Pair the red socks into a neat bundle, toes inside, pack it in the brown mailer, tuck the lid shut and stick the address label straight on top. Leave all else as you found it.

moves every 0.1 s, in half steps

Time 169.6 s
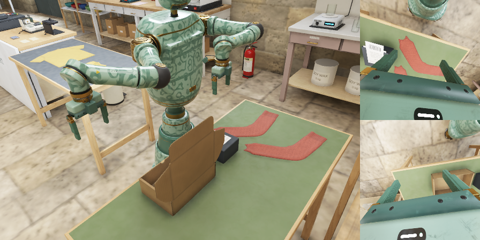C534 R415636443501600500564500577110e475601476 L545656545500600500564500577110e594602598

hold
R498492510503500506500
R494480524508498517496
R492470536511496528500
R492464545514496533494 L500498503
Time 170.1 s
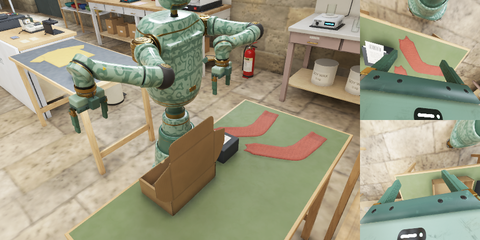C534 R414631448486599505562504578100e479603477 L545656545500600500564500577110e594602598

R493462546515496535500
R495460545516496536495
R498462542516498536500
R501464540518498535495
R502464538519498536500
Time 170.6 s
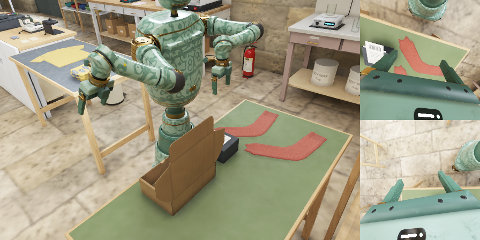C534 R413621460455587518557512581090e488610482 L545656545500600500564500577110e594602598

R502464536519500536495
R507464534518500535500
R510464532518500535495
R511464533518502538500
R512464532519502536495
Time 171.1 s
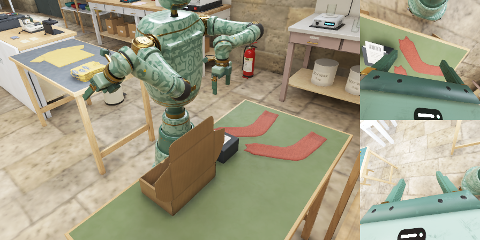C534 R415612468429564531552517584075e493622488 L545656545500600500564500577110e594602598

R514464530518502535500
R514464530518504535495
R517464531518504535500
R520466528518504535495
R523466528518504535500
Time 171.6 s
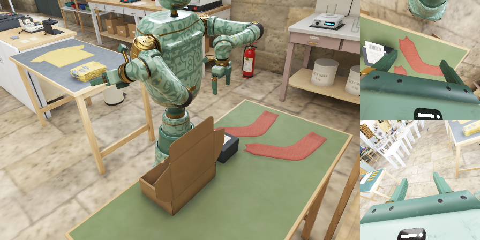C534 R420603476415532541548519585065e495635495 L545656545500600500564500577110e594602598

R524466527518506535495
R526466525518506535500
R527464527518506535495
R530466527518508535500
R534466526518510535494
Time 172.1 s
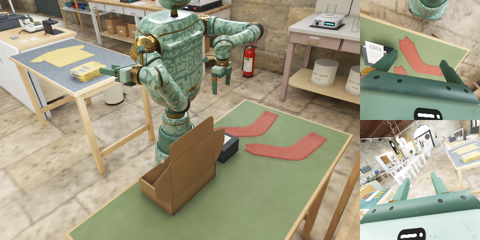C534 R427593483412496548547520586049e492647502 L545656545500600500564500577110e594602598

R536466525518510535500
R537466523518508535494
R540468523518508535500
R541468525515510535494
R544468525514510536500
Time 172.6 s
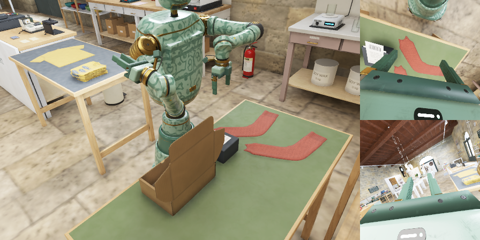C534 R438584489423461551546522586037e486658509 L545656545500600500564500577110e594602598

R547470522515510535495
R550472522515510535500
R553472523512512535500
R557474524512512535500
R560476524512512535500
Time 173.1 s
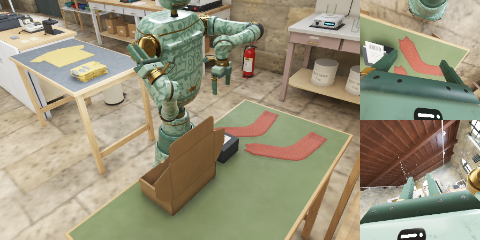C534 R453577495445433550547525585032e478666515 L545656545500600500564500577110e594602598

R564476523512514535500
R565476522511516536500
R568480522511516536500
R571482522511516536500
R568482519511516533500
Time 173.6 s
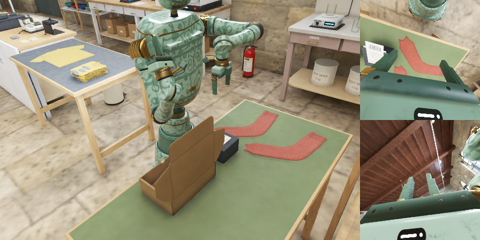C534 R473571501479414547549532581032e466672520 L545656545500600500564500577110e594602598

R560486516508514530500
R540490512505510520500
R518496505
hold
hold
hold
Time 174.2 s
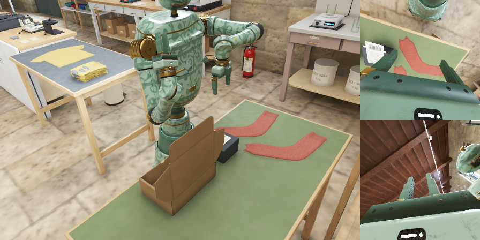C534 R478570502489412546550535579032e463672520 L545656545500600500564500577110e594602598

hold
R499498501
R497496503
hold
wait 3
B503501497
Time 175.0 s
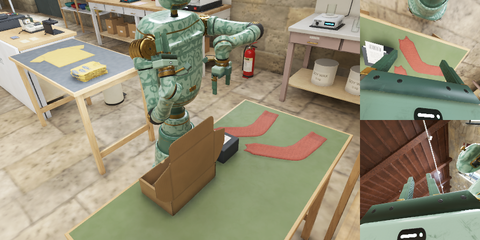C534 R478569503489412546550535579032e463672520 L545656545500600500564500577110e594602598

B508503493
R501500499501500501500 B514504490
B518506486
B522507483
B525508481
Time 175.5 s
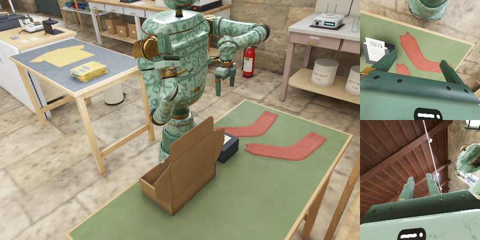C534 R481569500491411546553535577032e467672518 L550656539500600500567500574110e601602590

L500500500 B527508479
B527508479
B526508480
B524508481
B520507483
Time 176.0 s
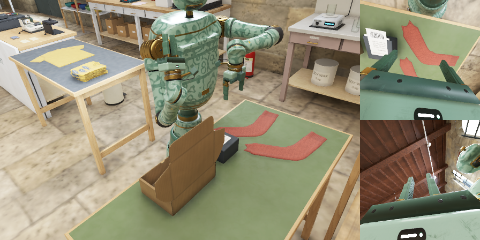C534 R486570494495411546558535573032e473672513 L558656528500600500572500569110e612602575

B516505487
B511503492
B506502496
hold
hold
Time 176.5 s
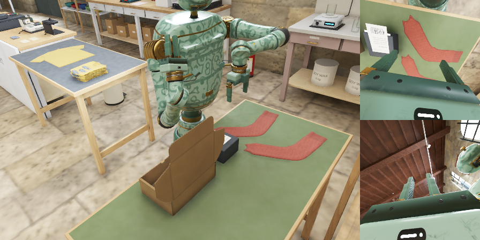C534 R488570492496411546561535572032e476672512 L561656524500600500574500567110e616602570

hold
hold
hold
hold
R511500501501506510500 L521506497497500497500
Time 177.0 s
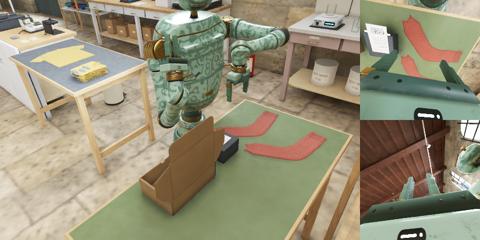C534 R488569492497411546561535571032e476672512 L561656524500600500574500567110e616602570

R526504499502512520500 L547514493493500495491
R540510499503516527500 L566520489492502494500
R548516503504520531500 L573522488492502494486
R554522503503520533500 L574522487490502492500
R558530502501520534500 L574522487489502494487e525536540
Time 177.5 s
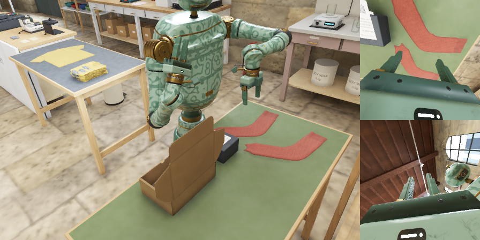C534 R500574492527413542560549563032e464673513 L579661521506600492576501566075e623607578

R561534502502520536500 L574524487489500494500
R565538503502522536500 L574526487490500492486
R565540503501520534500 L572524487490502492500
R568546504500520533500 L572524487490502492487
R576554504500520533500 L572524487489500494500
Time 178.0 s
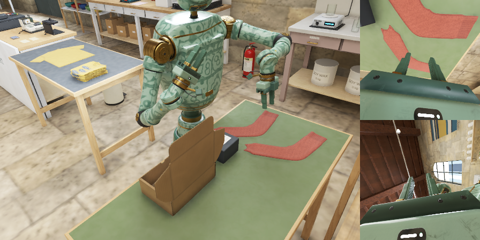C534 R518585492559426532553566553032e450672516 L599668517511598483576502565047e628616588

R583564506501520534500 L570526488489500494486
R586572509500520535500 L567526488492500494500
R587580510498520534500e472490501 L566524489492502494500
R586584509498520534500e478488496 L564524488490502492500
R584584510497520535500e477482483 L564526488489500494500
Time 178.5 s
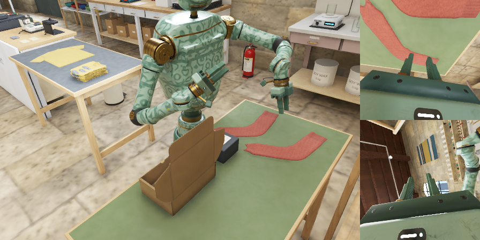C534 R542605494583448519539580544032e443669516 L617675514516596476577503564033e630622595

R580586511497522535500 L564526488490500495500
R574588511497522535500 L563526489490502495500
R558578510497518530500 L551522491492502494500
R539566511497512524500 L540518494493500495500
R532556514497510521500 L533512492495500497500
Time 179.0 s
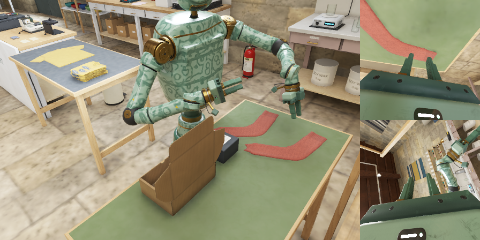C534 R558625497596472506523590538032e437661506 L631681511520593469578504563033e630627600

R526560514497510521500e484390383 L537516491495500497500
R517572507496514525500e497392398 L544520490493500495500
R514582501493514531500e514422429 L550522493493500495500
R516578499491514535500 L553524493492502497500
R520572498492512539500 L556528490490502495500
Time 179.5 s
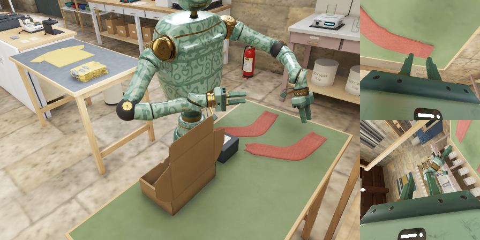C534 R564644499600497495504595531032e438640484 L644687509523590464579505562033e629630601

R520568498494510541500 L559528488492500494500
R520562498495510539500 L553526490493500495500
R517554498495510539500 L530514495495500497500
R516550499497508538500
R516548499497508538500
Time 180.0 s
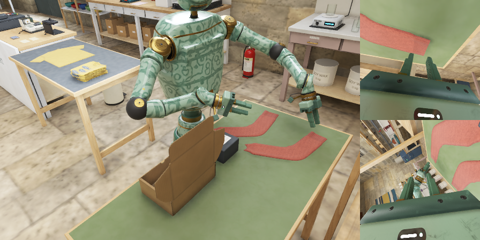C534 R569660498594531487473592528032e451634475 L653692507525588460579505561033e628632600

R514546498495508537500e562484479 L499498501
R513542496495508537500
R510538493495508537500
R507536493494508538500
R506534492494508535500
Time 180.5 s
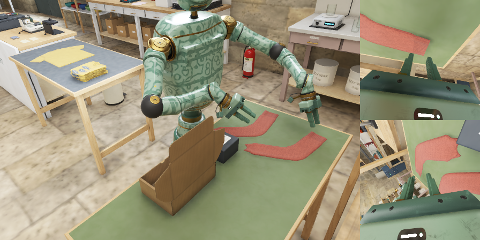C534 R572671497578559478446580525032e466630471 L653692507525588460579505561033e628632600

R503534492494506535500
R502532490495506537500
R502530490495506537500
R502530490495506537500
R500528492495506537500
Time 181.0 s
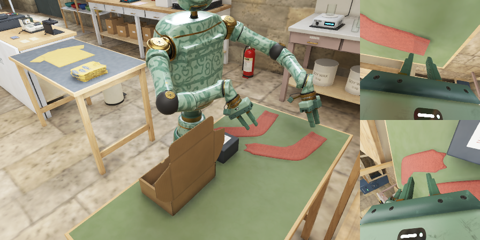C534 R573680494550581471422557525032e484627471 L653692507525588460579505561033e628632600

R500526492497506535500
R499524490498504537500
R498524491498504537500
R496522493498506537500e562476515
R498518491499506538500e563476519
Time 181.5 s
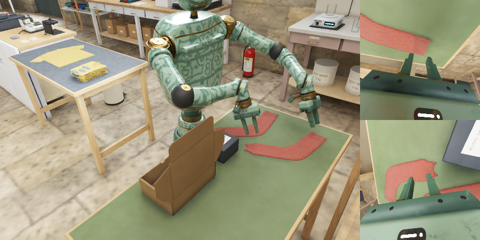C534 R572686492522592468409532528032e496623473 L653692507525588460579505561033e628632600

R498516491499506538500
R496514493500506535500
R496510496498504531500
R497506497499504525500
R497502497499502514500
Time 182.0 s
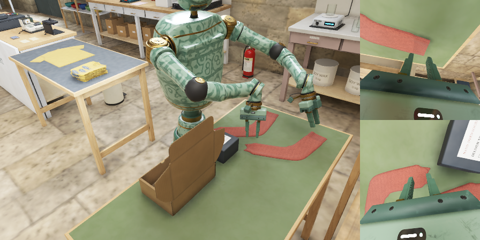C534 R572690490494594468405505531032e510620479 L653692507525588460579505561033e628632600

hold
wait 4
R500500500
hold
hold
R499506501 L501504499
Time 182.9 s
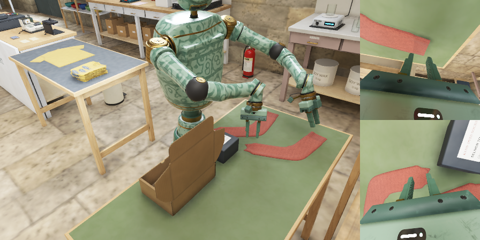C534 R572690490494594468405504531032e511619480 L653692507525588460579505561033e628632600

R494532505 L510526496501500501500
R491560508 L516548494504500504500
R491568508 L516556494
R491562505 L509550495501500501500
R496548504 L504538499
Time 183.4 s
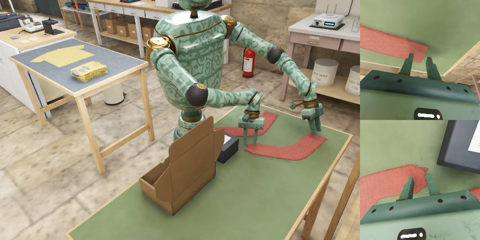C534 R570703491493594468405504531032e510628482 L656703506523590462579506561033e624636594

R499532501 L500526500
R504516499 L495512497
R511510498500500500484 L490508492501500501482
R516510497 L485508489501500501500
R516512494 L485508489
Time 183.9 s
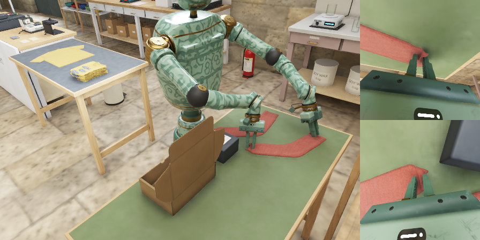C534 R572706491494594467405504531016e512630485 L655705505523589462579506561015e622637592

R509510495501500499492 L492508494501500501492
R503510497501500501492 L496508496501500501492
R499510499501500501495
hold
hold
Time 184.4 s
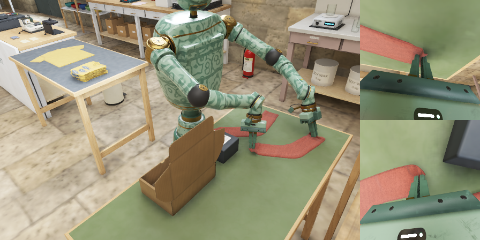C534 R573706491494594468405505531003e513630485 L654705504523590462579506561006e621637591

hold
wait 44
R493490501 L498486504
R488450508 L492448510
R488422511 L488420511500500500495
R485420513 L485418513
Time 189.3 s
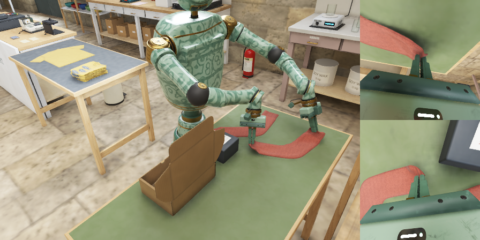C534 R572698492494594468405505531002e511625482 L652697505523590462579506561003e625634596

R488444511 L490442509
R496474504 L497474505
R500492500
R500498500 L500498500
hold
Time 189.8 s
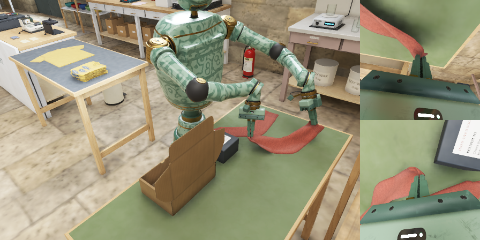C534 R570690493493594468405504531002e511620480 L651689506523590462579506561003e628631598

hold
hold
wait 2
R487474504503494500500 L485474516507496505500e511480506
R474448507506490500500 L467448532514492509500
R463434509508486500500 L448434547522488515500
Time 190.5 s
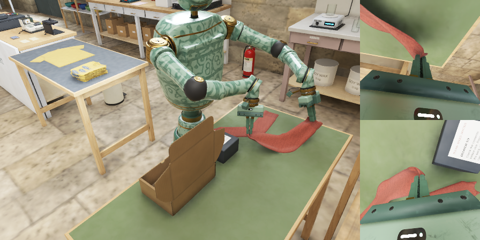C534 R568685493495595469404504528002e508617477 L648684509521592467577506564003e630628600

R457438512513484502500 L439440558526486520500
R456458510513482502500 L439458558529484523500
R456478510511482503500 L440478556531482523500
R457490509511482503500 L439488555530484521500
R457496512513484502500 L440494556526486520500
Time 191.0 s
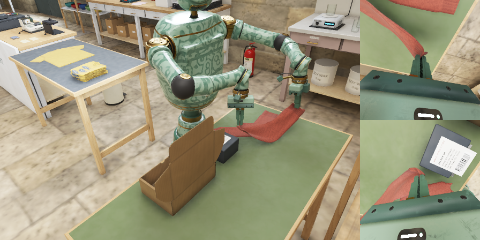C534 R557675496498598479401501512002e496611471 L632674524506599492566502576003e633620601

R463510525511490501500 L449510557518490514500
R470526538511496501500 L459526553510494508500
R476548548510498502500 L470548554
R477564553508500500500 L479562554
R475566552507500499500 L479564554
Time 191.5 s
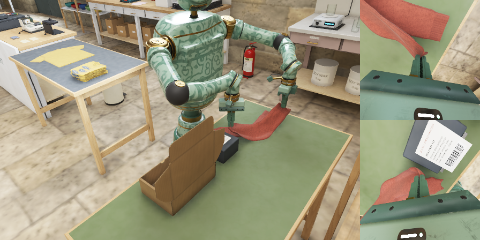C534 R549685506499599488400499507002e492619471 L623683538500600500562500579003e634623609

R472558549509500498500 L478556550
R472550544510500499500 L478550547
R472548541508500500500 L479548546
R475544541507500499500 L479544543
R479538540507498499500 L479538540
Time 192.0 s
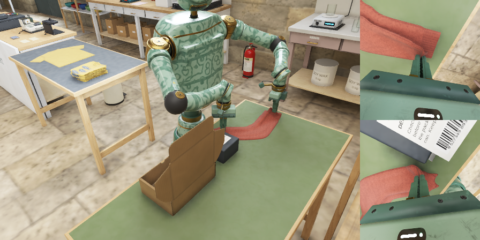C534 R542698518499600495400500508002e489630474 L617697550500600500562500579003e633629620

R482536537507498499500 L481534539
R485532535507500499500 L485530535
R485518522 L496518525
R484504509501500499514 L503506516500500500513
R483500502 L509500513
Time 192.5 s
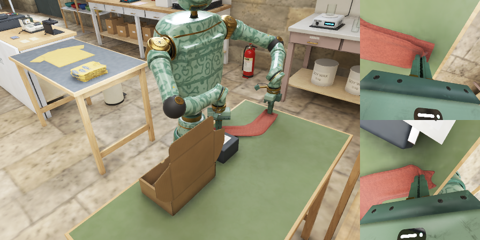C534 R538705525500600500400500507007e487635475 L615704558500600500562500579014e633631626

R483500502500500500525 L511500515500500500518
R479496503500500497500 L513498526497500503500
R476490503499500493500 L518496538494500505500
R481482503499500493500 L525490540494500505500
R491476502500500494504 L529482536496500504503
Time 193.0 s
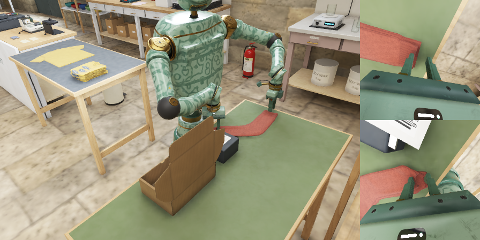C534 R533703526504600499400504507032e481635474 L619703566497600497562504579032e633628636

R503464500 L540458521
R511456498500500500514 L548436505500500500510
R517458498 L545430497
R517464501e519484497 L537438493
R511478501e510492499 L520464495
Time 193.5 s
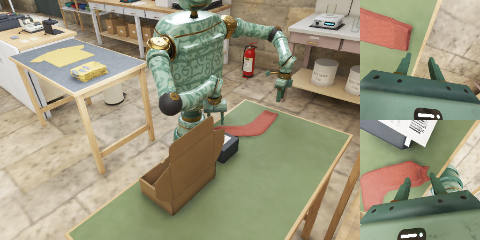C534 R536693525505600499400505507050e484629472 L630688567497600496562505578045e634620641

L507488499
hold
hold
R502528509
R506554513500502500503
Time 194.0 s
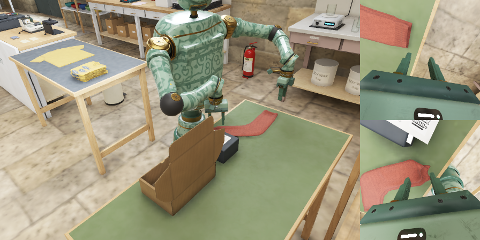C534 R537696526505600500400505508050e485630473 L631687567497600496562505579045e635619641

R506562513
R505554509
R501542504
R501528501
R508514500
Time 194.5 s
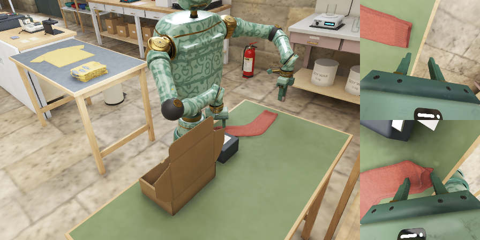C534 R538706528505600500400505508053e485638477 L631687567497600496562505579045e635619641

R518510500500500500474
R527510497
R526508496500502500460
R511508498500500500474
R501510499500500500500
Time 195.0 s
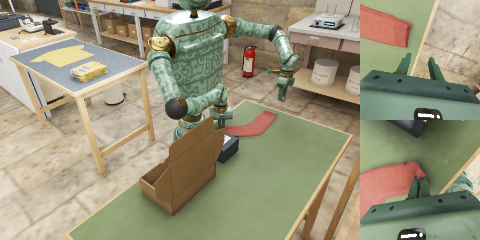C534 R543706528506600500400506508004e489638478 L631687567497600496562505579045e635620641

hold
R501506499
R517482498500496506500
R536456495501492507500
R544442495501490507500
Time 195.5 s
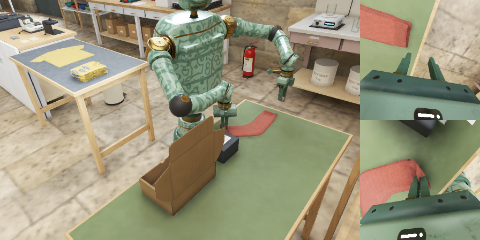C534 R548700527502600500400502505004e493635477 L631687567497600496562505579045e635620641

R540444496500492506500
R523466498498494504500
hold
hold
hold
R520478495500492503500
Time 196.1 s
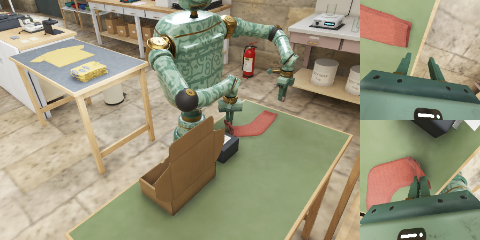C534 R552695526500600500400500501004e500630477 L631687567497600496562505579045e635620641

R541460492498482504500
R558458493498476507500
R564468499498472510500
R568484506497470511500
R564502515497468511500
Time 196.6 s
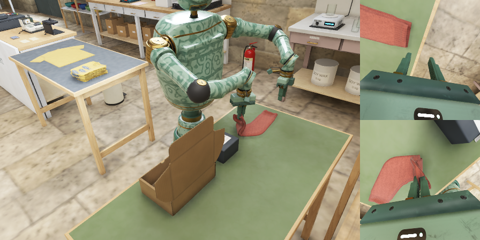C534 R567687526493600497403492479004e514623483 L631687567497600496562505579045e635620641

R558518520497472511500
R553526523498480510500
R544534519498486507500
R537538515498490504500
R528546513497494503500
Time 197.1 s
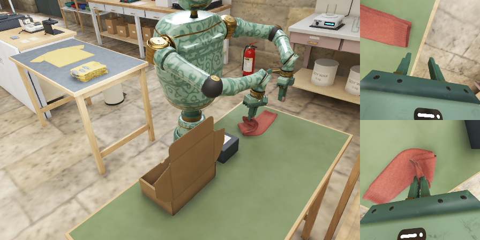C534 R580694531484599494409483462004e527627497 L631687567497600496562505579045e635620641

R521548511
R511532506
R501512501499500499510
R497502500500500500508
hold
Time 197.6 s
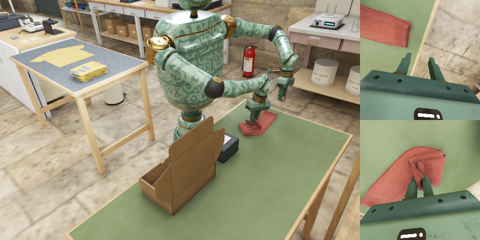C534 R583701532484598493409482461012e530631503 L631687567497600496562505579045e635620641

R500500500
R501494501500500500513
R507468505
R512442508
R511436506
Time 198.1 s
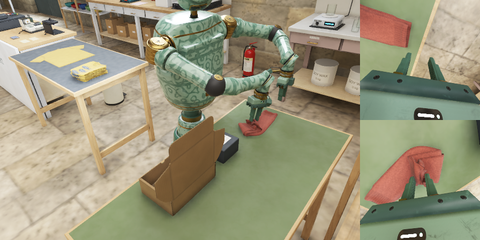C534 R585694533484598493410482461025e531627502 L631687567497600496562505579045e635620641

R503444500500502500500 L497500500
R485454484500508497500 L488504495
R465462467500518494505 L479508492
R445470450502526493500e443486428 L475508490
R435476440502530490505 L476508492
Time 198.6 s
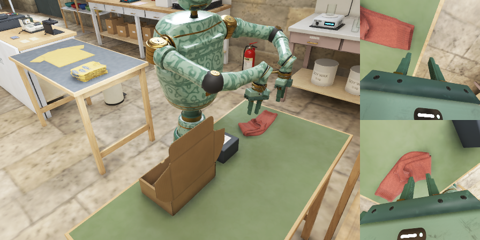C534 R579682527487599495405486472030e525620491 L628688566497600496562505579045e635621639

R428482435500532492500 L479508492
R427484437502532493505 L479508492500502500500
R425484438502530493500 L476508492
R424484439502526493500 L474510492
R422484441502524496500 L472510490
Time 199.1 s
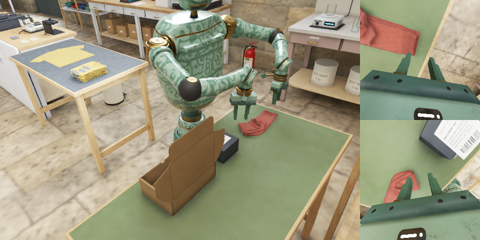C534 R560678510495600498400495499040e501616474 L622691563497600496562505578045e635623636

R421486442502524496500 L475510490
R421488442500524494500 L475510490
R419490443500522494500 L475510490
R429492451502518496500 L478508493
R441496461501514499500 L482506495
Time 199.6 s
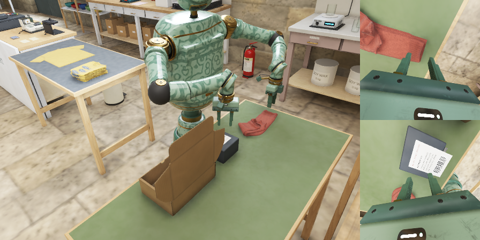C534 R540675495500600500402500519040e473613467 L616694561497600496562505578045e634626632

R467498478500508500500
L497502500
L500500500
hold
hold
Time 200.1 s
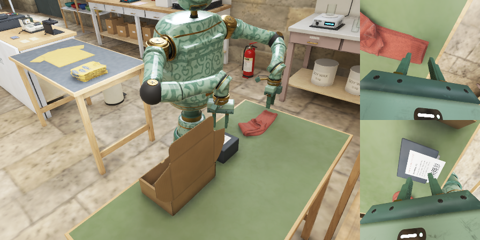C534 R536674493500600500402500522040e468613467 L614694560497600496562505578045e634626631

hold
L497522500
L496546498
L496552498
L497544500
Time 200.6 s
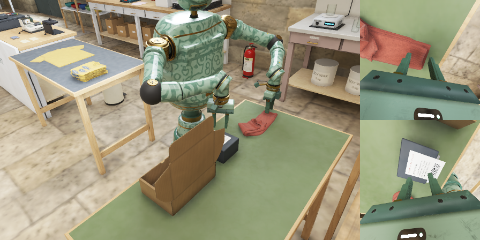C534 R536674493500600500402500522040e468613467 L614703560497600496562505578045e633630630

L499534501
L497524500
L495510494
L491504490500500500478
L488504487
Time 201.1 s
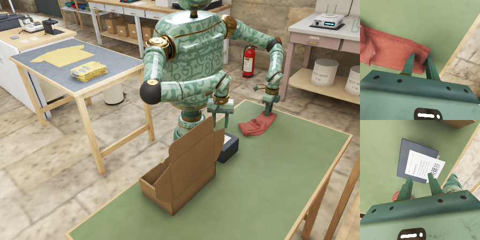C534 R536674493500600500402500522040e468613467 L612706558497600495562506578022e632633629

L489504488
L490506492500500500490
L495506497500500500490
L499506501500500500494
L500506503500500500494
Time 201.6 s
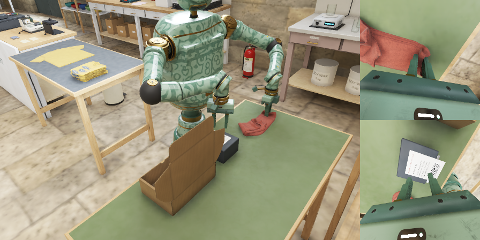C534 R536674493500600500402500522040e468613467 L611706557497600495562506578013e631634627

L500506503500500500494
hold
L500506503503500500495
hold
L493490493503502497500
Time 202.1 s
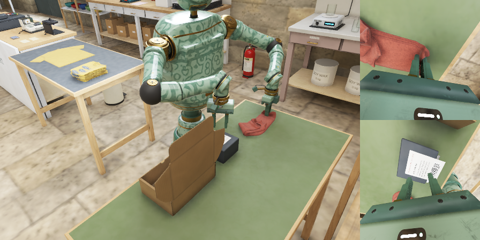C534 R536674493500600500402500522040e468613467 L611706557497600496563505578006e631634627

L480460475504508496500
L472438463504510496500
L471432462506510495500
L477448472504508496500
L489476488
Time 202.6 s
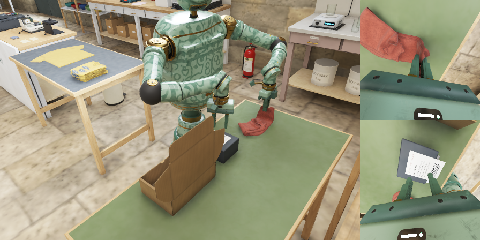C534 R536674492500600500402500522040e468613467 L605693548500600500568500573006e633629615

hold
hold
hold
L487478482503508497500
L474458462505516493500
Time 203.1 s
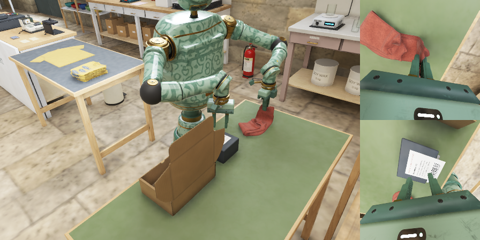C534 R536674493500600500402500522040e468613467 L603690546501600501571498570006e633628613

L463452450506524489500
L458462447506526486500
L452480449508528485500
L446496455511530482500
L441508464511528482500
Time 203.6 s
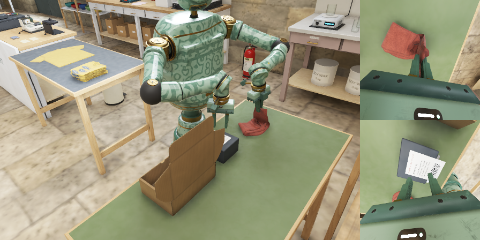C534 R536674493500600500402500522040e468613467 L591684533516598507585482550006e627623589

L441514473512522484500
L447524480509516486500
L458534484506512489500
L468546488505508493500
L476548492503504495500e467540484
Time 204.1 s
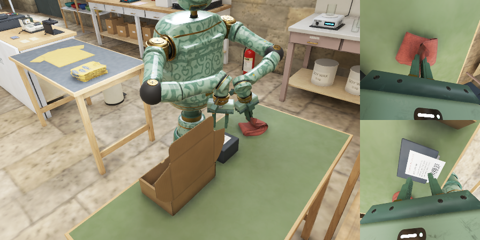C534 R536674493500600500402500522040e468613467 L579693528528595512588470538006e614625573

L486532496
L496510498500500500510
L500500500499500501507
hold
hold
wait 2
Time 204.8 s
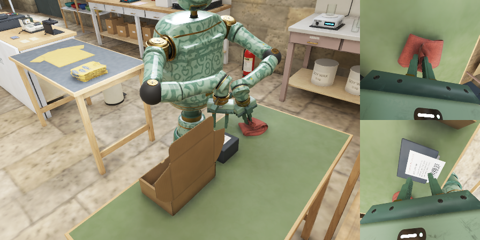C534 R536674493500600500402500522040e468613467 L578696528528595512588469537013e612629572

hold
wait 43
L497496500500500500512
L482472495
L467448487
L474442489
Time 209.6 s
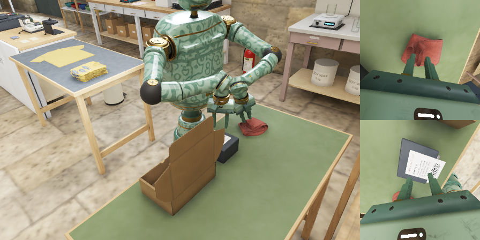C534 R536674493500600500402500522040e468613466 L575690526528595512588470538025e610625569

L496448498501502501500
L529454511500508506500
L560458522498516510507e555488553
L576466528498520513500e566500573
L582472531499520511503e562504581
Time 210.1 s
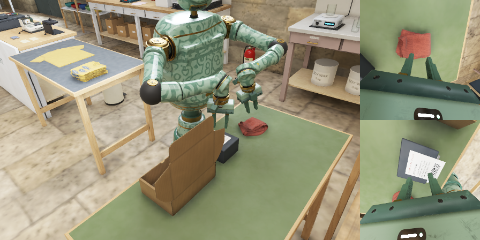C534 R536674493500600500402500522040e468613466 L584679529523597508593476529032e620619577

L583476530499520511500
R503500503500502500500 L581476530499518511505
R527504521500516500500 L576478531499516511500
R552508540500530500510 L572478529498516510500
R565508549499536499500 L569480529500516508500
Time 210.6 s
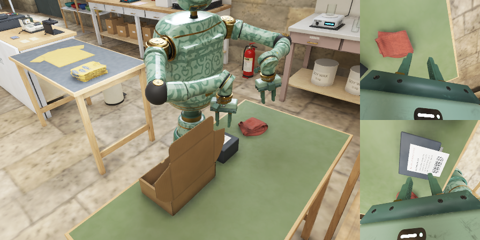C534 R541675497500600500406500533049e476613467 L605672537513599503598486513040e632619599

R567510550499538499511 L568482528500514508500
R564510550500538500500e581508518 L565480528498512507500e512504559
R564508550501538499511 L561482526498512507500
R564508550500538497500 L558484526498512507500
R564510550499538499510 L557484524500512506500
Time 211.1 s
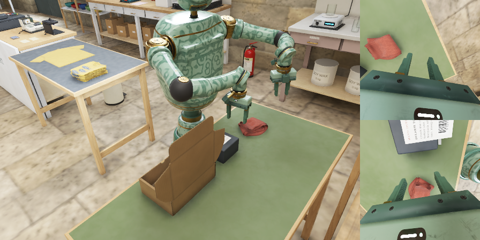C534 R559678510500600500423499564071e498614472 L622667544506600501600494500040e636619614

R565510549499538499500 L553486523500510506500
R565508549500536497511 L548488521500510506500
R564508550500536497500 L543490521500508506500
R563508549500536497518 L539492519498506504500
R556508541500534497500 L530496516500504503500
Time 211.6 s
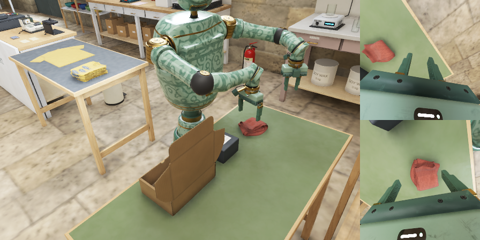C534 R576681523499600500449500586110e517614483 L635665550500600500600500492040e637618622

R545506535500528497500 L523496514
R526504520 L512498508500502500500
R510500508500504500500
hold
L497498500
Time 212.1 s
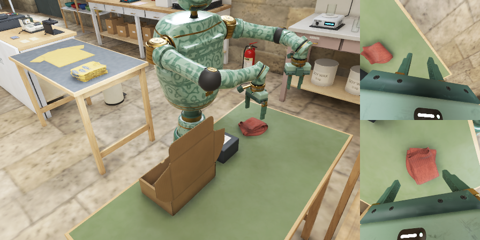C534 R583682528499600500461500592110e524614488 L638664551500600500600500490040e637618623

hold
hold
hold
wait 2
R498518504 L495492497500510500500
R498538507 L490484495500520500500
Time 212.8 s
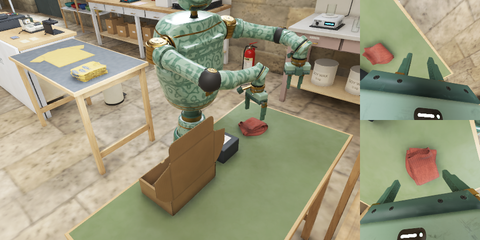C534 R583685528499600500461500592110e524615488 L637663551500600500599500486040e637617623

R498550510 L489478494500528500500
R498554510 L488474492500532500500
R500552506 L485474492500536500500
R500548503 L485476492500536500500
R499544501 L486474491500536500500
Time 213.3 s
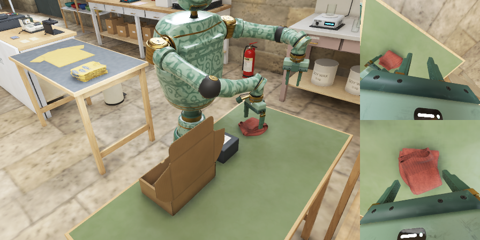C534 R583698530499600500461499592110e524624492 L634657549500600500590500456040e637615620

R499540501 L488474492500536500500
R499534499 L486474494500534500500
R499526499 L485474492500534500500
R499518501 L486476491500536500500e499498484
R499514501 L488478492500532500500e499498487
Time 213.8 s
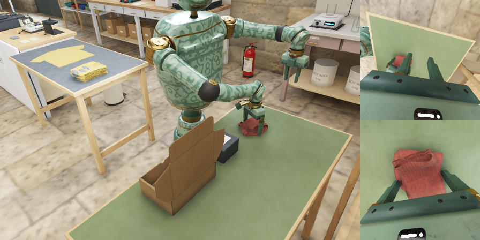C534 R583706530499600500461500592110e523630494 L630650547500600500571500429040e637613617

L492486497500520500500e499498490
hold
hold
R500500500 L500500500
R500500500500500500495
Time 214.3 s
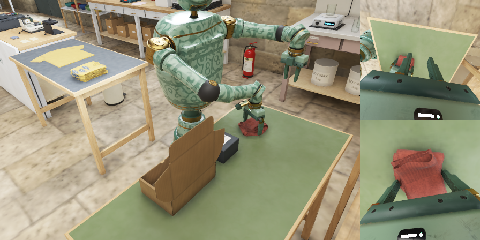C534 R583707530500600500461500592107e523630494 L630649546500600500566500425040e637613616

hold
R499500501500500500495
hold
R499500501500500500495
hold
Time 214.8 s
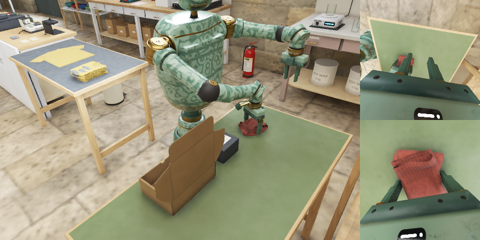C534 R583707530500600500461500592095e523630494 L630649546500600500567500425040e637613616

R500500500500500500495
hold
R500500500500500500495
hold
R499500501501500499495
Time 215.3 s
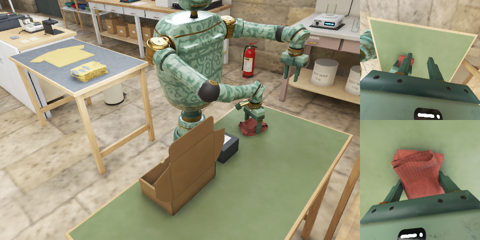C534 R583707530500600499461500592080e523630494 L630649546500600500567500425040e637613616

hold
R499500501500500500495
hold
R500500500501500501495
hold
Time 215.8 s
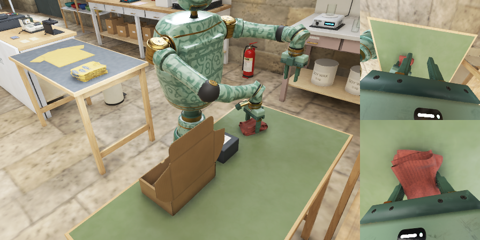C534 R583707530500600500461500592071e523630494 L630649546500600500567500425040e637613616

R500500500500500500495
hold
R499500501500500500495
hold
R499500501500500500495
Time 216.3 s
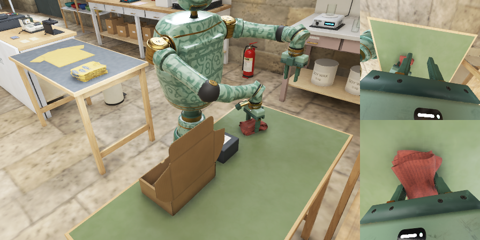C534 R583707530500600500461500592056e523630494 L630649546500600500567500425040e637613616

hold
R500500500500500500495
hold
R500500500500500500495
hold
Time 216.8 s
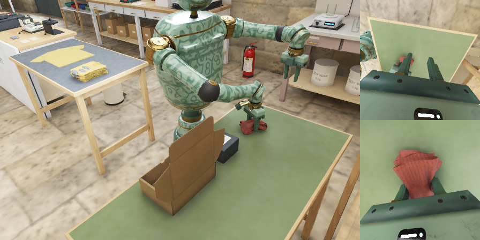C534 R583707530500600500461500592047e523630494 L630649546500600500567500425040e637613616

R499500501500500500495
hold
R497502500500500500495
hold
R500500500501500501495
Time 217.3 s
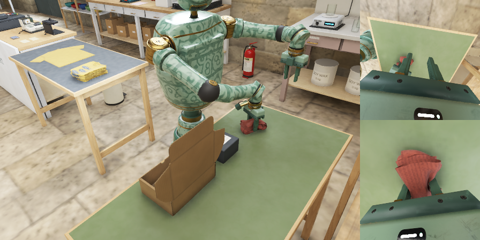C534 R583707530500600500461500592034e523630494 L630649546500600500567500425040e637613616

hold
R500502500500500500495
hold
R499500501500500500495
hold
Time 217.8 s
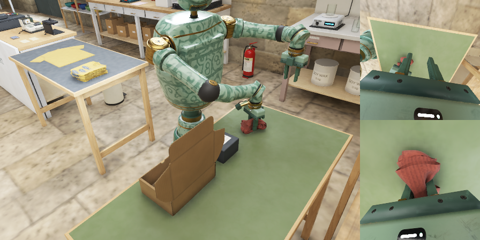C534 R583706530500600500461500592026e523630494 L630649546500600500567500425040e637613616

R499502501500500500495
hold
R499500501500500500495
hold
R500502500501500499495
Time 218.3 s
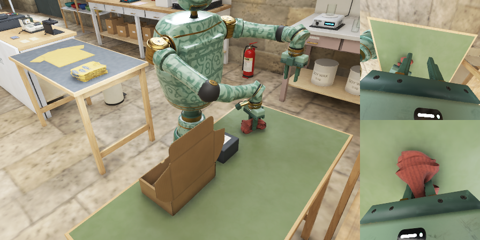C534 R583706530500600500461500592019e523630494 L630649546500600500567500425040e637613616

hold
R497484500
R496454498
R493428495500500500495
R488420492
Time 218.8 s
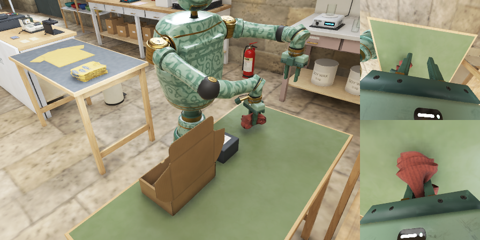C534 R582696529501600500461500592018e522625491 L630649546500600500567500425040e637613616

R471422483500496503500
R452426471499492501500
R444432464499490501495
R444444464500490500500
R458464474499492501504
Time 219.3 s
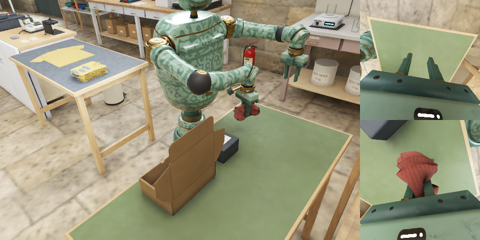C534 R568678521501600499454502589017e511611478 L630649546500600500567500425040e637613616

R481484488
R495496497
hold
hold
hold
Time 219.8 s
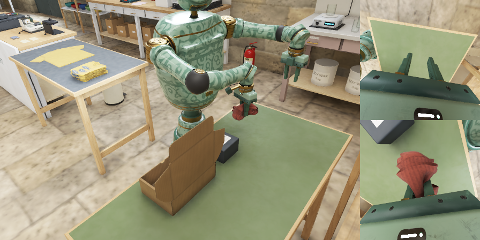C534 R568678520500600498453502588017e511610478 L630649546500600500567500425040e637613616

R496496498
R478490485500498500500e473502484
R453480469500494500500
R432474454500492500500 L497498500
R419472446500492500500
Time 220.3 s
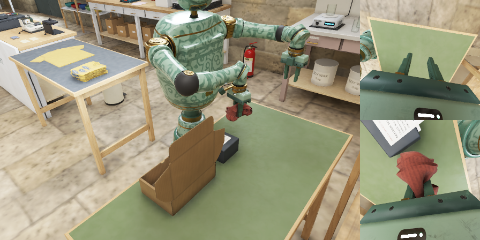C534 R557674513501600498450502586017e501609472 L630649546500600500567500425040e637613616

R415478442500492500500
R412482442499492501500
R411488443499492501500
R410492444499490501500
R407494444499490501500
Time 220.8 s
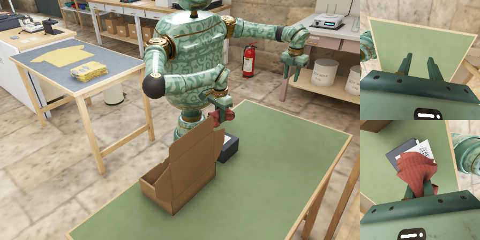C534 R531670496503600497442504582017e465606466 L630649546500600500567500425040e637613616

R407494444499492501500
R413496439499492501500
R419498433499490501500
R423500427499490501500
R428500422499492501500
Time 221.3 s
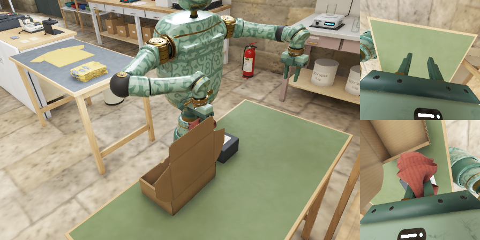C534 R512670479503600497437504577016e441605471 L630649546500600500567500425040e637613616

R431502420499492499500
R432506418499490499500
R434508417497490500500
R434508417499490501500
R436510417499492501500
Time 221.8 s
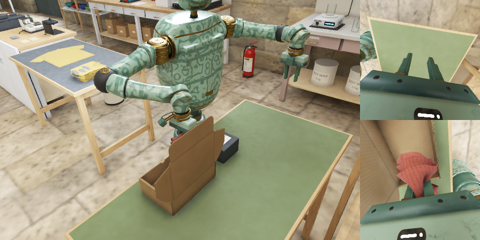C534 R494671457504600497430505572016e425604480 L630649546500600500567500425040e637613616

R439510417497492500500
R447510426497492500500
R458508441499494499500
R475506466
hold
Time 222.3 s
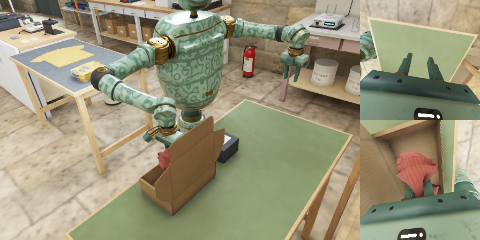C534 R484674442505600496427507568016e421604483 L630649546500600500567500425040e637613616

R500498500499498501500
hold
hold
hold
R514524501500500500490
R526550499
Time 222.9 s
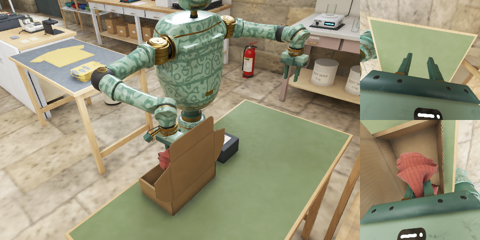C534 R485676442505600496427507568015e422605482 L629649546500600500567500425040e637613616

R521574497500500500493
R509586498499500499493
R501586499499498499493
R497580500
R500568500
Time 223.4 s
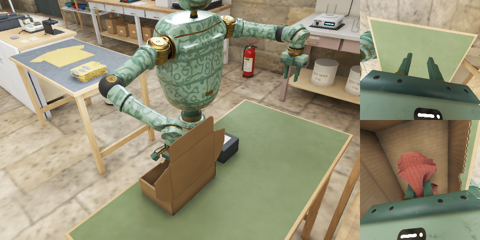C534 R488697442505600496427506568015e429611478 L629649546500600500567500425040e637613616

R500554500
R499530501e513508494
R499510501500500500520e503494497
hold
R500498500500500500535
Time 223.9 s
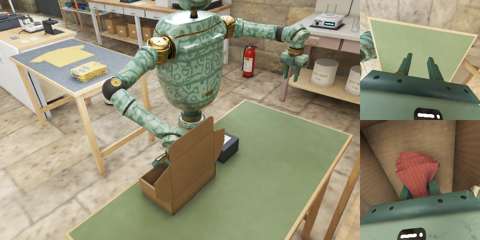C534 R488705442505600496427507568035e432613477 L630649546500600500567500425040e637613616

hold
R499500501
hold
hold
hold
R500492500500500500535
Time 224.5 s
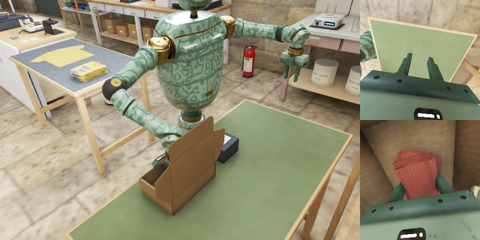C534 R488705442505600496427507568070e432613477 L630649546500600500567500425040e637613616

R499464501
R500434503
R500418503
R497416505
R496416517501502501500
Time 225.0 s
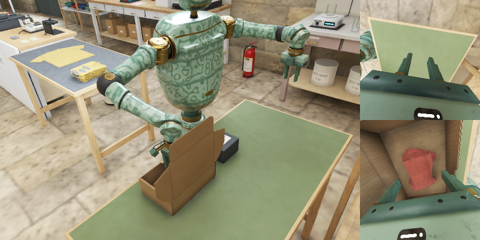C534 R487689442505600495427507568105e426608479 L630649546500600500567500425040e637613616

R498416531501504501485
R503418548503504503500
R512420559503506503470
R525426561504506502500
R538432557505506503489
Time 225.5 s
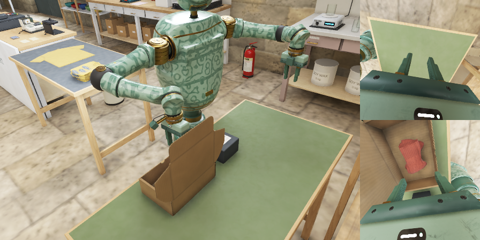C534 R490667454504600496430505571074e421603483 L630649546500600500567500425040e637613616

R549438558504504504500
R556442560503504503491
R563448564504504502500
R566454562504504502486e559484463
R562464554503504503500
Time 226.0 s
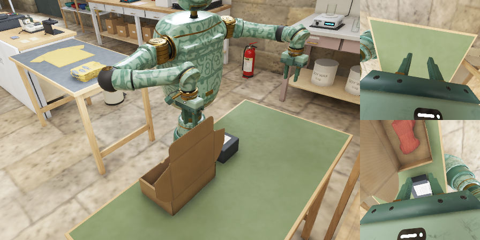C534 R504653470501600499433501574040e432601476 L630649546500600500567500425040e637613616

R552474542
R530486527
R509496510
hold
hold
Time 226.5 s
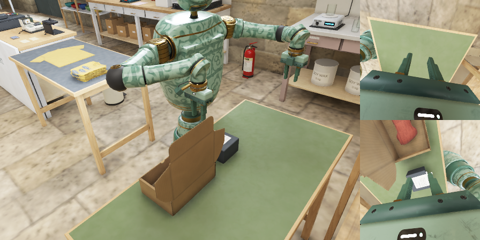C534 R511649476500600500433500575040e439599472 L629649546500600500567500425040e637613616

hold
B500498500
B498494501
B497489501
B495484501
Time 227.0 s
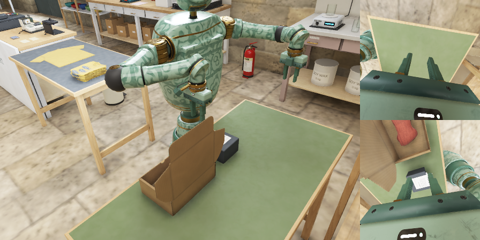C534 R510649475500600500433500574040e437599471 L628649546500600500567500425040e635613615

B494480502
B493477503
B492472503
B490468503
B489465503
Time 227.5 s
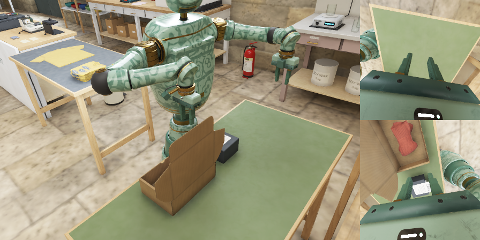C534 R498649469500600500432500574040e425599464 L615649541500600500567500426040e622613610

B489461504
B488458504
B487456504
B486454504
B485452505
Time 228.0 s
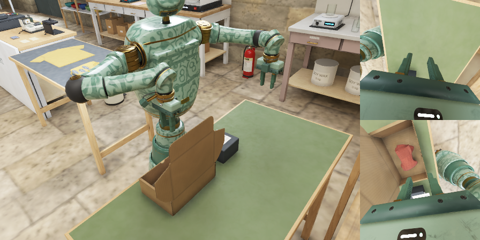C534 R478649459500600500431500573040e406599453 L595649532500600500568500427040e601613602

B485450505
B485449505
B485448505
B485448505
B485448505
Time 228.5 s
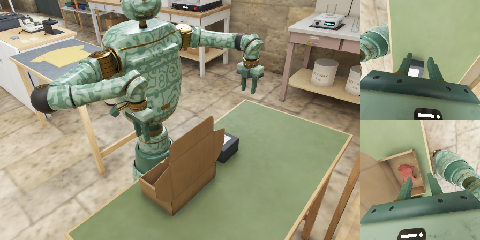C534 R455649446500600500430500571040e383599439 L570649521500600500570500428040e575613591

B485448505
B485450505
B485452505
B486453505
B487455504
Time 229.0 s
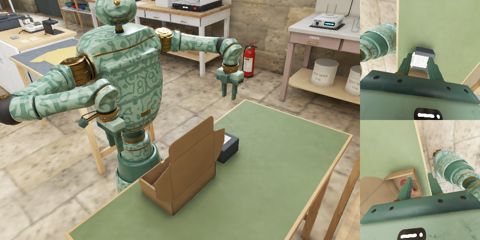C534 R433649433500600500429500570040e361599425 L546649511500600500571500430040e550613581

B487457504
B488460504
B489464504
B490468503
B491471503
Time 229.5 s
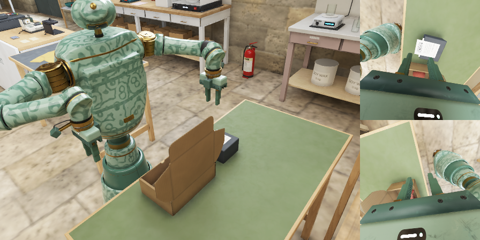C534 R415649423500600500428500569040e344599414 L528649502500600500572500431040e530613572

B493474502
B494479502
B495484502
B496488501
B498492501
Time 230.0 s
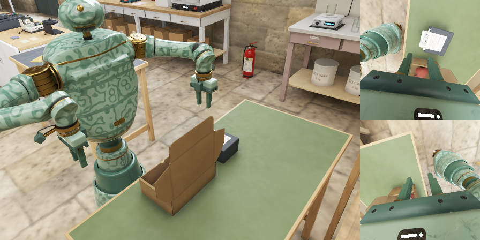C534 R407649418500600500427500569040e335599408 L519649498500600500573500431040e521613568

hold
hold
hold
hold
hold
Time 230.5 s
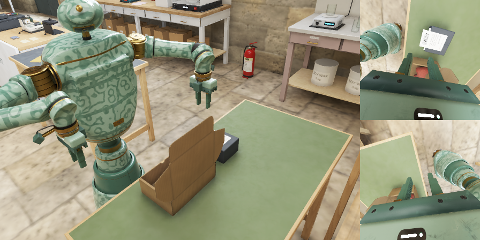C534 R406649417500600500427500569040e335599407 L518649497500600500573500431040e520613567

hold
hold
hold
R527496494503500497500 L504494483496500504500
R559492488506500495500 L508490464491500508500
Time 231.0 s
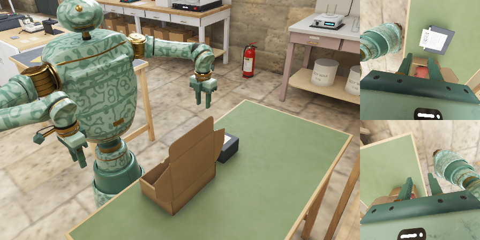C534 R408649417501600500427500569040e336599407 L518649496499600499573500431040e520613566

R582490480507500493500 L515490448488500511500
R595490477509500492500 L517490441487500512500
R601490474508500490500 L517490439488500511500
R599492473508500490500 L519490440488500508500
R601494471508500490500 L520494439488500508500
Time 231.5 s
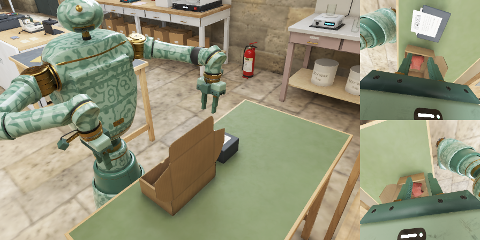C534 R433647410507599509427499568040e357599403 L523646481489599489573501431040e518615555

R601494469508500490500 L523498439490500507500
R599494467506500489500 L524498440494500505500
R598496468506502489500 L526498442493500504500
R597500467506502492500 L526498442
R595500465505500493500 L527502443494498503500
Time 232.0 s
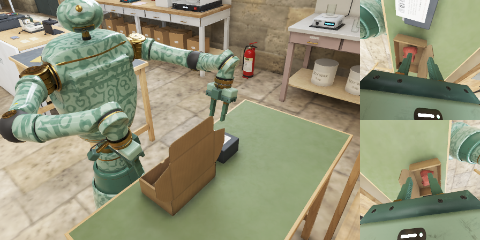C534 R459646402514598517427499569040e381601406 L530646465483597483572501431040e514614539

R585500466503500492500 L524502449
R567502472502500493500 L521502460
R536500484 L510500478
hold
L500498500499500499500
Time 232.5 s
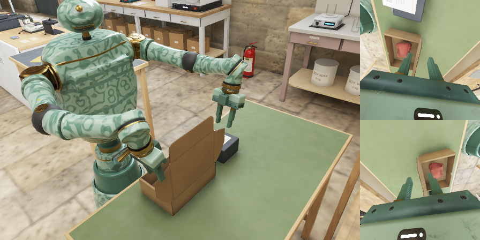C534 R474647396517597519427499568040e398602413 L534647456482597481573500431040e509610528

hold
R500500500
R501504501 L499504501
R505524506 L495526497
R511546509 L490550492
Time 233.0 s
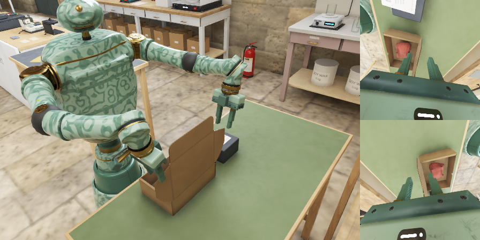C534 R474649396518597519427500568040e398603413 L533649456482597481573500431040e508612528

R515560511 L488564487
R514564512 L488568487
R512560513 L488562489
R509550510 L488550492
R504528507 L493528495
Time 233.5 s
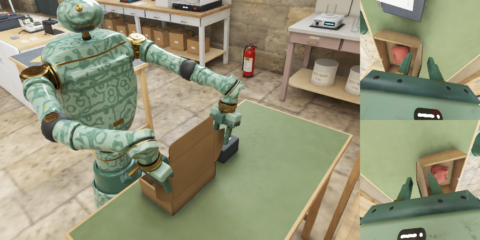C534 R478665399518597519427500568040e401611415 L531665453482597481573500431040e506620527

hold
hold
R500498500500502500495 L499498501500500500495
hold
R500500500500500500495 L500498500500500500495
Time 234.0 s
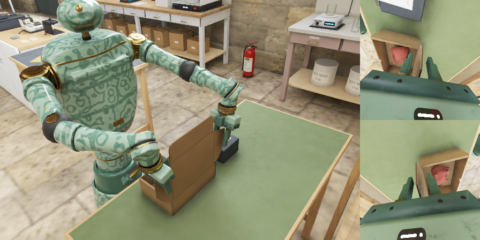C534 R478666399518597519428500569035e401612416 L530667453482597481573500431035e505621526

L499498501500500500495
R499498501500500500495 L499498501500500500495
L499500501500500500495
R499498501500500500495 L500498500500500500495
L500498500500500500495
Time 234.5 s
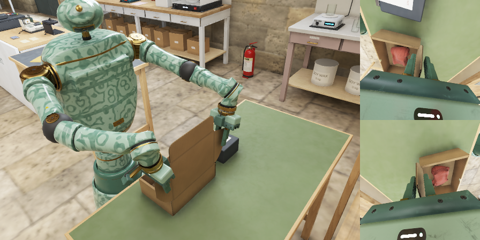C534 R478666399518597519428500569020e401612416 L530667453482597481573500431022e505621526

R499500501500500500495 L499498501500500500495
L499500501500500500495
R499498501500500500495 L499500501500500500495
L500498500500500500495
R500498500500500500497 L499498501500500500496
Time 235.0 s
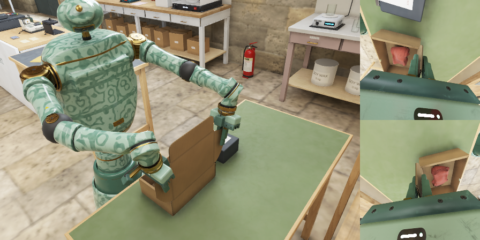C534 R478666399518597519428500569010e401612416 L530667453482597481573500431010e505621526

hold
R499498501500500500497 L499500501499500499497
R499498501
L500500500500500500500
hold
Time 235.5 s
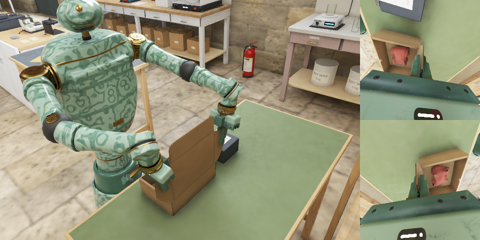C534 R478666399518597519428500569002e401612416 L530667453482597481573500431003e505621526

hold
R500498500499500499504
R499498501499506499500 L497500503500494500500
R496500504500516500500e485494489 L496500504500484500500
R494500508500526500500 L493500507500474500500
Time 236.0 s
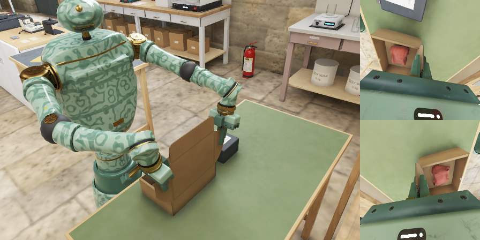C534 R478666400519597518431500573003e399611415 L530667453484597480576500435003e506622528

R492500510499534499500 L490500507500466500500
R492500510499538499500 L488500508500462500500
R492500512499538499500 L487500509500462500500
R492500512499538496500 L485500508499462499500
R492500512499538496500 L485500508497462500500
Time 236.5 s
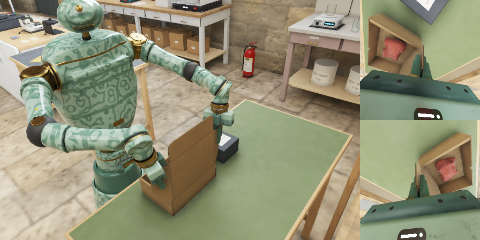C534 R476666403526596508463502593003e389610409 L527667455494596474594497467003e510627539

R494500514497538494500 L485500508497462500500
R492500515496538493500 L484500506496462498500
R493502517496536493500 L483500508495462497500
R493502517495536491500 L483502508495462497500
R493502517495536491500 L483502505493464498500e499516517
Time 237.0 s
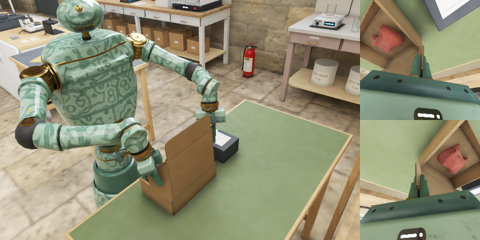C534 R474667406531595497493506600003e384610408 L523667456506595468600493498003e511630544

R493504517495536488500 L483502505492464497500
R496504517494536487500 L481504503492464497500
R496504517494536487500 L480504505489464497500
R498504518494534487500e496494498 L480506505489466497500
R498506518494534484500 L481506503489466497500
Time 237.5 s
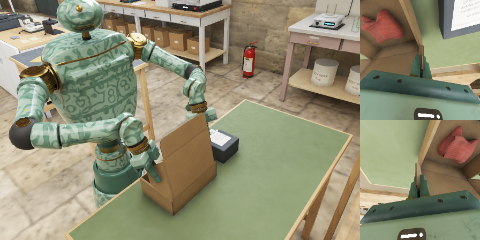C534 R473668411537591482527508596003e381609407 L519668458522590463594491532003e511634549

R498508518494534484500 L481506503486466496500
R499508517494534481500 L482506500483466496500
R499508517494532481500 L482508500482468498500
R499510517495532480500 L482508500483468499500
R499512517495532480500 L482508500482470498500
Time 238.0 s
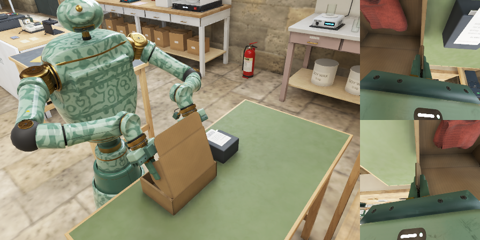C534 R472670415543583466557504582003e382612407 L515671458538583458579495561003e508640550

R498512515494530478500 L483510499480472496500
R496516517490524477500 L483512502478476493500
R495518515486516475500 L483514505477482489500
R492520515482512474500 L483518508477488483500
R491524514477508472500 L483522508474492480500
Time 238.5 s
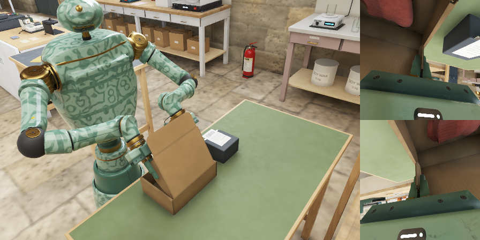C534 R471673419552569450572496569003e382620409 L511674459554569451565503576003e503649554

R491528514475504472500e496550514 L484524509473496476500
R491528511473502473500e499548517 L487526509476500473500
R491530508470500476500e498552518 L488526508477502472500
R491532508469496477500e497552521 L491528508478504469500
R493526507474496483500e500540518 L491522505483506475500
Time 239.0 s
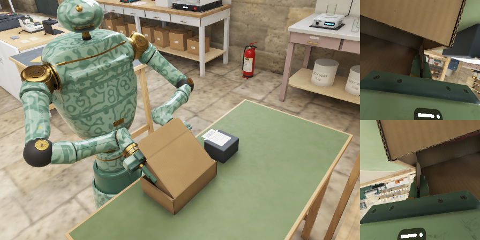C534 R468680421566540436571494570003e380633412 L508681462568540439565505576003e499656562

R496514504486500494500
R500506503496500501510 L496504498500502497510
R501504501499500501500 L496500498
hold
hold
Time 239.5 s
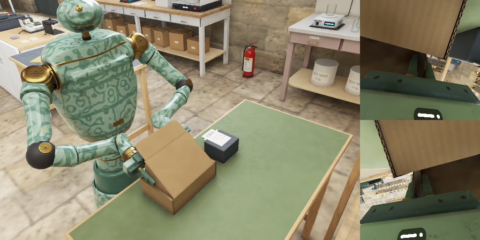C534 R468682422568535435571495571013e380635414 L507683462569534436566504575013e498656563

R491494508499502501512 L492496510500500500512
R473486524 L475486526
R461480535e480512502 L463480536e493508522
R460478539e483512502 L458480537
R472484528 L472484528
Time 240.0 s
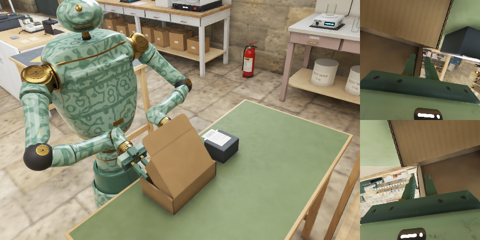C534 R461679429567535434571496570025e377638414 L500679468569534436567504574025e497658567

R487494512
L499498501
hold
hold
R484498488494490505500 L511498515506510500500
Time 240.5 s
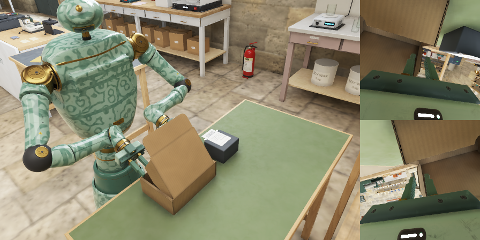C534 R459678430567535434571496570025e376639414 L499679470569534436566504575025e496659568

R469496471488482511500 L524496530511522501500
R461494463486476515500 L532494539516530499500
R462492461485472519500e448422463 L531494537518534500500
R469484463483470520500e453418469 L527494530518534500500
R479476462483472520503e446428479 L520494519517534501503
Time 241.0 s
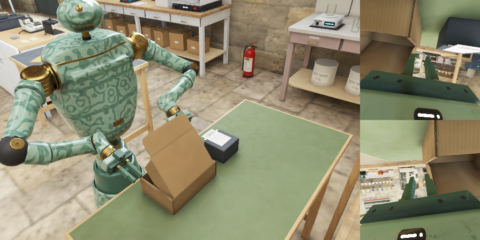C534 R451676421576536446553515584025e363622406 L506677478552544426583495555025e509641583

R488466463483472520500e434440487 L518494511518536500500
R493456463483470518500e430446493 L518492505518536500500
R498448464483470518500e436446498 L521492503518536500500
R502442469482470519505e445446501 L521490500518536500505
R501442480483472520500e452448503 L521492497518536500500
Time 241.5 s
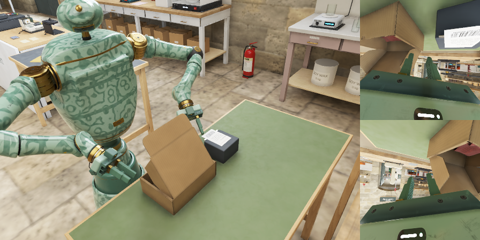C534 R449664412582542461524536590033e347607404 L511676479527556422596487524033e515624589

R499440493483472520500e457456506 L520492495520534501503
R497434511482470519500e467454508 L517494495520534501500
R494426527482470519500e470454508 L515496492518534500500
R491420543483470520500e473456508 L512500492518534500500
R490418555483470520503e478452512 L509502492520532501508e513432448
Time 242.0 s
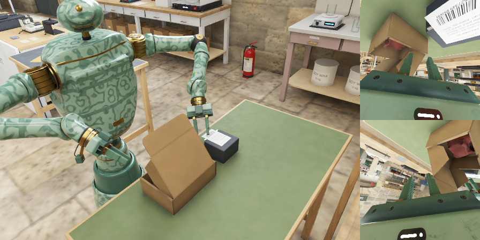C534 R448645416582552476492551585033e337595407 L516675478503569428599486491036e519607583

R494424562483470518500e498444507 L508502490518532500500e510448451
R501438564482472519500 L505506488518532500508e505478452
R517460560483474518500 L500506482518534500500
R531484558486474518500 L493510480520536501508
R549496564486476518500 L490512477518536502500
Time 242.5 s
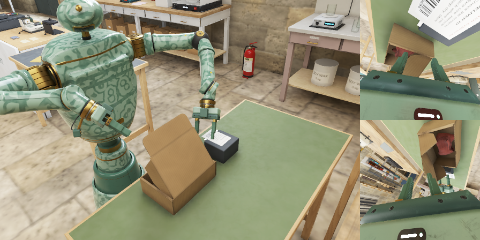C534 R450632432577562489463559571036e345579408 L517676473484580443591490460060e521602570

R563500570486478515500 L490512474517534501509
R574504579488480511500 L490512474516532499500
R576506579490482509500e630458531 L489512475516530499511
R571506570491486508500 L488512478513526499500
R559504557494490505500 L490510482510520499500
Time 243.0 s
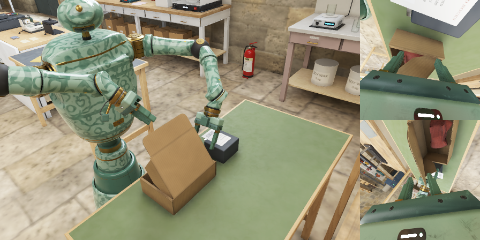C534 R469633451571570494445561557036e377567413 L515680467469587462576498435080e519606554

R535502533 L493504490506512500500
R511500509500498500500
R499498501
hold
hold
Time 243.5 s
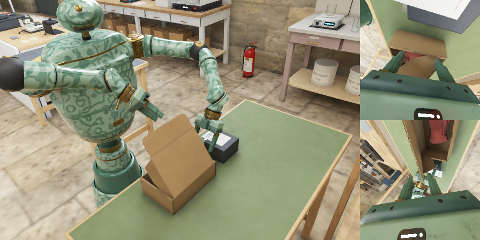C534 R473634455571571496442561555036e383566416 L514680465467588466572500431080e518607550

hold
hold
L501500501
hold
hold
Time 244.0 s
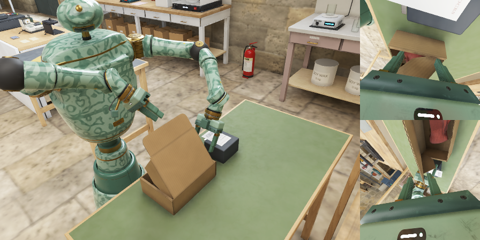C534 R474634455571571496443561555036e383566416 L514681465467588466572500431080e518607551

hold
R513514499 L496518493
R528528499 L496534487
R537534499 L498540489
R534532499 L502534496
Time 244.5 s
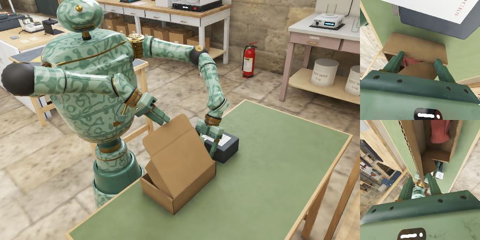C534 R480640455570571496442561555036e388570416 L514687463467588466572500431079e517611548

R530530500500500500500 L500524500e496508493
R524526500 L498524504
R517516498 L498524504
L498524504504500499500
R501500499
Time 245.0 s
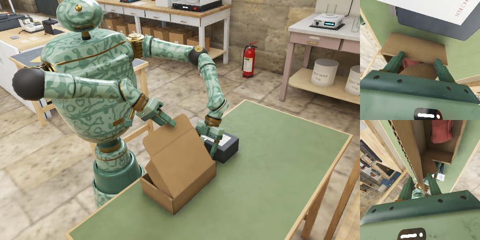C534 R484644455570571496442561555036e394574416 L514687463467587464573499431079e517612547

R500500497500500500464
hold
hold
hold
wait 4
R504500496
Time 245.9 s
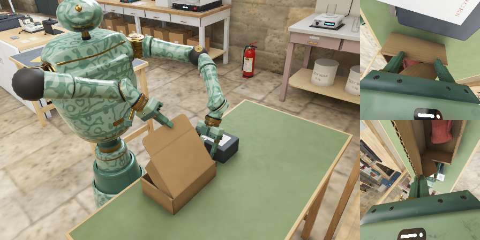C534 R484644455570571496442561555002e393574416 L514687463467587464573499431079e517612547

hold
hold
hold
R500506500493500493500
R499510501484500482500
R497512503479500476500
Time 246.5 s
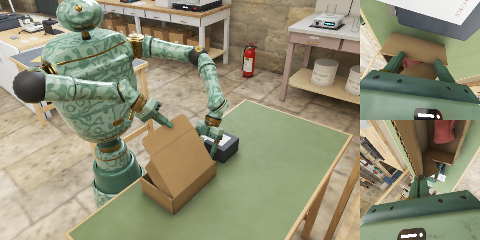C534 R483644455574566492446567551002e394577415 L514687463467587464573499431079e517612547

R497514503474500475500
R498514504472500472500
R498516504473500470500e521558497
R500516503473498470500e520562501
R500516503473498470500e518564502
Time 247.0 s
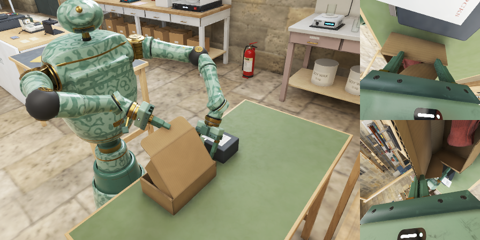C534 R481648457588542479465588532002e398591414 L514687463467587464573499431079e517612547

R501516501472500469500e520564504
R501518501472500469500
R503516500473500470500
R504516499472498472500
R504516499472498472500
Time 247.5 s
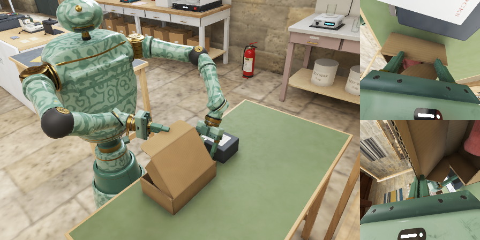C534 R481652457595511472491599508002e402609416 L514687463467587464573499431079e517612547

R503516500473500470500e512552516
R503516500473500470500
R503514500472498472500e502556517
R503514500472498472500e495560515
R503512500473500470500
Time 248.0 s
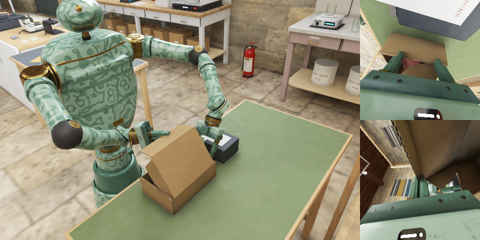C534 R481656457594480473516597484003e403623420 L514687463467587464573499431079e517612547

R501514501476500473500
R501518499481500479500e492546515
R503524497493500490500
R502528496504500502515
R504530496513500515500
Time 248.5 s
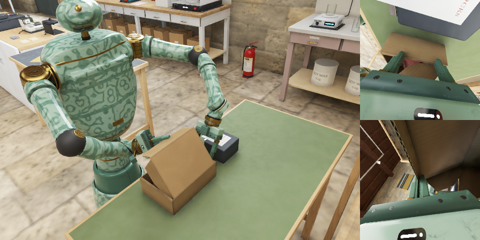C534 R481661457590464477530591473013e402633424 L514687463467588464573499431079e517612547

R507528496519500521515
R506524497523500525500
R501520499527500530505
R503518500528500531500e497470484
R500518500528500531504e499468484
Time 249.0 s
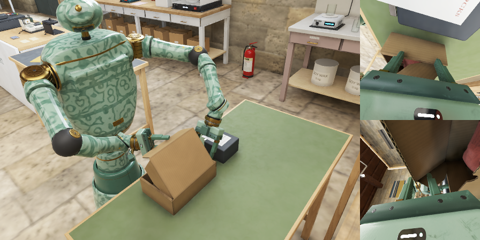C534 R481665457595489472509599492035e400630421 L514687463467587464573499431079e517612547

R500518500528500531500e499466484
R499518501529500533505
R499516501529500533500
R499514501529500533504
R499514501528500531500e499456487
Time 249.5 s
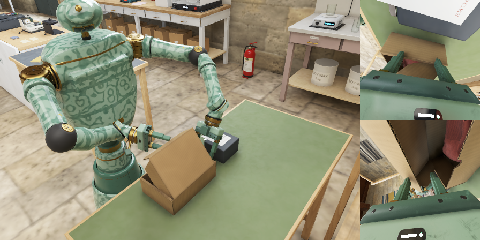C534 R480669459594521473483597517051e399622417 L514687463467587464573499431079e517612547

R497512503528500531504
R497512503529500533500
R497510503529500533504
R497508503528500531500e500446492
R497504503528500531500e502440493
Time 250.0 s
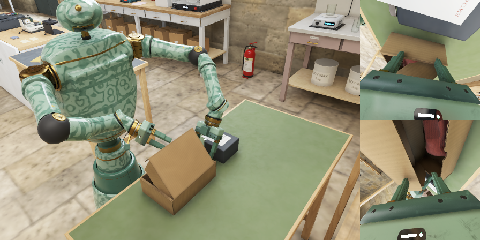C534 R478670460585550482459582539060e398610414 L514687463467587464573499431079e517612547

R496500501528500531500
R496498501525500528500
R496508501
R494522505
R493538507500500500500
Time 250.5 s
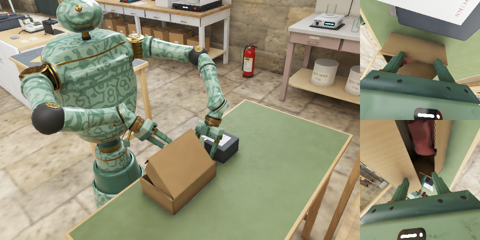C534 R477671462575566492446568550059e398602413 L514687463467587464573499431080e517612547

R493548507497500497500
R494550505496502496500e505544506
R494546503495502497500
R497544500493500495500
R497546500495500494500
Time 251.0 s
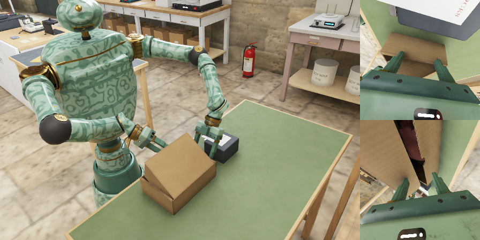C534 R475682464579561488450573547059e399614415 L514687463467587464573499431080e517612547

R497544500495500494500
R497542500493502495500
R499536501493502495500
R497532503496502496500
R493518507497500497500
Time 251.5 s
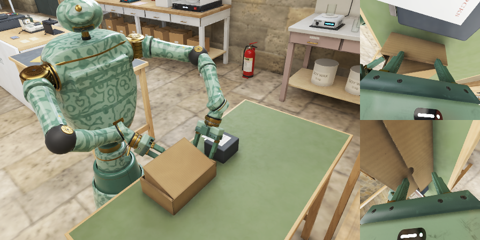C534 R474691465582554485456579542059e398625417 L514687463467587464573499431080e517612547

R488504511e500506503
R485496513500500500500e501502501
R485494513
R490498509
hold
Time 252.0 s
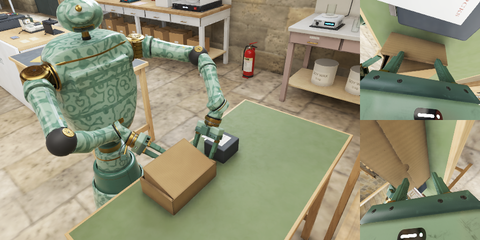C534 R470690468583553484456580541059e398627418 L514687463467587464573499431080e517612547

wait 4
R500502500
hold
R501502499
hold
hold
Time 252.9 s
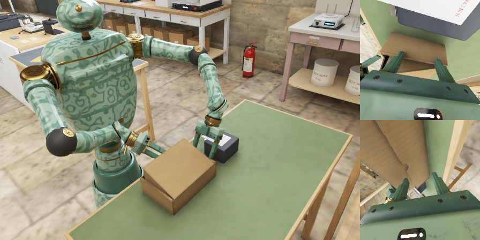C534 R470691468583554484456580542059e397627418 L514687463467587464573499431080e517612547

R503472497 L501502507
R504442496500502500497e502464487 L504480510504500499494
R509422492501502501500 L507456510
R515422487503500503500 L508444512501500499489
R527454473504500504500 L509456513
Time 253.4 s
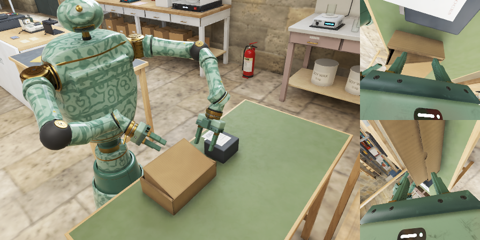C534 R472675465582555485455578543056e397617414 L516679465468588465573500431065e518607550

R537494464504500504500 L509472513500500500494
R528526475503500503500e504494502 L511482515497500497500
R509542492e505516506 L509488519497500494497
R496550504e502534509 L503488524495500491500
R491556505e501540510 L501490526491498487500
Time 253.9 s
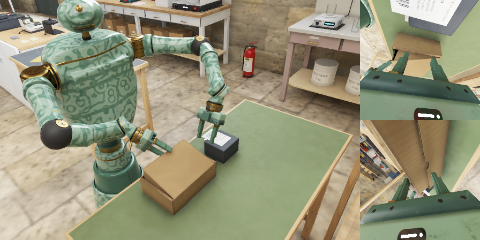C534 R477683462581557486454577544057e398617415 L518675470473589462573493432056e520603557

R493554504501500501497 L501492528488498484500
R494548503 L501492531487498482495
R497538503 L500494533484498479500e501478558
R499528501 L498492534483498478497e498478558
R499514501 L495492537481496476500e497488559
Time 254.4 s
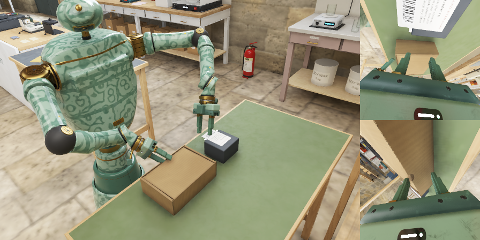C534 R476693462581557486454577544055e398625417 L518672479491586449571470436048e521598572

R497502500 L495494537481496476497
R499464499 L498494534481498476500
R501424499501500504488e502442485 L498492531483498475500
R501412499504500504500e502428485 L495492534483498475500
R501424499504500504488e499436487 L497492535482498474496
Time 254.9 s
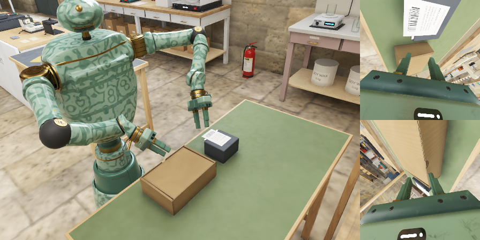C534 R476679462580559487452575546031e397616414 L517671488510576436563445445041e518600588

R503444495505502506500e496450490 L500494533480498475500
R502460487510502508495e492456491 L501494531481496476497
R499470474512504511500e482454486 L501494531484498476500
R495474464515506514495e475450485 L501494528486498478500
R492476456518508517500e470446484 L503496527484498479500
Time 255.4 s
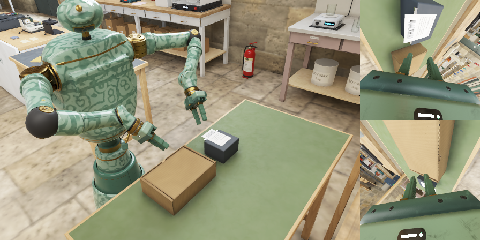C534 R476670455573567491447565554021e394603411 L517670496526562426550426456038e513608602

R490480447520508519495e467440487 L504500526485498481497
R488484438523510522500e462436488 L504508526487498482500
R487486434526510523496e465436494 L506516524487498482500
R487488431527512524500e472444498 L507524523488498484500e492510512
R487490431527512524497e473464497 L506528519488498484500e492520510
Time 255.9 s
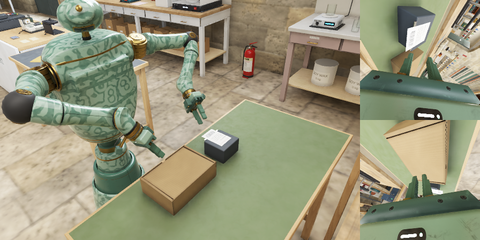C534 R473666439558582501443539572008e385587409 L519674503536548420538414466035e509612609

R485492433527512524500e476486494 L505528517489498485500
R484496434526512523500e475510490 L503532519491498487500e497516505
R484498434527512524500e479524489 L506530516491498487500e497520497
R484500437527510524492 L505532514491500487500
R486500445524508521500 L505528514492500488500
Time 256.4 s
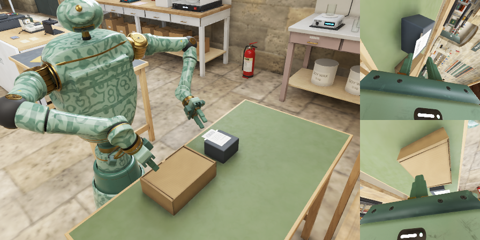C534 R469665420541590517446509584000e379589406 L520682507542536417527407474035e508618609

R488498457518508517500 L504520513492498491500
R494498476511504509500 L501510507
R498500491
L500500500
hold
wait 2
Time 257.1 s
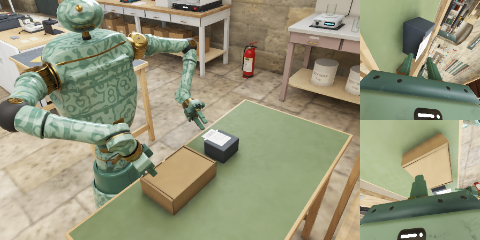C534 R468665416536591522448500585000e379592406 L520684509544532416525406477035e507620609

R497498503
R497496503
hold
hold
hold
L507506483
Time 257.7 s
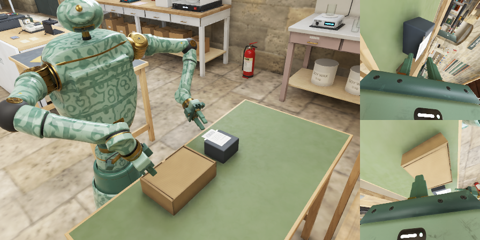C534 R468664416536591522448500585000e379592406 L520684509544532416525406477035e507620609

L515514465
L521518457500502500500
L519516461
L511506477
L502498493501500499482
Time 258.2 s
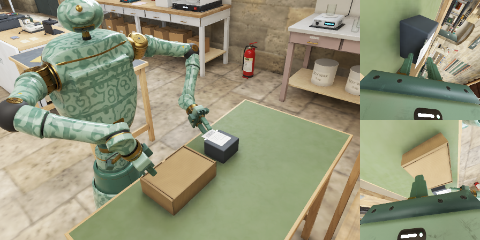C534 R468664416536591522448500585000e379592406 L525688500543532416525406477035e510624601

L499494501
L499492501
hold
hold
hold
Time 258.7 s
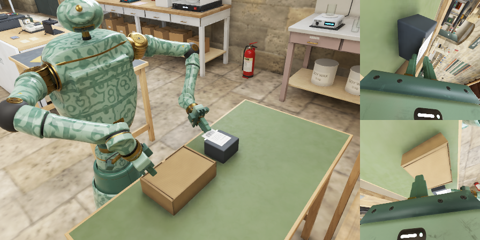C534 R468664416536591522448500585000e379592406 L524687499543533416524406476017e510624602

L500500500500500500483
hold
hold
L499502501
L500496500
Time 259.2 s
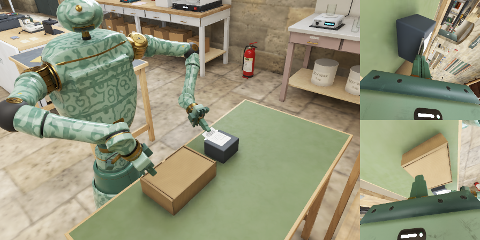C534 R468664416536591522448500585000e379592406 L525686499543532416524406476000e510624602

L501482499
L504470496
L506466495
L504474496
hold
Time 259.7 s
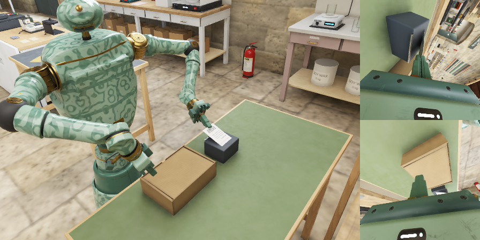C534 R468664416536591522448500585000e379592406 L526680498543533416525406476000e510621603

L500496500
hold
hold
L504476496
L508452490
L500440479e507474499
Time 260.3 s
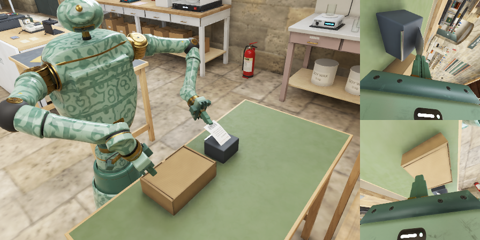C534 R468664416536591522448500585000e379592406 L527673497543533416525406476000e510618604

L489442467e512480486
L474462456e516498467
L459486448
L449500441
L443500433
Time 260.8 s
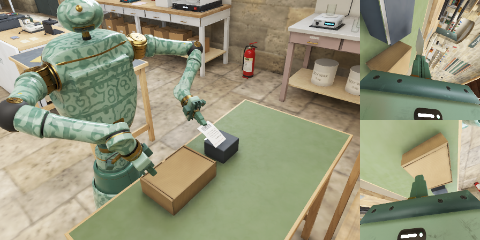C534 R468664416536591522448500585000e379592406 L517667483543532416525406476000e514619594

L434502427e515536409
L429502421e508540398
L428500417e499544394
L424502415e487546390
L422504417500498500500e479546390
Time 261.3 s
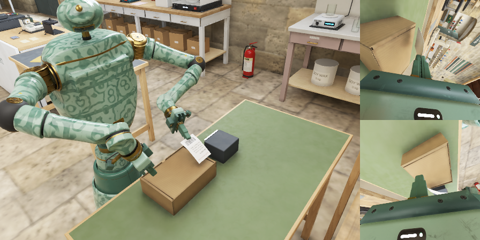C534 R468664416536591522448500585000e379592406 L498668461543532416525406476000e515630568

L424502418e470544395
L433502428e467536409
L445502442
L468500467
hold
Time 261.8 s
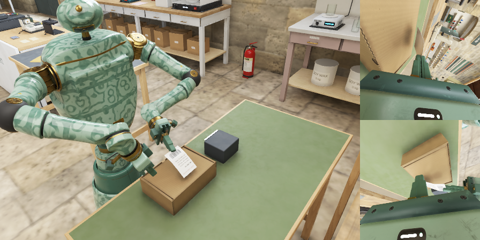C534 R468664416536591522448500585000e379592406 L485669446544532416525406477000e507639546

hold
L500500503
R503500503
R521506514 L499508499
R542514526 L497518497
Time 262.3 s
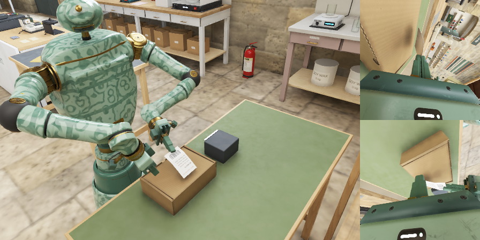C534 R471665418536590523447500585000e381592407 L484670446544532416525406477000e507639546

R560520537 L497526497
R571526543e575512529 L497530500
R571530546 L493530504
R566534546 L490530509
R554534545 L487528512
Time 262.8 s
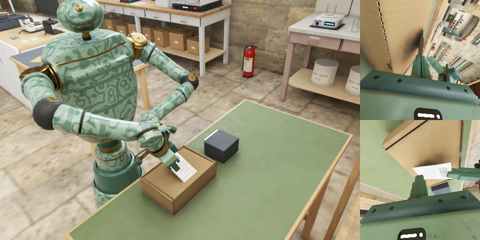C534 R489673429536591523447499585000e399598414 L483678447544532416525406477000e505643546

R543536542 L487530512e491512502
R534536534 L490528509
R524536527 L493526507
R513536515 L496514504
R504536504 L499504501
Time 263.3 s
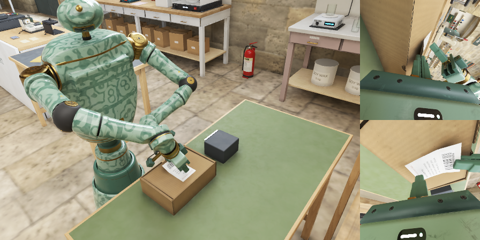C534 R496683436536591523448499585000e409605421 L481684449544532416525406477000e503647547

R500532500
R497524500
R499514501497500500500 L499496501
L499492501500500500510
L499490501500500503508
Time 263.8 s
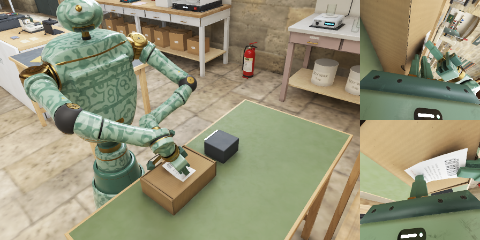C534 R496686436537591522448501585000e409608421 L481683449544532416524406477010e503646547

L497490503500500503508
L489488515
L480484529
L481482539
R499510501 L488482540e506500524
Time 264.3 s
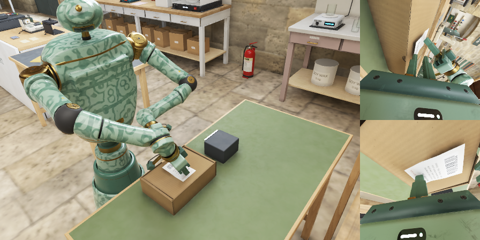C534 R496686436537591522448501585000e409608421 L477679456544533416525406476015e503648551

R494494505 L503482551503498503500e518490538
R488480511 L518484565504498507507e525482555
R479480519e488468489 L531484574507498510500e532470571
R472492528e488472489 L540484574509498513506e534456580
R472506525e490484492 L547482571509498516500e532444584
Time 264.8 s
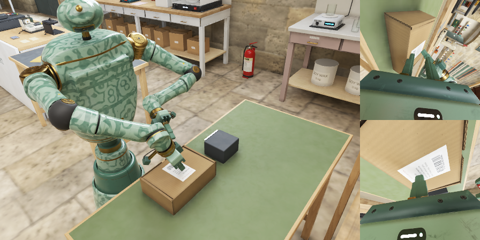C534 R491684441536591521448501585000e407602419 L484675473541542419534410471028e510641566

R479514519e493496495 L555482564509498516507e530436584
R488520511e499506499 L562478557508498515500e524430583
R494520505e501510501 L568476552508498515508e516426580
R497512503e501508501 L574474544511498515500
R497510503e501506501 L576474534511498515507
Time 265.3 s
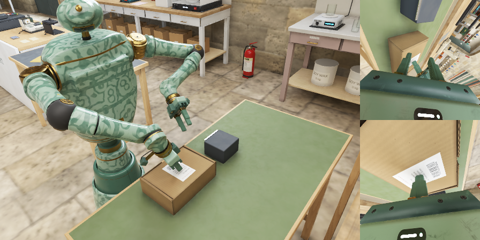C534 R489686443537591521448501585000e406602419 L502669487536553424547419465051e516622588

R494496505e499494499 L550482520
R490482509e493482495
R481480517e493474495 L500498500
R472490525e490474495 L499498499500500500500
R473504527e495486497
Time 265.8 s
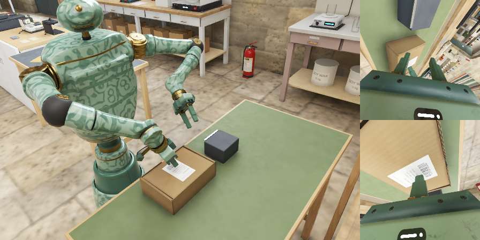C534 R484684447536591521448501585000e405597418 L506667489535556425549420464050e515617593

R479514522e500494500
R485520513e500502500
R494520505e500510500
R497514503e501508501 L499498501
R499508501e501504501
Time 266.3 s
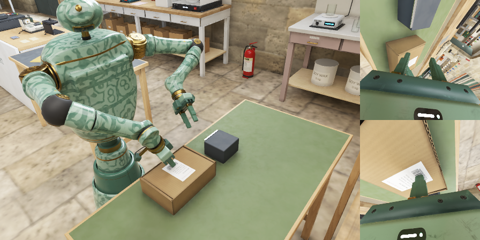C534 R482687449537591521448501585000e405597418 L506667489535555425549420464050e515617593

R499484501e496488498
R497454500e490472495
R496434498e483458493
R492434497501500499510e479460492
R477438483500500500508e465460485
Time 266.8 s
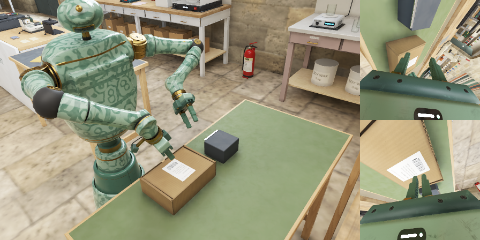C534 R481674448536591522448500585008e401590416 L506667489535556425549420464050e515617593

R461442468501500501511e446462476 L500500500
R443446454
R431452444501500501514
R424458439
R424464439500500500517
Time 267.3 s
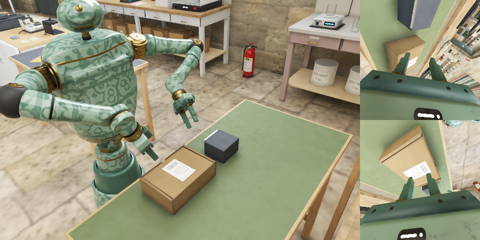C534 R464661435536591522448500585046e382582409 L506667489535556425549420464050e515617593

R432472445
R444480456e434496489
R467488473
hold
hold
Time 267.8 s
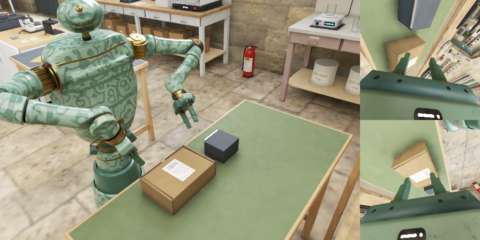C534 R455657427536591522448500585050e367582406 L506667489535556425549420464050e515617594

hold
R499500501
hold
hold
L497500500
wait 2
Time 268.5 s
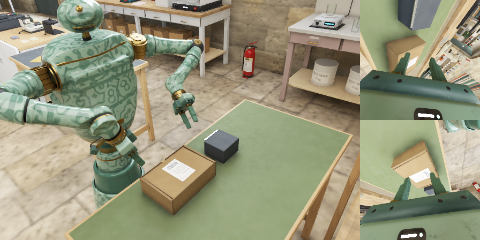C534 R455657427536591522448500585050e367582406 L506668489535556425549420464050e515617593

L500500500
hold
hold
hold
hold
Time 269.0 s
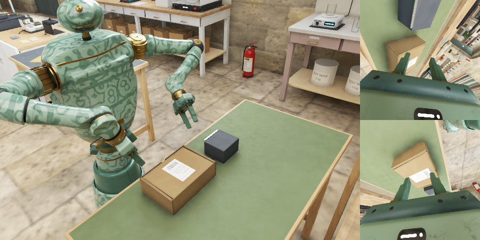C534 R455657427536591522448500585050e367582406 L506668489535556425549420464050e515617593

hold
hold
hold
hold
hold
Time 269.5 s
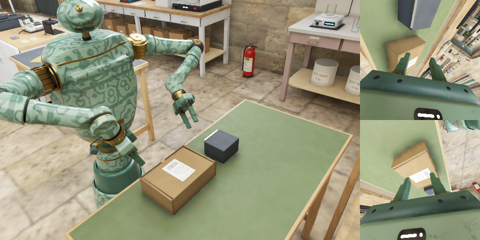C534 R455657427536591522448500585050e367582406 L506668489535556425549420464050e515617593

done
